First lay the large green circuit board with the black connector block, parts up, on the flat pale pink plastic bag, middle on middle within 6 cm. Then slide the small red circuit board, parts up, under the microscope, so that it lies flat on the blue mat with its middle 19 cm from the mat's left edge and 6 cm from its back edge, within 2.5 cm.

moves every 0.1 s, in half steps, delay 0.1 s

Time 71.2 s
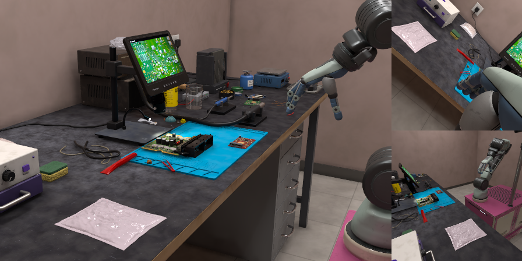C516 R561557481500600500411500546081t513490603i518589604m503590605r489590602l476588586e690519475

hold
R494504511
R482512532500500502500
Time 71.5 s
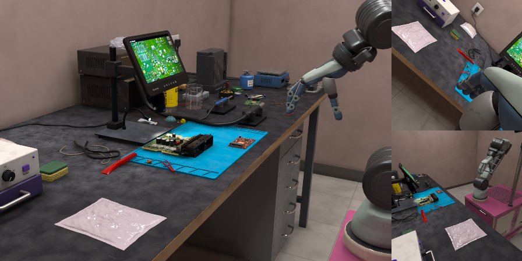C516 R560557482500600500411500546081t513490603i518589604m503590605r489590602l476588586e689518475

R471520555501502504500
R462528572503502503500i500499500m500499500r500499500
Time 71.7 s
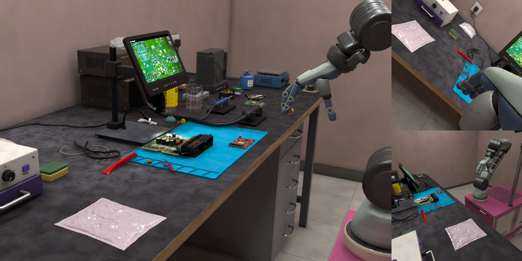C516 R558558486499600500411499546081t513490603i518589604m503590605r489590602l476588586e688517475

R455534583503502503500
R451536588503502503500t500501500l500499500
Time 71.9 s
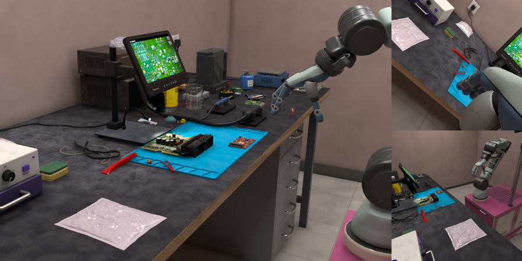C516 R553562494498600501411497546081t513490603i518588605m503589605r489589602l476588586e684514476

R453534588503502503500
R453534588503502505500t500502501i500499501m500498500r500498500l500499501
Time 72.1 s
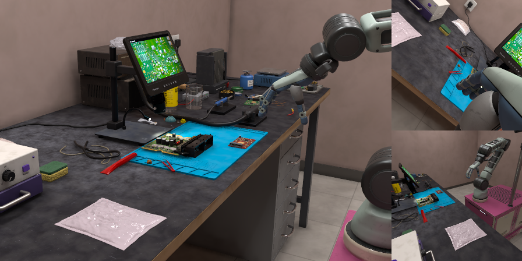C516 R548566504496600502412496547081t513490603i518588604m503589605r489589602l476587586e678510477

R454534590503502505500t500500501i500500501m500499500r500499500l500499501
R453534588t500502501i500498501m500498500r500498500l501497502
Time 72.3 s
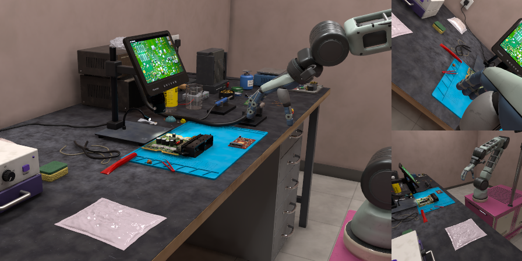C516 R542570514495600503412494548081t513491604i518588605m503588605r490588602l476587586e671506479

R453534588503502503500t500501500i500499500m500501500r500501500l501500500
R453534586503502505500m500501500r500501500l500501499
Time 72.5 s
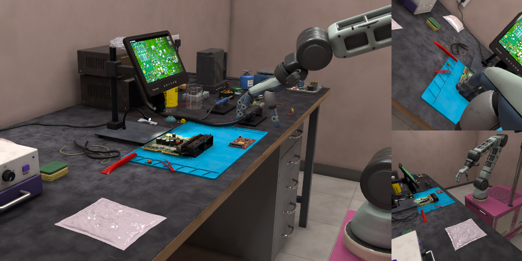C516 R537574524494600503413493548081t513492604i518586605m503587605r490587602l477585587e663501483

R451534588503502505500t500499500m500501500
R453534586503502505500m500499500
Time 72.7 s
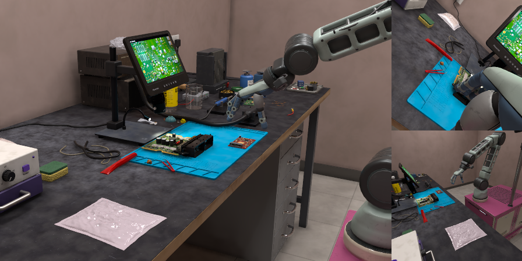C516 R531578533492600504413491549081t513492604i518584606m503588605r490588602l477585587e654497487

R453534588503502505500
R453534588t500501500l499502499
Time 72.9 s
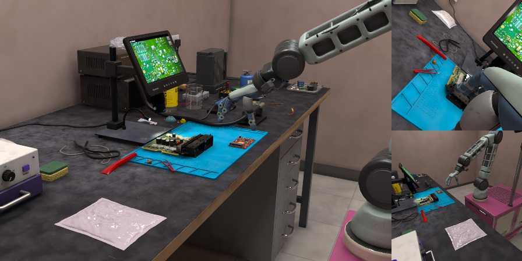C516 R526582543490599505414489549081t513491604i518583606m503588605r490588602l477584588e644494493

R453532586503502505500t500501500r500499500
R453532588503502505500i500503499
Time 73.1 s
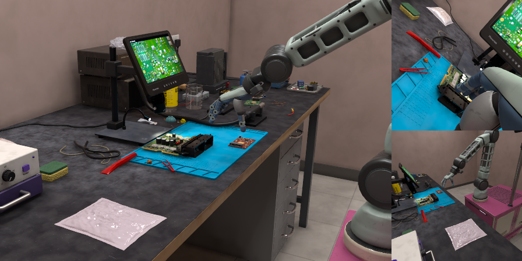C516 R520585553489599506414488549081t513492604i518583606m503587605r490588602l477584588e635491499

R464526569503502503500
R476518548
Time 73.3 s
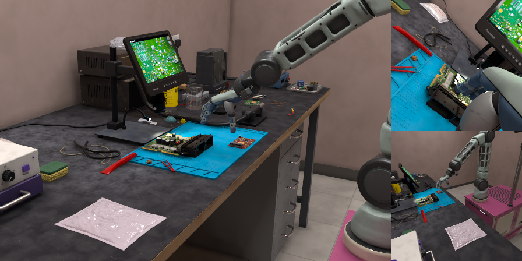C516 R515589562487599507415486550080t513492604i517583606m503587605r490587602l477585587e625490506

R486510530
R487510525500500502500
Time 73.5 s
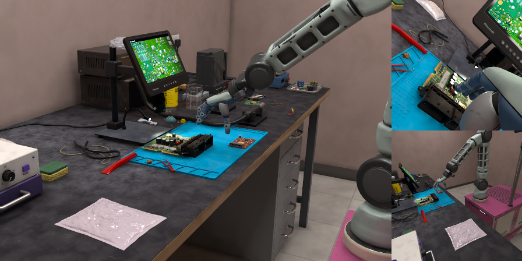C516 R512591567487599508415485550081t513492604i517584606m503587605r490587602l477585587e618490513

R487510525501500504500
R487510525
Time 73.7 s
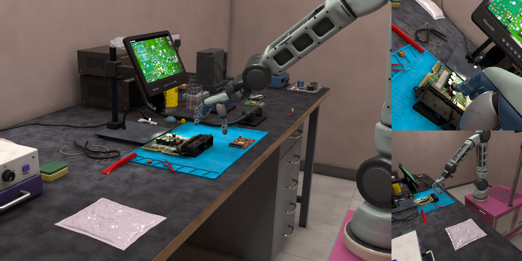C516 R511592570486599508415484550081t513492604i517584606m503587605r490587602l477585587e617490514

R487508525502500502500
R488508521
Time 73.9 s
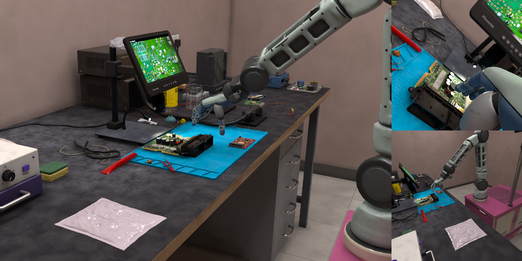C516 R509594573486599508415484550081t513492604i517584606m503587605r490587602l477585587e615490517

R491508516
R493508516
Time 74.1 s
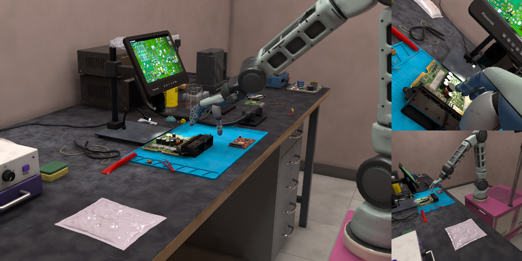C516 R508595575485599508415484550081t513492604i517584606m503587605r490587602l477585587e612491520

R493508516
R491510516502502500500e483504518
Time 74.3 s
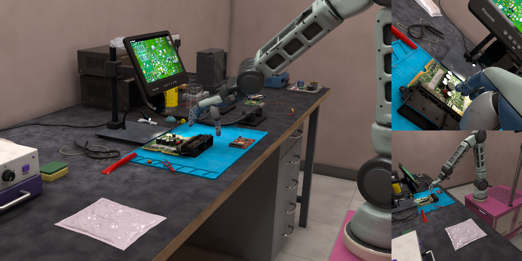C516 R507596577485599508415483550081t513492604i517584606m503587605r490587602l477585587e610491522

R491508516e489504527
R491506516e495504532
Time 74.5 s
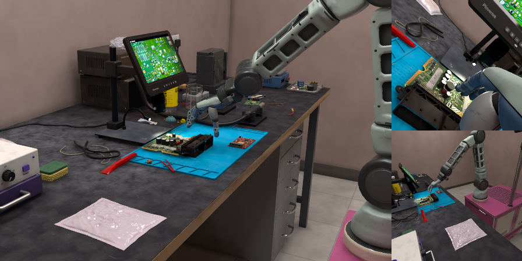C516 R506597579486599508415484550081t513492604i517584606m503587605r490587602l477585587e609491523

R493508516e497504535
R489512517e497506544
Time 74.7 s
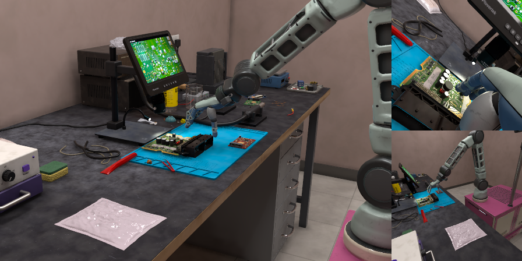C516 R505598581486599507415484550081t513492604i517585606m503587605r490587602l477585587e607492525

R485514524e496510556
R487514523e498510558
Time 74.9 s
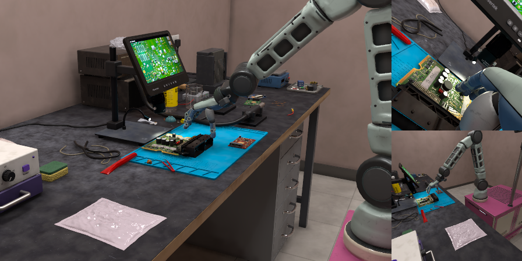C516 R504600583485599507414484549081t513492604i517585606m503587605r490587602l477585587e606492528

R492510520e502508549
Re503506540
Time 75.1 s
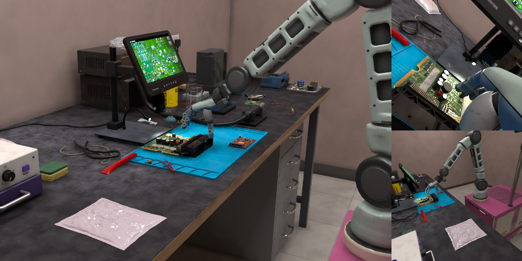C516 R502600583484598508415482549081t513492604i517585606m503587605r490587602l477585587e605493530

hold
R503504505
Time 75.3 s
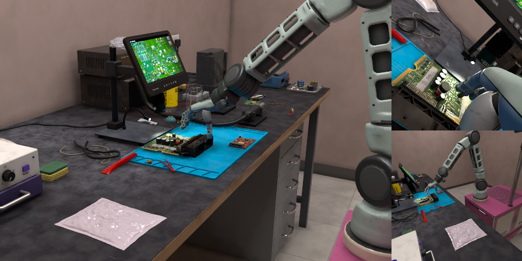C516 R502601585485599509415483550081t513492604i517585606m503587605r490587602l477585587e605494535

R502500500500500500500
hold
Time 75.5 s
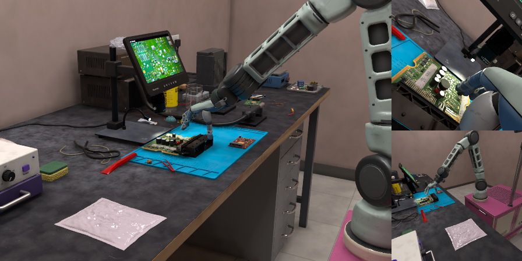C516 R502601586486599509415483550081t513492604i518585606m503587605r490587602l477585587e606494536

hold
hold
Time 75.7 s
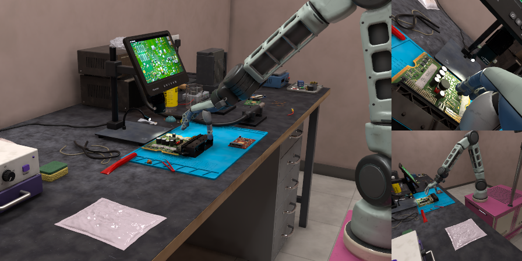C516 R502602586485599508415483550081t513492604i518585606m503587605r490587602l477585587e606494536

hold
hold
R502496498
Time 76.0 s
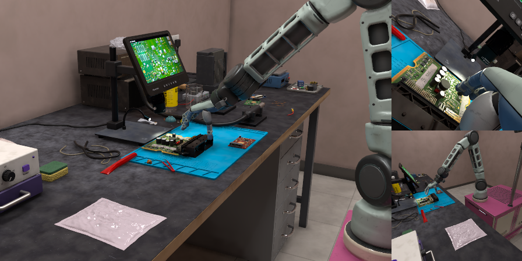C516 R502602586485599508415483550081t513492604i518585606m503587605r490587602l477585587e606494536

hold
R502496500
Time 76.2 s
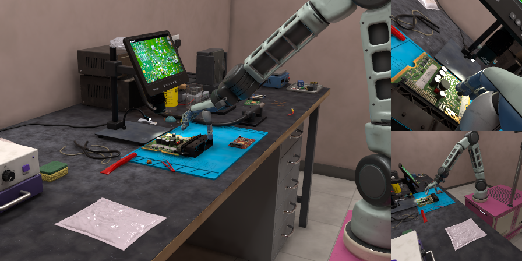C516 R502601585485599508415483550081t513492604i518585606m503587605r490587602l477585587e606494536

hold
hold
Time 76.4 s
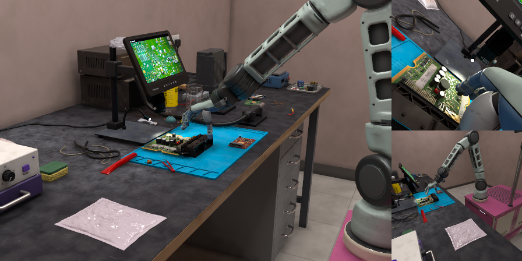C516 R502601586485599508415483550081t513492604i518585606m503587605r490587602l477585587e606494536

R503514497
R506530499
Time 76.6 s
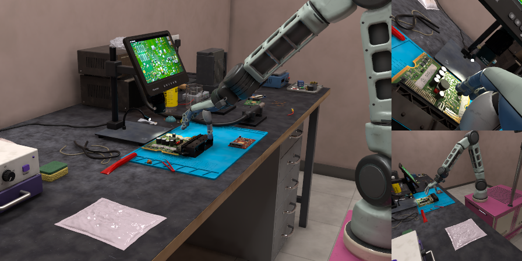C516 R502603585485599509415483550081t513492604i518585606m503587605r490587602l477585587e606494538

R504534499
R502528498
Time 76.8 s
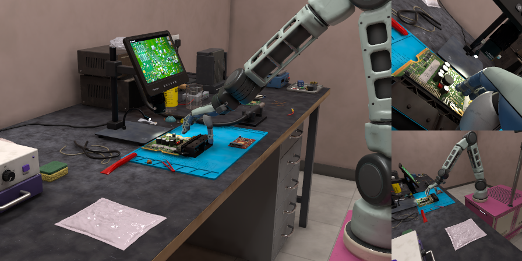C516 R503606586485599508415483550081t513492604i518585606m503587605r490587602l476585587e606495541

R502526498
R502524498
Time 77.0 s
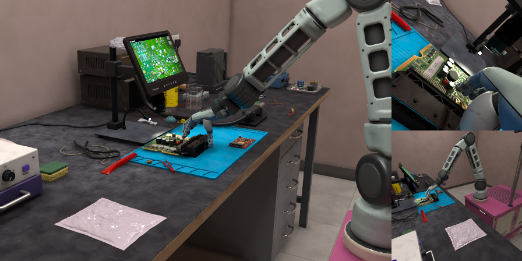C516 R503609586485599509415483550081t513492604i518585606m503587605r490587602l476585587e606496545

R502514498
hold
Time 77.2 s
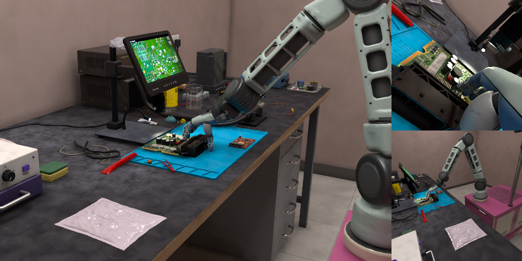C516 R503611586485599508415483550081t513492604i518585606m503587605r490587602l477585587e606497549

Rt500507501i500498500m500495500r500495500l500496502
Ri500498500
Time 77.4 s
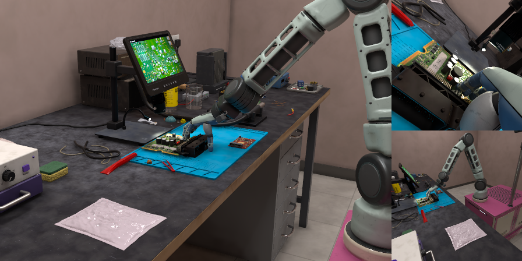C516 R503611586486599508415483550081t513493604i518585606m503587605r490587602l476585587e605497549

Rm500495500r500495500l500496502
Rt500508501i500505499m500495500r500495500l500495502
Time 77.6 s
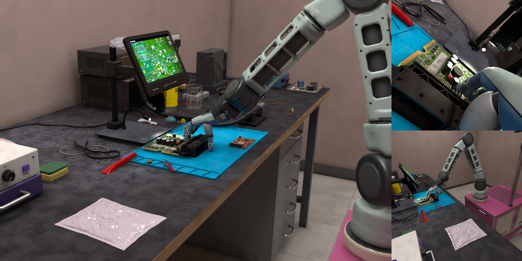C516 R503611586486599508415484550076t513493604i517582606m503583605r490583602l477581589e605497549

Rm500495500r500495500l500495502
Rm500495500r500495500
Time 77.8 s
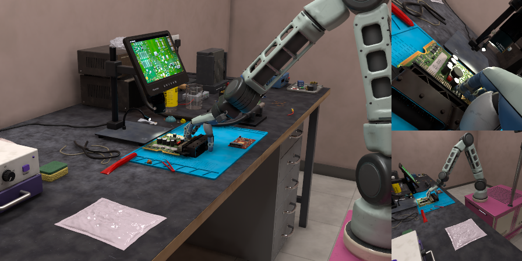C516 R503611585486599508415484550074t513495604i517584606m503579605r490579602l477577591e605497549

Rt500507501m500495500r500495500l500493501
Rm500495500r500501500
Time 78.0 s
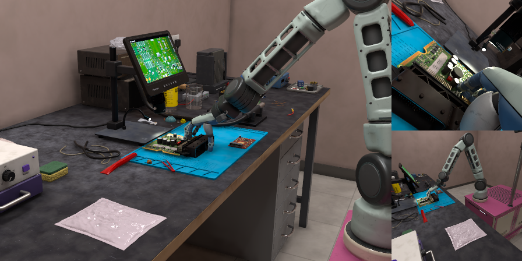C516 R503611585486599508415484550074t513495604i517585606m503577605r490578602l477576592e605497549

Rm500495500r500502500l500496500
Rt500508501m500501500l500496500
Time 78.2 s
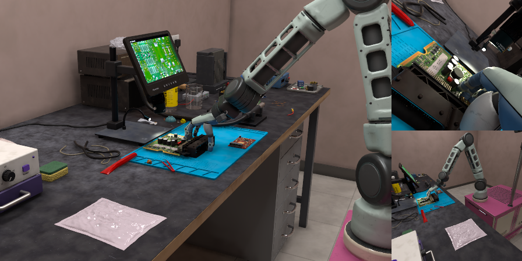C516 R503611585486599508415484550072t513495604i517585605m503574605r490578602l477570592e605497549

Rm500501500l500496500
Rl500496500
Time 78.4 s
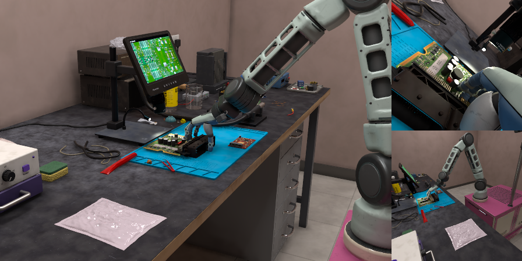C516 R503611585486599508415484550072t513495604i517585605m503575605r490579602l477568592e605497549

Rt500506501i500501500m500499500l500505500
Rt500517502i500495502m500496500r500498500l500510499
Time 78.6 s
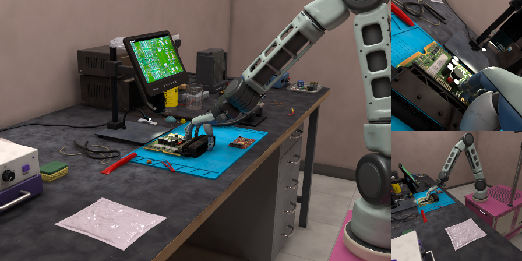C516 R503611585486599508415484550072t513496604i517586605m503575605r490579602l477568592e605497549

Rt501529500i500488502m500492499r500497500
Rt502538497i500483503m500490499r500495500
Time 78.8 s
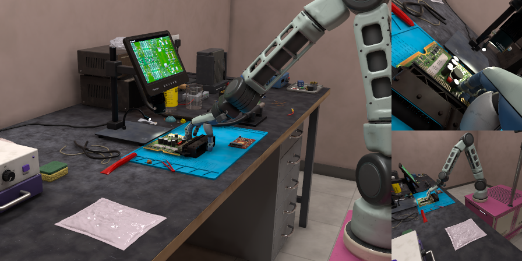C516 R503611585486599508415484550063t512501605i517579607m503573605r490577602l477576591e605497548

R498502500r500495500
Rt502529495i500488500m500486497r500495500l500499501
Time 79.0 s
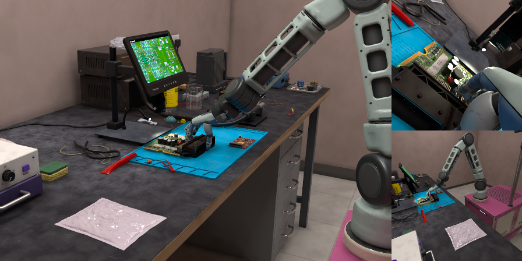C516 R503611585486599508415484550056t512506605i517576608m503574605r490576602l477576591e605497548

Ri500488500m500485497
Ri499488500
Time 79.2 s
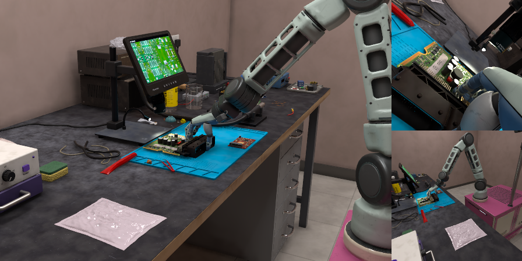C516 R503611585486599508415484550056t512506605i517576608m503573605r490575602l477576591e606497548

Rt502531495m500487498r500496500
hold
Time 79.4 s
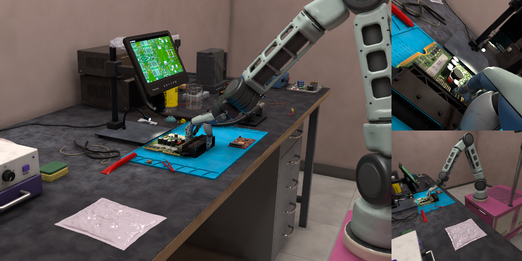C516 R503611585486599508415483550056t512505605i517575608m503572605r490574602l477574592e606497549

Ri500490500
hold
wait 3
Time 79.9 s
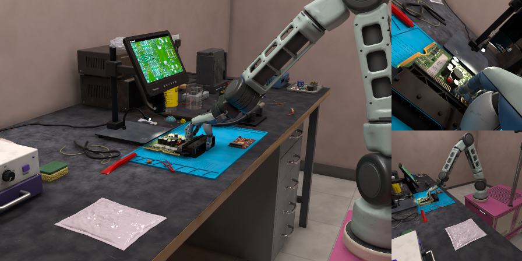C516 R503611585485599508415483550056t512505605i517575608m503572605r489574602l477574592e606497549

hold
R503486497
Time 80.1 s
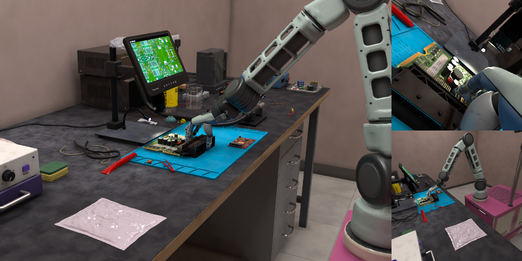C516 R503611585485599508415483550056t512505605i517575608m503572605r489574602l477574592e606497549

R507468496
R513456493
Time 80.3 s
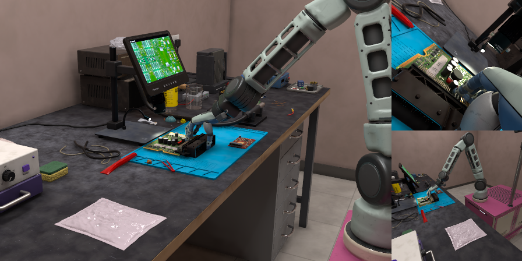C516 R503609585486599508415483550056t512505605i517575608m503572606r489574602l477574592e606496545

R518450490
R520454488
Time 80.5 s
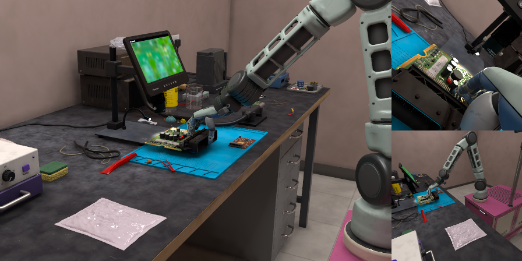C516 R505604584486599508415483550056t512505605i517575608m503572606r489574602l477574592e608494538

R518464490
R511478494
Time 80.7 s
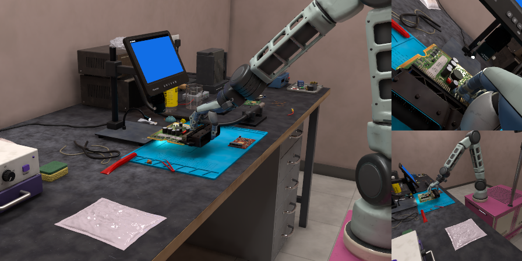C516 R507601583485599509415483550056t512505605i517575608m503572606r489574602l477574592e609493534

hold
hold
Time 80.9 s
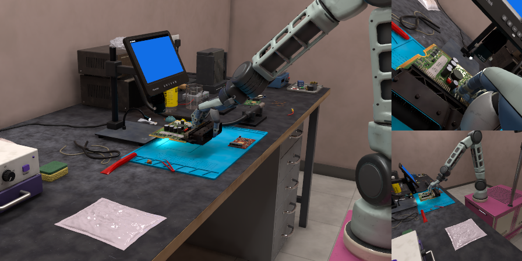C516 R508599583485599508415483550056t512505605i517575608m503572606r489574602l477574592e610492530

hold
R493496477
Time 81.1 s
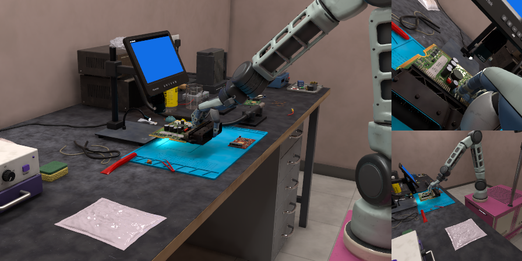C516 R508599583485599508415483550056t512505605i517575608m503572606r489574602l477574592e610492530

R484496452
R477494429
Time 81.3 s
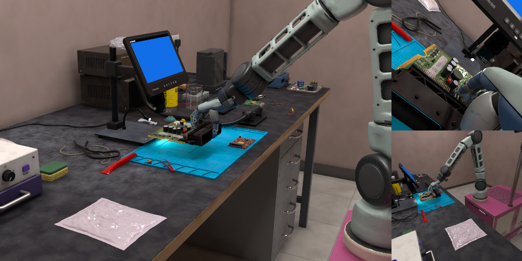C516 R506599578485599508415483550056t512505605i517575608m503572606r489574602l477574592e609492528

R472492416
R467492405
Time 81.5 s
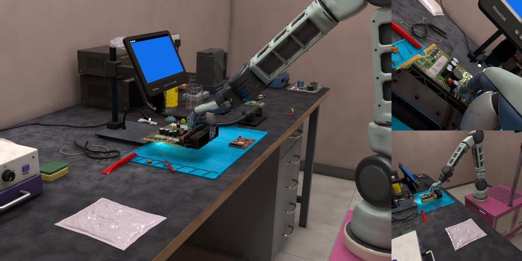C516 R503599569485599509415483550056t512505605i517575608m503572606r489574602l477574592e609491524

R466494401
R467494403
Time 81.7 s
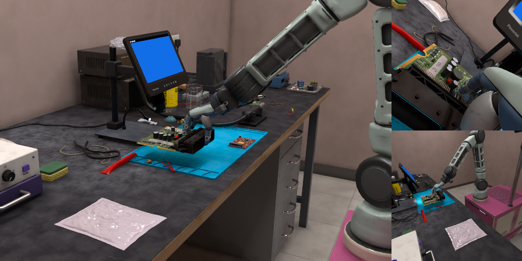C516 R499599559485599509415483550056t512505605i517575608m503572606r489574602l477574592e608491522

R466494399
R467494403500502500500
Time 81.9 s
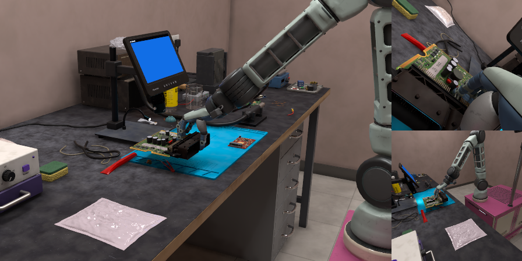C516 R496599550486599509415483550056t512505605i517575608m503572606r489574602l477574592e607491522

R466494399
R467494403
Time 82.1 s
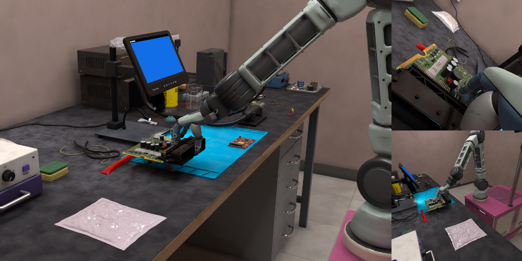C516 R492598537486599509416484551056t512505605i517575608m503572606r489574602l477574592e604492521

R466494401
R464494401
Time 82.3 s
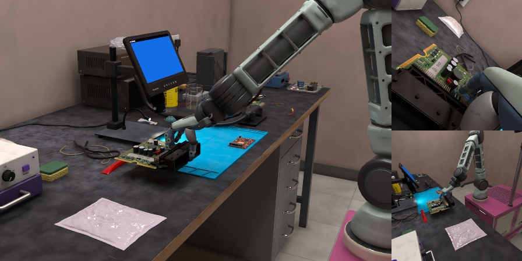C516 R489598528486599509416484551056t512505605i517575608m503572606r489574602l477574592e602492522

R464494401500500502500
R467494403
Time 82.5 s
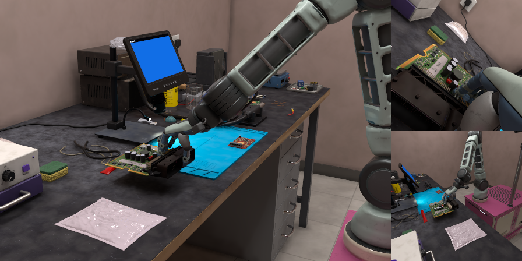C516 R485598517486599509416484551056t512505605i517575608m503572606r489574602l477574592e598493522

R467494403e441518511
R466498401
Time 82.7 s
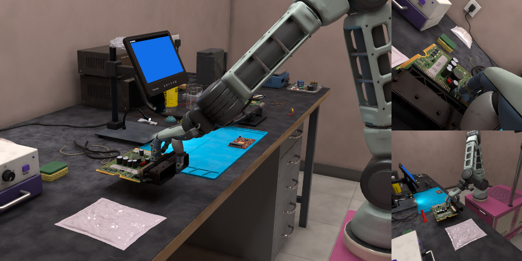C516 R480598504486599509416483551056t512505605i517575608m503572606r489574602l477574592e589496524

R466502401
R467504405
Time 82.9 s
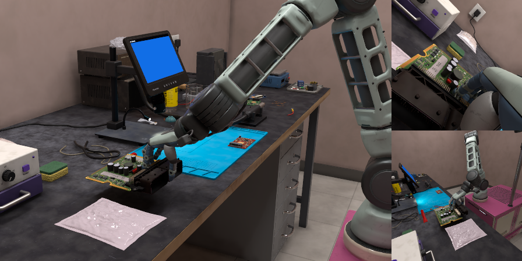C516 R477598496486599509416483551056t512505605i517575608m503572606r489574602l477574592e585497524

R469506411
R477506431
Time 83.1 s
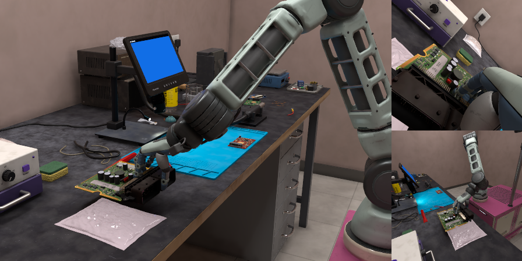C516 R474599486486599509416483551056t512505605i517575608m503572606r489574602l477574592e577500523

R486504452
R495500475
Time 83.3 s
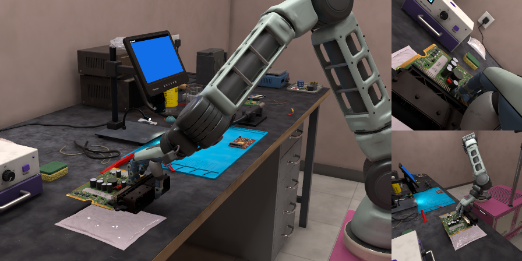C516 R471600478486599509416483551056t512505605i517575608m503572606r489574602l477574592e569504521

hold
R502494500
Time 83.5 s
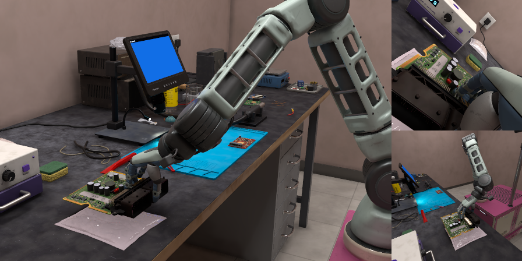C516 R471601477486599509416483551056t512505605i517575608m503572606r489574602l477574592e568504521

hold
R500496498t503531495i499491500m501488498
R490500494498500502500
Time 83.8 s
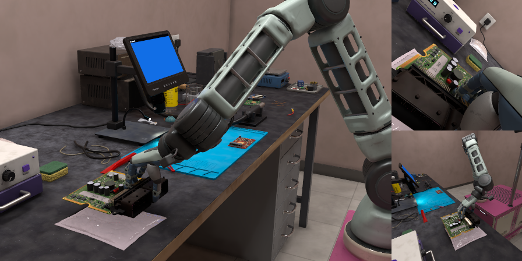C516 R471601477486599509416483551056t512505605i517575608m503572606r489574602l477574592e568504521

R481506486497502503500
R475510481496502501500
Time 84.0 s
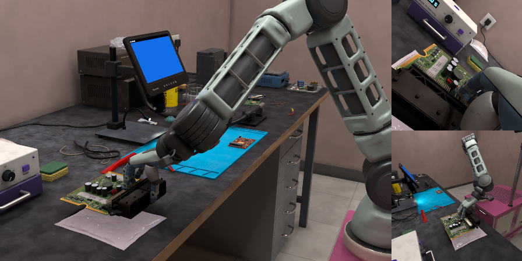C516 R468602475485599507416483552056t512505605i517575608m503572606r489574602l477574592e565506520

R473512479496500501500
R478512482497500503500
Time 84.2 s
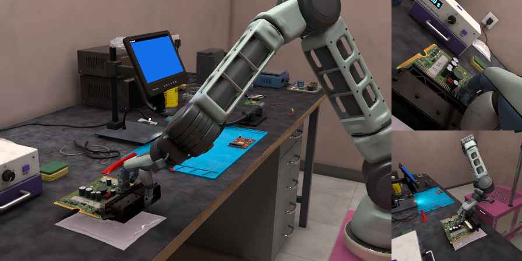C516 R465603473485599506416484552056t513505605i517575608m503572606r489574602l477574592e561508520

R485514489
R494514493
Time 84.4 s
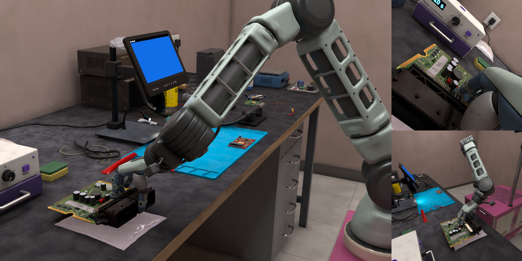C516 R463605472485599505417484553056t513505605i517575608m503572606r489574602l477574592e560509520

R499516496t502525497i500494500m501490498r500497500l500501500
R502510500t501510500i500497501m500496500r500499500
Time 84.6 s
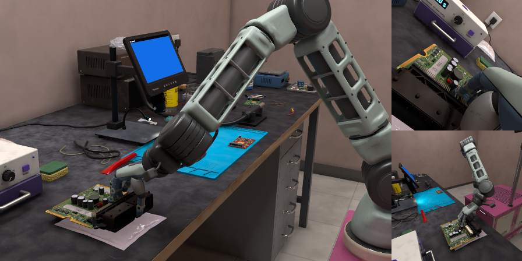C516 R463607471485599505416484553056t513505605i517575608m503572606r489574602l477574592e558510519

Rt500499500i500501500m500501500r500501500
Rt500498500i500502500m500502500r500502500l500502499
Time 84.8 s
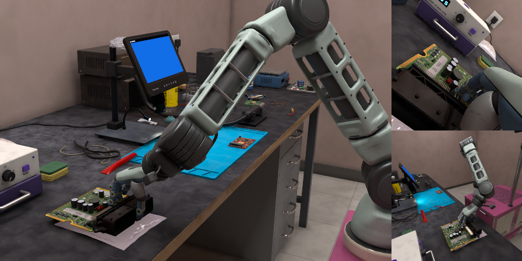C516 R463608471485599505416484553056t513505605i517575608m503573606r489574602l477575592e557511519

Rt500496500m500503500r500503500l500503499
Rt500496500m500504500r500504500l500504499
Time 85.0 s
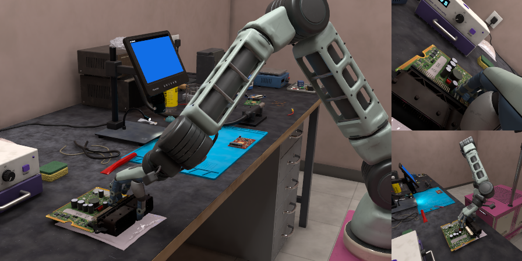C516 R463608471484599505417484553060t513504605i517577608m503575606r489575602l477575591e557511519

Rt500490500i500506499m500511500r500509500l500508497
Rt500490499i500509498r500508500l500507497
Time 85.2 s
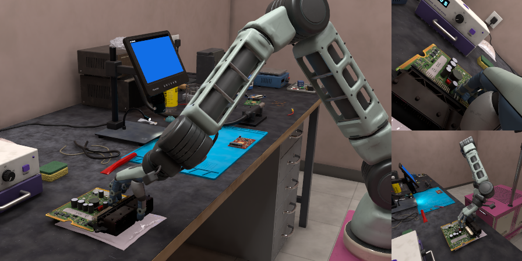C516 R463608471484599505417484553064t512500605i517577608m503577606r489578602l477578591e557511519

Rt500494499i501509497r500506500
Ri501507498m500502499
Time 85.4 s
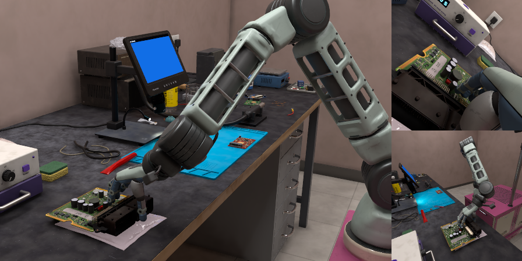C516 R463608471484599505417484553079t512493604i517584606m503585606r489585602l477584588e557511519

Ri500503499
hold
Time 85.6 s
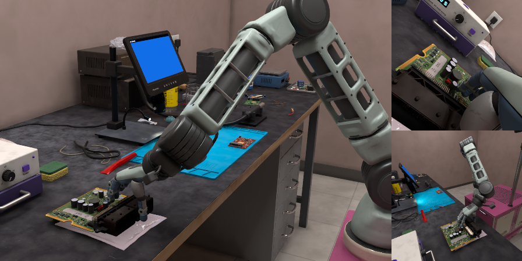C516 R463608471484599505417484553080t512493604i518586605m503586605r489586602l477585588e557511519

hold
Ri500499500
hold
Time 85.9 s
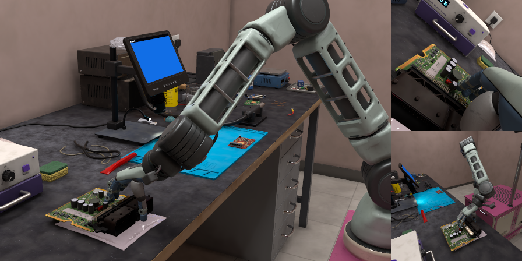C516 R463608471484599505417484553081t512493604i517587605m503586605r489586602l477585588e557511519

R502494500
R502476500
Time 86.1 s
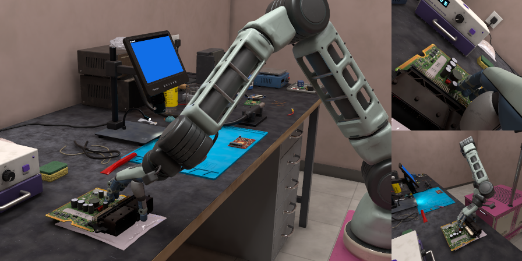C516 R463608471484599505417484553080t512493604i517586605m503586605r489586602l477585588e557511519

R502456502t500501500
R506440509
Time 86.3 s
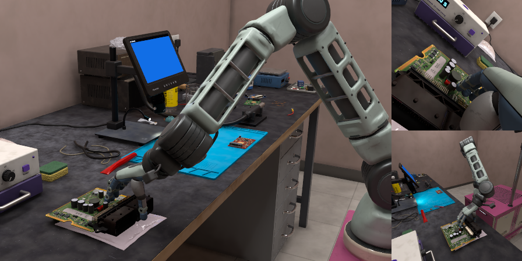C516 R463606471484599505416484553080t512493604i517585605m503586605r489586602l477585588e558510519

R514438519500500498500t500502500i500499500m500499500r500499500
R530456547498498498500
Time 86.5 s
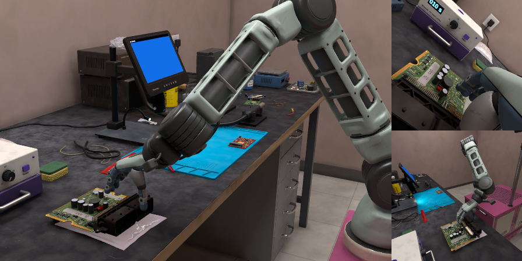C516 R463598473484599505416484553079t512494604i517585605m503586605r489586602l477585588e565506520

R545482574497498497500t500502500i500498500m500498500r500498500l500499501e569466528
R553496583499498496500m500498500
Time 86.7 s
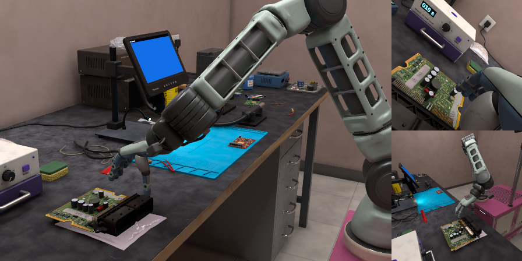C516 R467595479485599504416485552077t513495604i517584605m503585605r489585602l477585588e572502523

R553500587499498496500t500502500i500498500m500497500r500498500l500498501
R556500588499498496500
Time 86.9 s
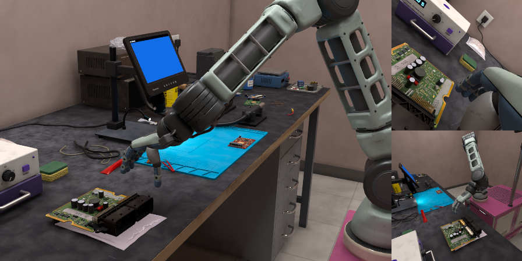C516 R473595488487599504415487551075t513496604i517583605m503584605r489584602l477584588e581499525

R555502586499498496500t500502500i500498500m500498500r500498500
R553502587499498496500l500499501
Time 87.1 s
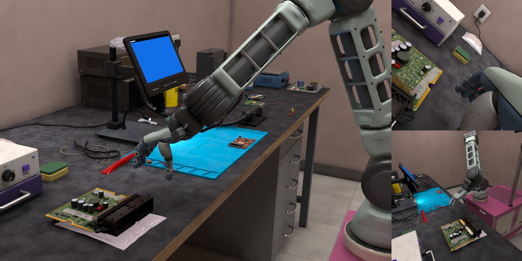C516 R477595496488599503415488551073t513497604i517582605m503582605r489583602l477583589e585497525

R554500589499498494500t500502500i500498500m500498500r500498500
R553500587499498494500r500498500l500498501
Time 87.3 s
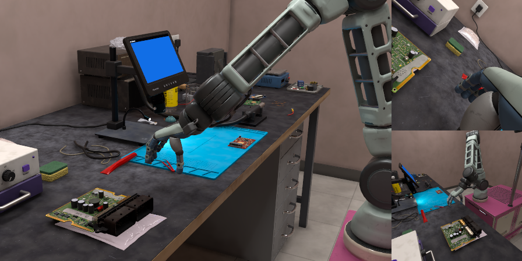C516 R484596508490599502414490550070t513498604i517581605m503581605r489582602l477582589e598493523

R553500585499498496500t500502500i500498500m500497500r500497500l500499501
R553502587499498496500m500498500r500498500
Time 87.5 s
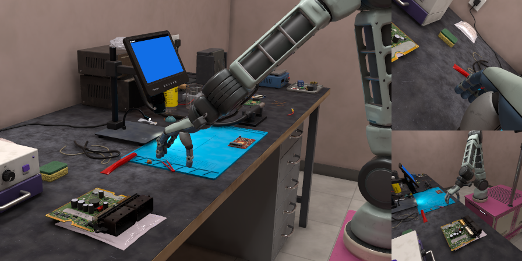C516 R488596515491600502414492550069t513499604i517580605m503580605r489581602l477581590e601492521

R553502585499498496500t500502500i500498500m500498500r500498500l500499501
R553502585499498496500
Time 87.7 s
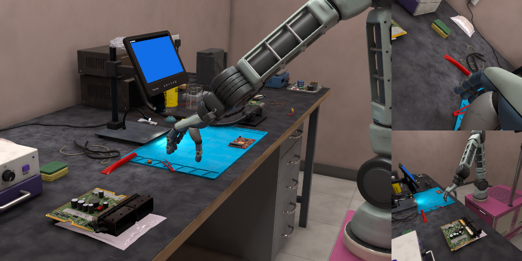C516 R494596525493600502413493549066t513500604i517579605m503579605r489579602l477580590e607491518

R553500585499498496500t500502500i501498500m500498500r500498500
R553500585499498496500l500499500
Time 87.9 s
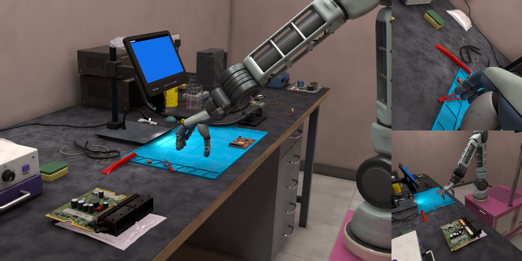C516 R500597534494600501413494548065t513501604i517578605m503578605r489578602l477579590e612491515

R552502581499498496500t500502500i500498500m500497500r500498500l499499500
R535500556i500498500m500498500r500498500
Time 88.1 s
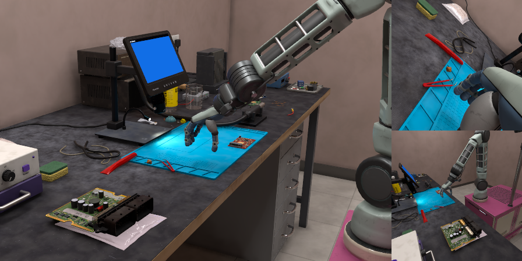C516 R506597544495600501412496548063t513502604i518577605m503577605r489577602l478577591e614490513

R518498525
R509498512
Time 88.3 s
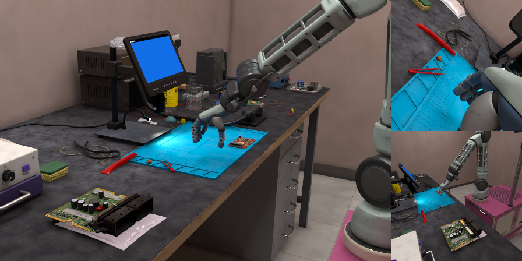C516 R510597552496600500412496547060t513503604i518575605m503575605r489576602l477574592e616490513

R508498510
R508498509500500498500
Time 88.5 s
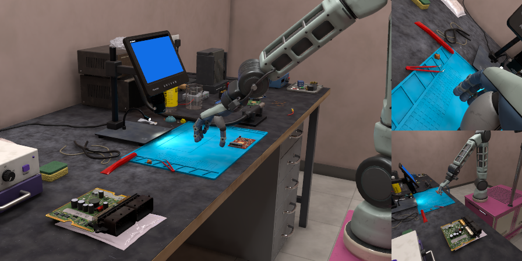C516 R510597553496600500412496547060t513503604i518575605m503575605r489576602l477574592e616490513

R508498507
R508498509
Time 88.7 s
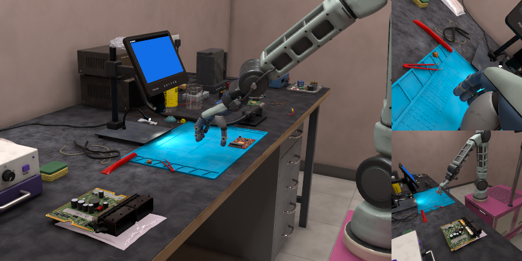C516 R511597554497600500412497547060t513503604i518575605m503575605r489575602l477574592e616490513

R508498509
R508498510e505500513
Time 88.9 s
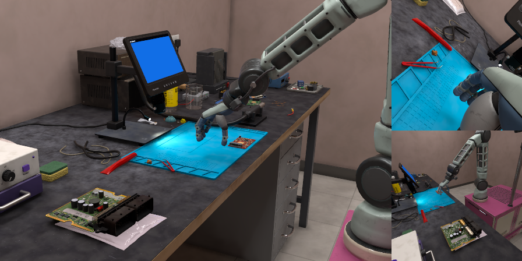C516 R512597555497600500412497547060t513503604i518575605m503575605r489575602l477574592e616490513

R506498511500498498500e506500517
R508500510e506500517
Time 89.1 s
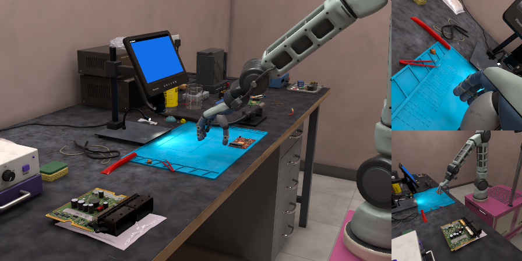C516 R513597556497600500412497547060t513503604i518575605m503575605r489575602l477574592e617490514

R509500514e505500515
R509500514e507500513
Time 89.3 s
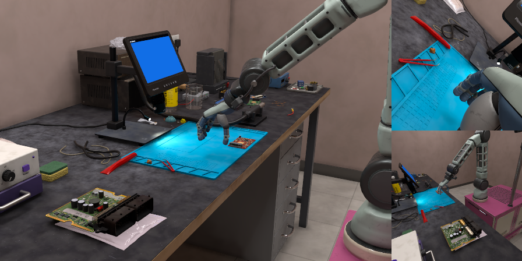C516 R513597557498600500412498547060t513503604i518575605m503575605r489575602l477574592e617490515

R509498514e506500511
R509498512e506500511
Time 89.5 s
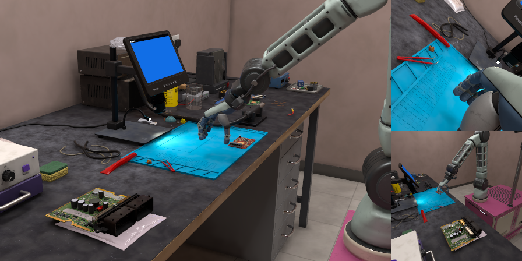C516 R514598558498600500411498546060t513503604i518575605m503575605r489575602l477574592e618490516

R508498510t500502500i500499500m500499500r500499500l500502499e506500511
R509498512e507500513
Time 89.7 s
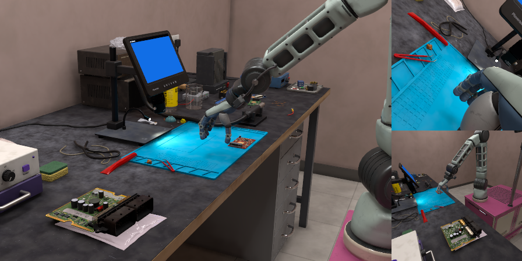C516 R515598560498600500411498546060t513503604i518575605m503575605r489575602l477574592e618490517

R512500518e507500515
R515500521500498498500e508500517
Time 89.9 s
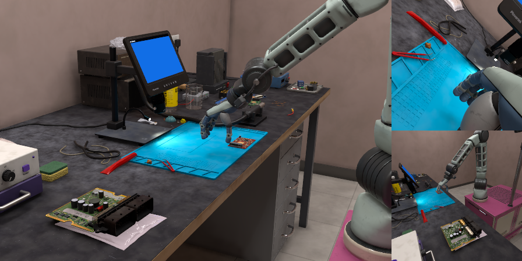C516 R515597561498600500411498547058t513504604i518574605m503575605r489575602l478573592e619490518

R515500521e510502518
R513498522e510502518
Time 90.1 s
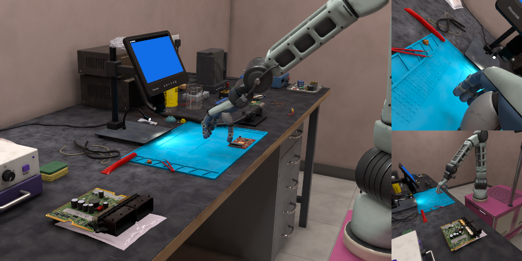C516 R517598563499600500411499546057t513505604i518574605m503574605r489575602l478573592e620490520

R515500521e510502516
R515500521500500498500e510502516
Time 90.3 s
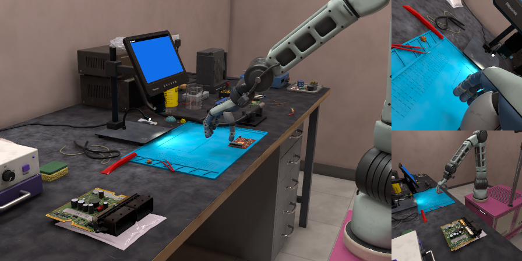C516 R518598566499600500411499546057t513505604i518574605m503574605r489575602l478573592e621490523

R514500519t500501500i500499500m500499500r500499500l499502499e508502517
R522502536e517504533
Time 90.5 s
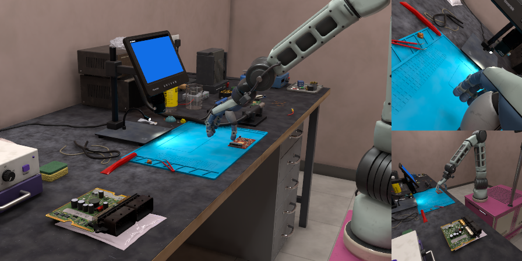C516 R520598569500600499411500546057t513505604i518574605m503574605r489575602l478573592e623491525

R541508565500498498500e536510562
R549512577e548516582
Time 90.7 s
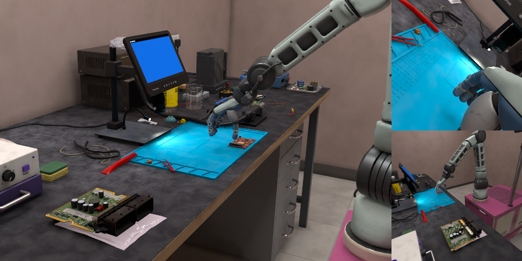C516 R522598572500600500411500546056t513505604i518574605m503574605r489574602l478572592e624491528

R547516576e551522585
R541516565e545522574
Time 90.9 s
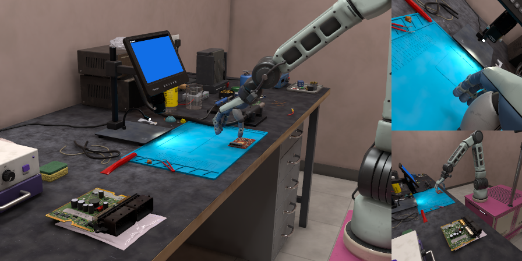C516 R527600581501600499411501545056t513505604i518573605m503574605r489574602l478572592e629493537

R528512545e531518551
R518506525e518512529
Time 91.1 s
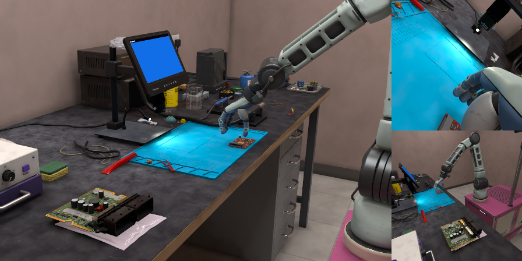C516 R532602589501600499411501545056t513505604i518573605m503574605r489574602l478572592e635495545

R508502509e506504511
hold
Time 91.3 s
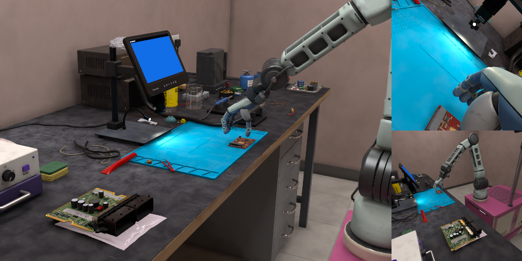C516 R534603592501600499411501545056t513505604i518573605m503574605r489574602l478572592e637497549

hold
hold
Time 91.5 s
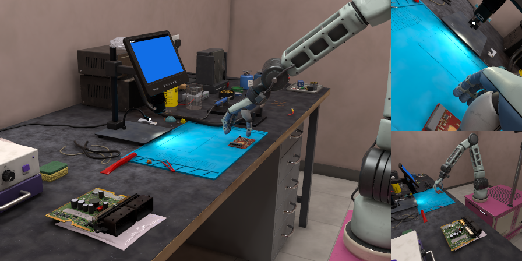C516 R534603592501600499411501545056t513505604i518573605m503574605r489574602l478572592e637497549

hold
hold
R499496496
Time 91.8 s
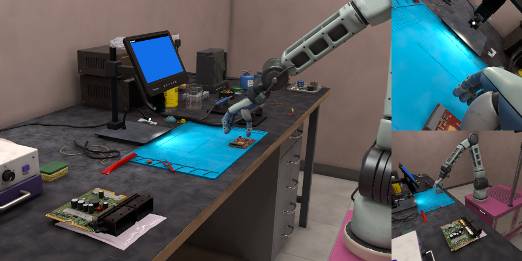C516 R534603592501600499411501545056t513505604i518573605m503574605r489574602l478572592e637497549

R499496494
hold
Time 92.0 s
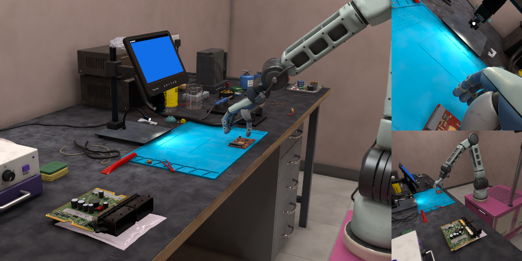C516 R534603592501600499411501545056t513505604i518573605m503574605r489574602l478572592e637497549

hold
R500500500
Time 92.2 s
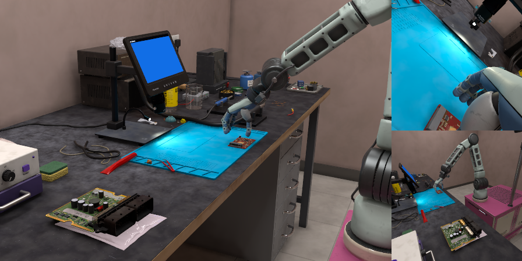C516 R534603592501600499411501545056t513505604i518573605m503574605r489574602l478572592e637497549

R500512498500502500500e489500504
R499524496e478500505
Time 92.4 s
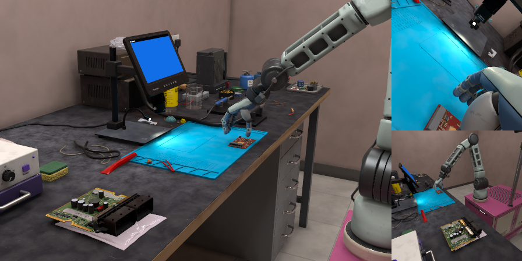C516 R534604592501600499411501545056t513505604i518573605m503574605r489574602l478572592e637497549

R499528496e474498504
R502524498e476498503
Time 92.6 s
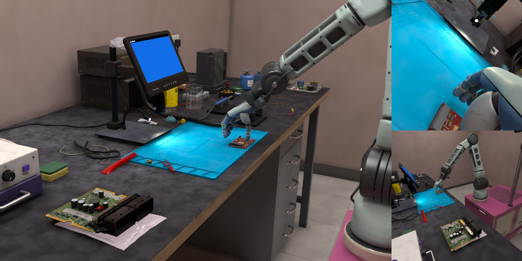C516 R533607592501600499411501546056t513505604i518573605m503574605r489574602l478572592e635497549

R502522498e480500502
R502518498e480500502
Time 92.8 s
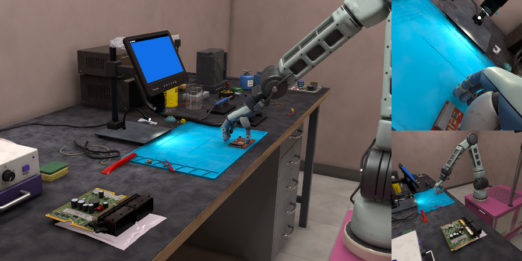C516 R533610592501600499411501546056t513505604i518573605m503574605r489574602l478572592e632496550

R500510498e488500501
Re496500501
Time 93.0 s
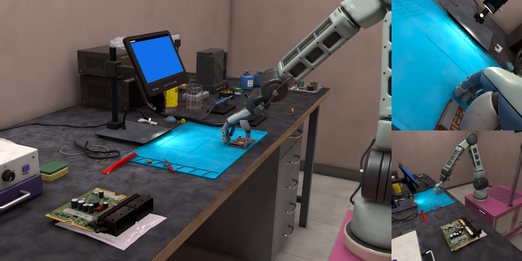C516 R533612591501600499411501546056t513505604i518573605m503574605r489574602l478572592e630496550

hold
Rt500506500i500495500m500496500r500496500l499500499
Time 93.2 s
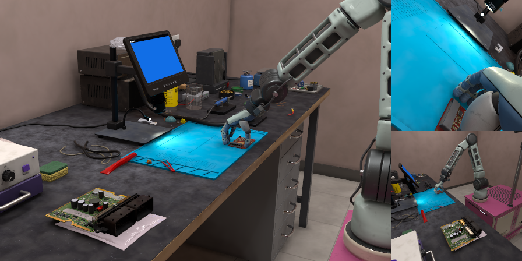C516 R533612591501600499411501546056t513505604i518573605m503574605r489574602l478572592e629496550

Rt500507500i500494500m500495500r500495500l499499499
Ri500494500m500495500r500495500l499499499
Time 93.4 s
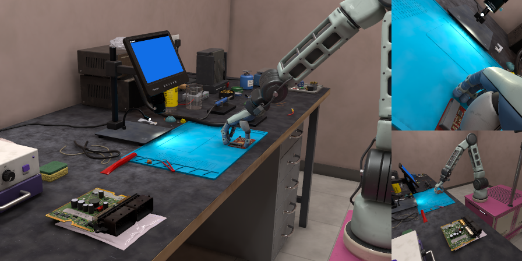C516 R533612591501600499411501546051t513508604i518571605m504572605r490572602l478571593e629496550

Rt500505500i500495500m500495500r500495500l499501499
Rt500504500i500495500m500495500r500495500l499502498
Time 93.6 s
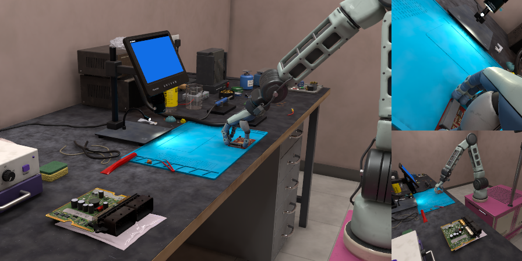C516 R533612591501600499411501546044t513512604i518567605m504568605r490569602l478568593e629496550

Rt500504500i500495500m500495500r500495500
Rt500499500i500495500m500501500r500495500l500507498
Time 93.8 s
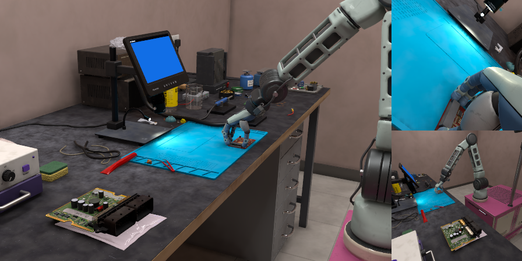C516 R533612591501600499411501546039t513513604i518564605m504566605r490566602l477569593e629496550

Rt500502500i500499500m500499500r500495500l500503499
Rt500508499i500498499m500498499
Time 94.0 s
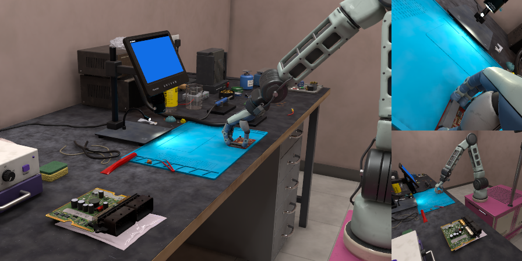C516 R533612591501600499411501546039t513512604i518563605m504566605r490563602l477574592e629496550

Rt501514498i500496499m500496499l500499500
Rt501514498i500494499l500499500
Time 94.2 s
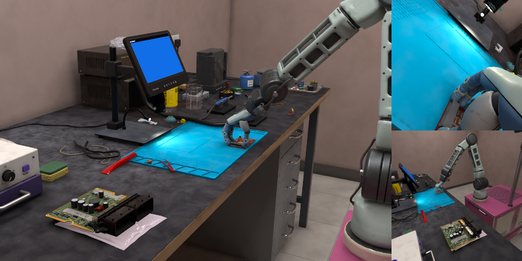C516 R533612591501600499411501546036t513516604i518564605m504564605r490560602l477572592e629496550

Ri499491499m500497500r500499500
Ri499490499m500497500r500498500
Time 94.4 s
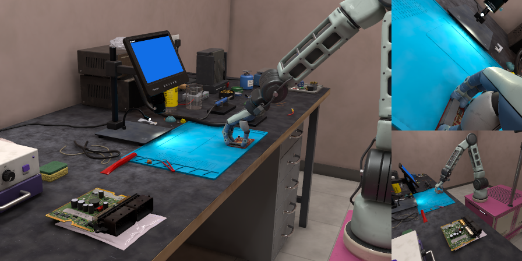C516 R533612591501600499411501546035t513517604i518565605m503564605r490560602l477572592e629496550

Rt501511498i499489499l500499500
Rt501512498
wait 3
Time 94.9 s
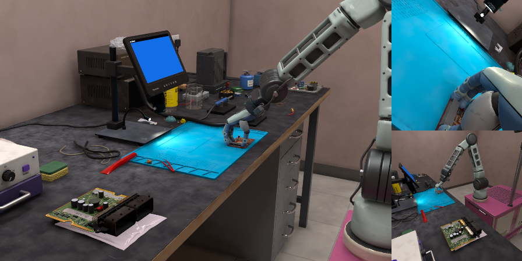C516 R533612591501600499411501546034t512517604i518564606m503563605r490558602l477571592e630496550

R502500500
hold
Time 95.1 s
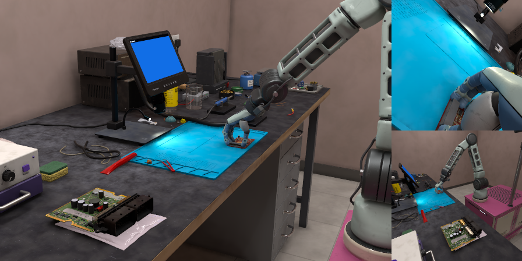C516 R533612592501600499411501546034t512516604i518564606m503562605r490558602l477571592e630496550

Ri500491499l500499500
Ri500490498
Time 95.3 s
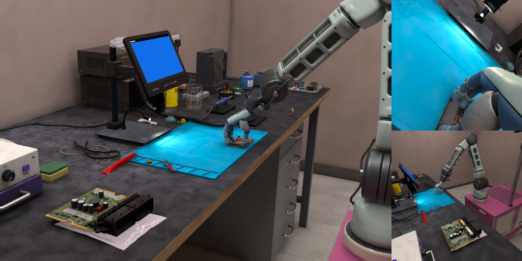C516 R533612592500600499411501546034t512517604i518564606m503562605r490558602l477570592e630496550

hold
R491500498
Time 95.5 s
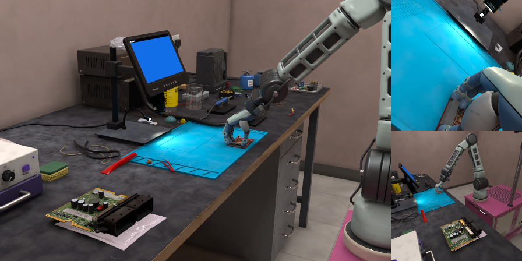C516 R533612592500600499411501546034t512517604i518564606m503562605r490558602l477570592e630496550

R471498496e473502508
R446498495500502500500e456504514
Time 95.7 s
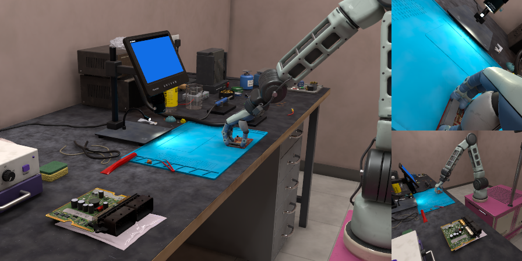C516 R530612591501600499411501546034t512516604i518564605m503561605r490558602l477570592e627496551

R429500495
R421498494
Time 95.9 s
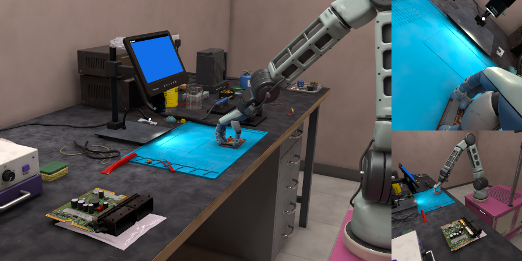C516 R525612591501600499411501546034t512516604i518564605m503561605r490558602l477570592e624497552

R417498495502502500500t503513498i499491499l500499500
R419500495e435512520
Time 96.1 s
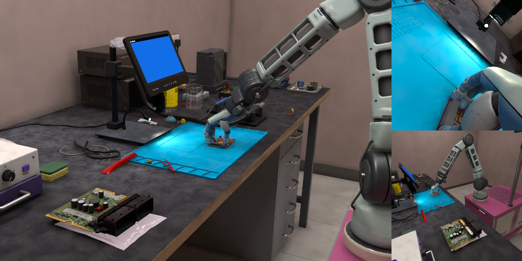C516 R514612591501600499412501547034t512516604i518564605m503561605r490558602l477570592e614498555

R419500493
R419500495500502500500e456530554
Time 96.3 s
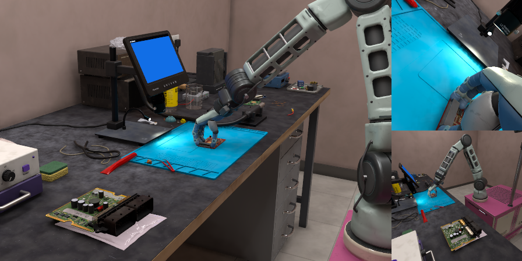C516 R507612590501600500412501547034t512516604i518563605m503561605r490558602l477569592e611499556

R419500495e461538564
R421500496e455536555
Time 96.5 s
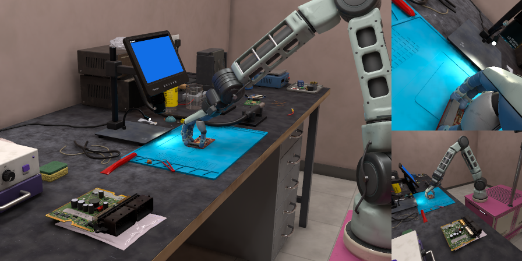C516 R496612589501600499412501548034t513516605i518563605m503561605r490558602l477569592e604504565

R423500494e454540553
R429500495e460540552
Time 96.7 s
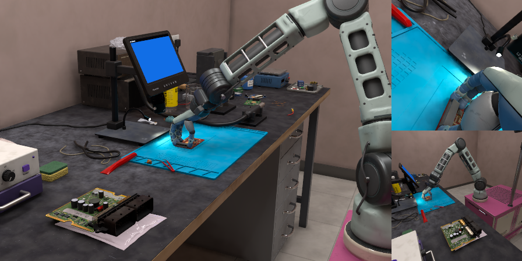C516 R489612589501600499412501548034t513516605i518563606m503561605r490558602l477569592e601506568

R444500496
R453500498
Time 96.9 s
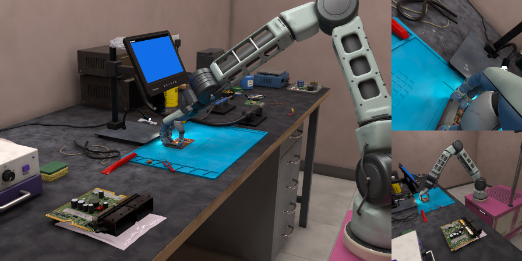C516 R480612588501600499412501548034t513516605i518563606m503561605r490558602l477569592e595512575

R463500498
R473500498e482520520
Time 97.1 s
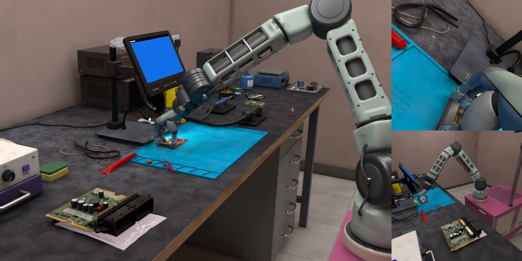C516 R477612588501600499412501548034t513516605i518563606m503561605r490558602l477569592e593513576

R489500498500502500500e493514516
Re499506506
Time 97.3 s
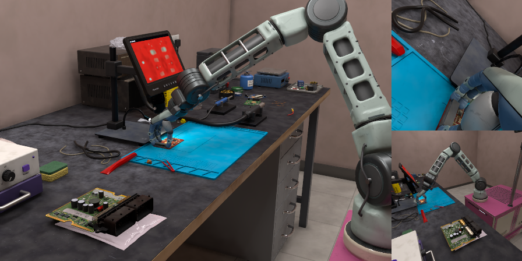C516 R474612588501600499413501548034t513515605i518563606m503561605r490558602l477569592e591515578

hold
hold
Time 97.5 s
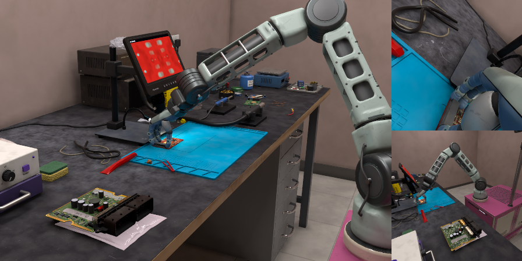C516 R474612588501600499413501549034t513516605i518563606m503561605r490558602l477569592e591516578

Rt501507499i500496499
Rt500499500i500499500
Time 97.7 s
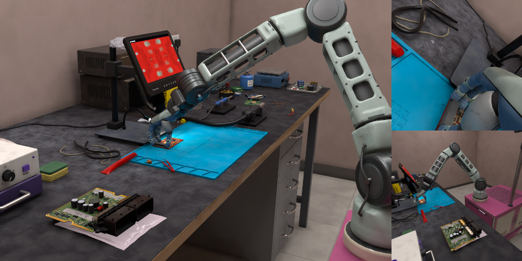C516 R474612588501600499413501549034t513516605i518564606m503561605r490558602l477569592e591516578

Rt500498500i500501500m500502500r500502500l500502500
Rt500497500i500503500m500503500r500503500l500503500
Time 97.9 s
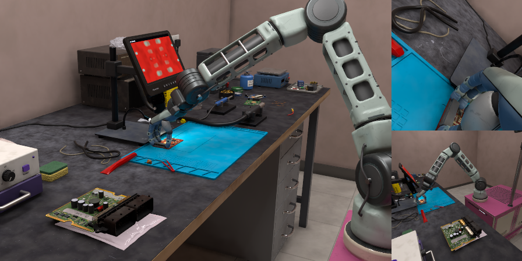C516 R474612588501600499413501549035t513515605i518564605m503561605r490558602l477569592e591516578

Rt500497500i500504500m500505500r500505500l500505500
R502498498t500493500i500507500m500508500r500511500l500506499
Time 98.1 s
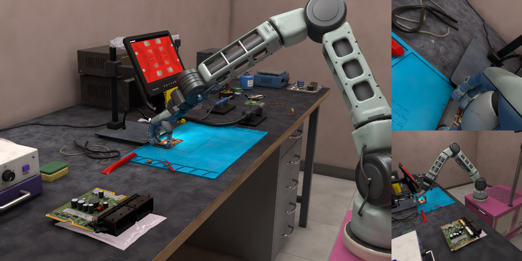C516 R474612588501600499413501549038t513514605i518566605m503563605r490560602l477571592e591516579

Rt500493500i500507500m500509501r500510500l500501500
Ri500503500m500509501
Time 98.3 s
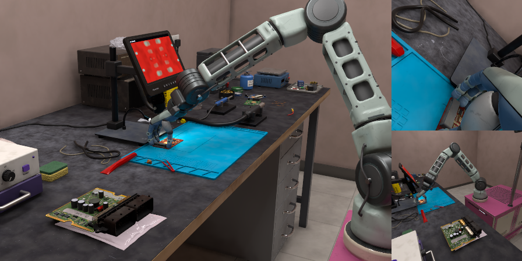C516 R474612588501600499413501549045t512510605i518570606m503565604r490566602l477575591e591516579

Rt500499500m500510501l500498501
R502498500i500498500m500510501
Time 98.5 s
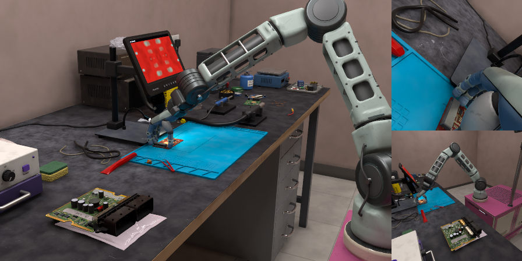C516 R474612588501600499413501549050t512507605i518572606m503567605r490571602l477574592e591516578

R499490494t500501500m500510501l500499500
R495474485m500510501
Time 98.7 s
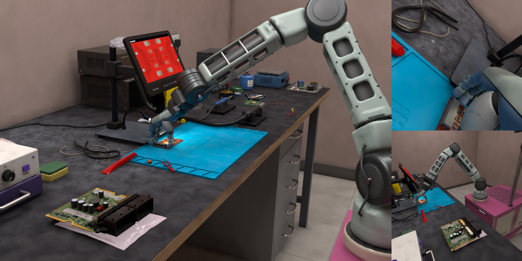C516 R474612588501600499413501549051t512507605i518571606m503572605r490571602l477573592e591516578

R505462474
R527458465m500498500e530468467
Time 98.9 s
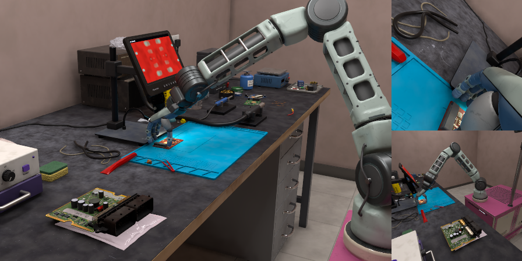C516 R474608585501600499413501549054t512508605i518571606m503577606r490571602l477573592e592514577

R551456460m500494500e547456451
R566454455e561450442
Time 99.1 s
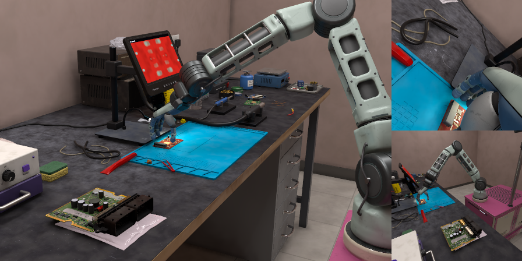C516 R478605582501600499413501549053t512508605i518571606m503576606r490571602l477573592e594512574

R573454451e570450434
R575454451e570452428
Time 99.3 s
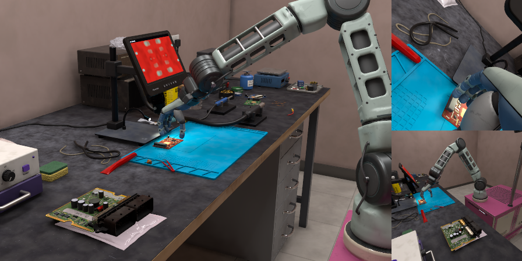C516 R488598576500600499413501549051t512508605i518570606m503572606r490571602l477573592e605503564

R563462460e560464436
R547472470e545476451
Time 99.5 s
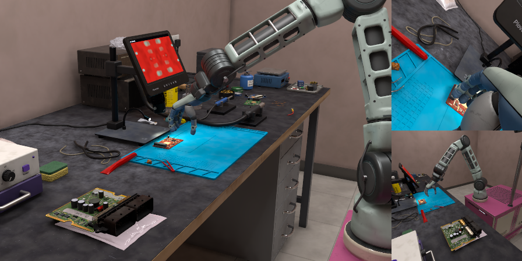C516 R493595572500600500413501549051t512508605i518570606m503571606r490571602l477573592e608501560

R528482480e527486472
Rm500499499e510496490
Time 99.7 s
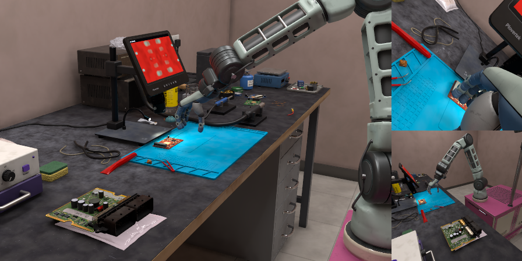C516 R498593569501600499413501549051t512508605i518570606m503571606r490571602l477573592e615497553

hold
hold
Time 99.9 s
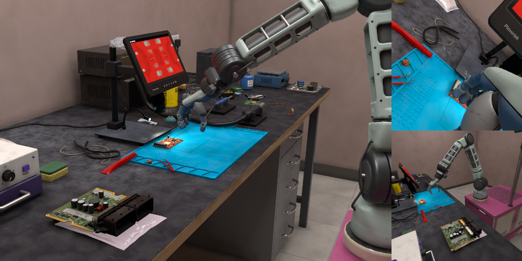C516 R498592569501600499413501549050t512508605i518570606m503571605r490571602l477573592e615497552

hold
hold
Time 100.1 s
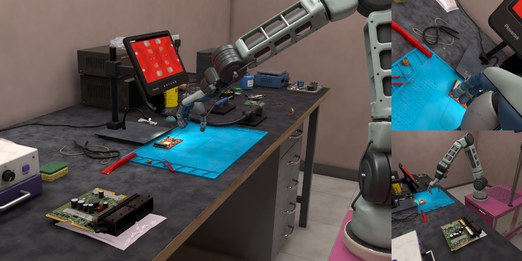C516 R498592569501600499413501549050t512508605i518570606m503570605r490571602l477573592e615497553

R502496500
hold
hold
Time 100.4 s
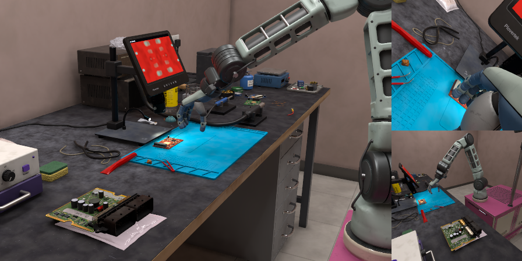C516 R498592569501600499413501549050t512508605i518570606m503570605r490571602l477573592e615497553

R502496498
hold
hold
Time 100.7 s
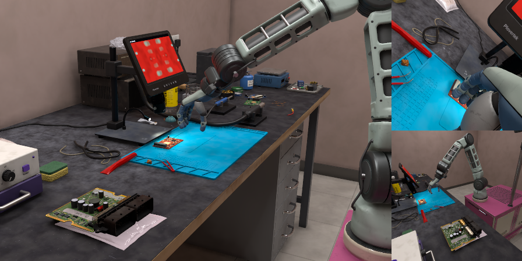C516 R498592569501600499413501549050t512508605i518570606m503570605r490571602l477573592e615497553

hold
hold
hold
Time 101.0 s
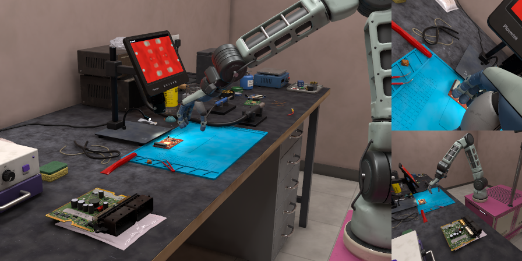C516 R498592569501600499413501549050t512508605i518570606m503570605r490571602l477573592e615497553

hold
hold
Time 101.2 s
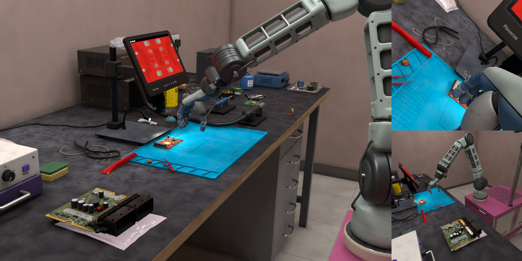C516 R498592569501600499413501549050t512508605i518570606m503570605r490571602l477573592e615497553

hold
hold
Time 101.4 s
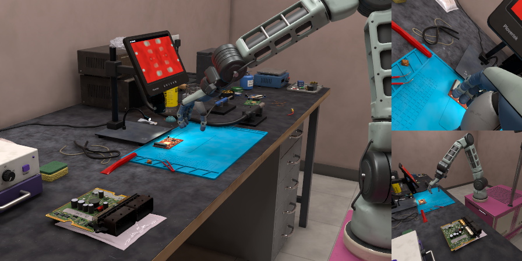C516 R498592569501600499413501549050t512508605i518570606m503570605r490571602l477573592e615497553

hold
hold
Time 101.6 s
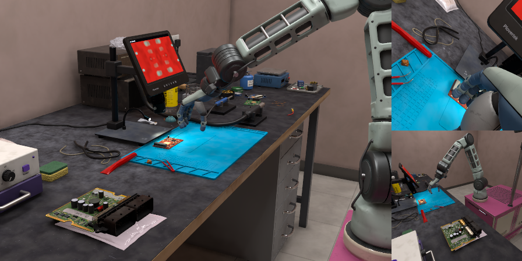C516 R498592569501600499413501549050t512508605i518570606m503570605r490571602l477573592e615497553

hold
hold
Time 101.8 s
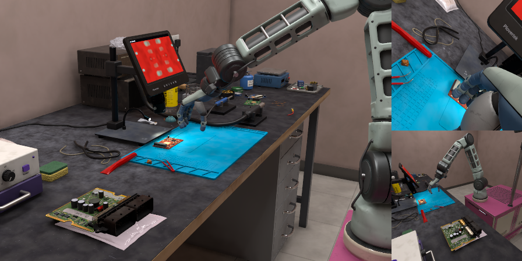C516 R498592569501600499413501549050t512508605i518570606m503570605r490571602l477573592e615497553

done
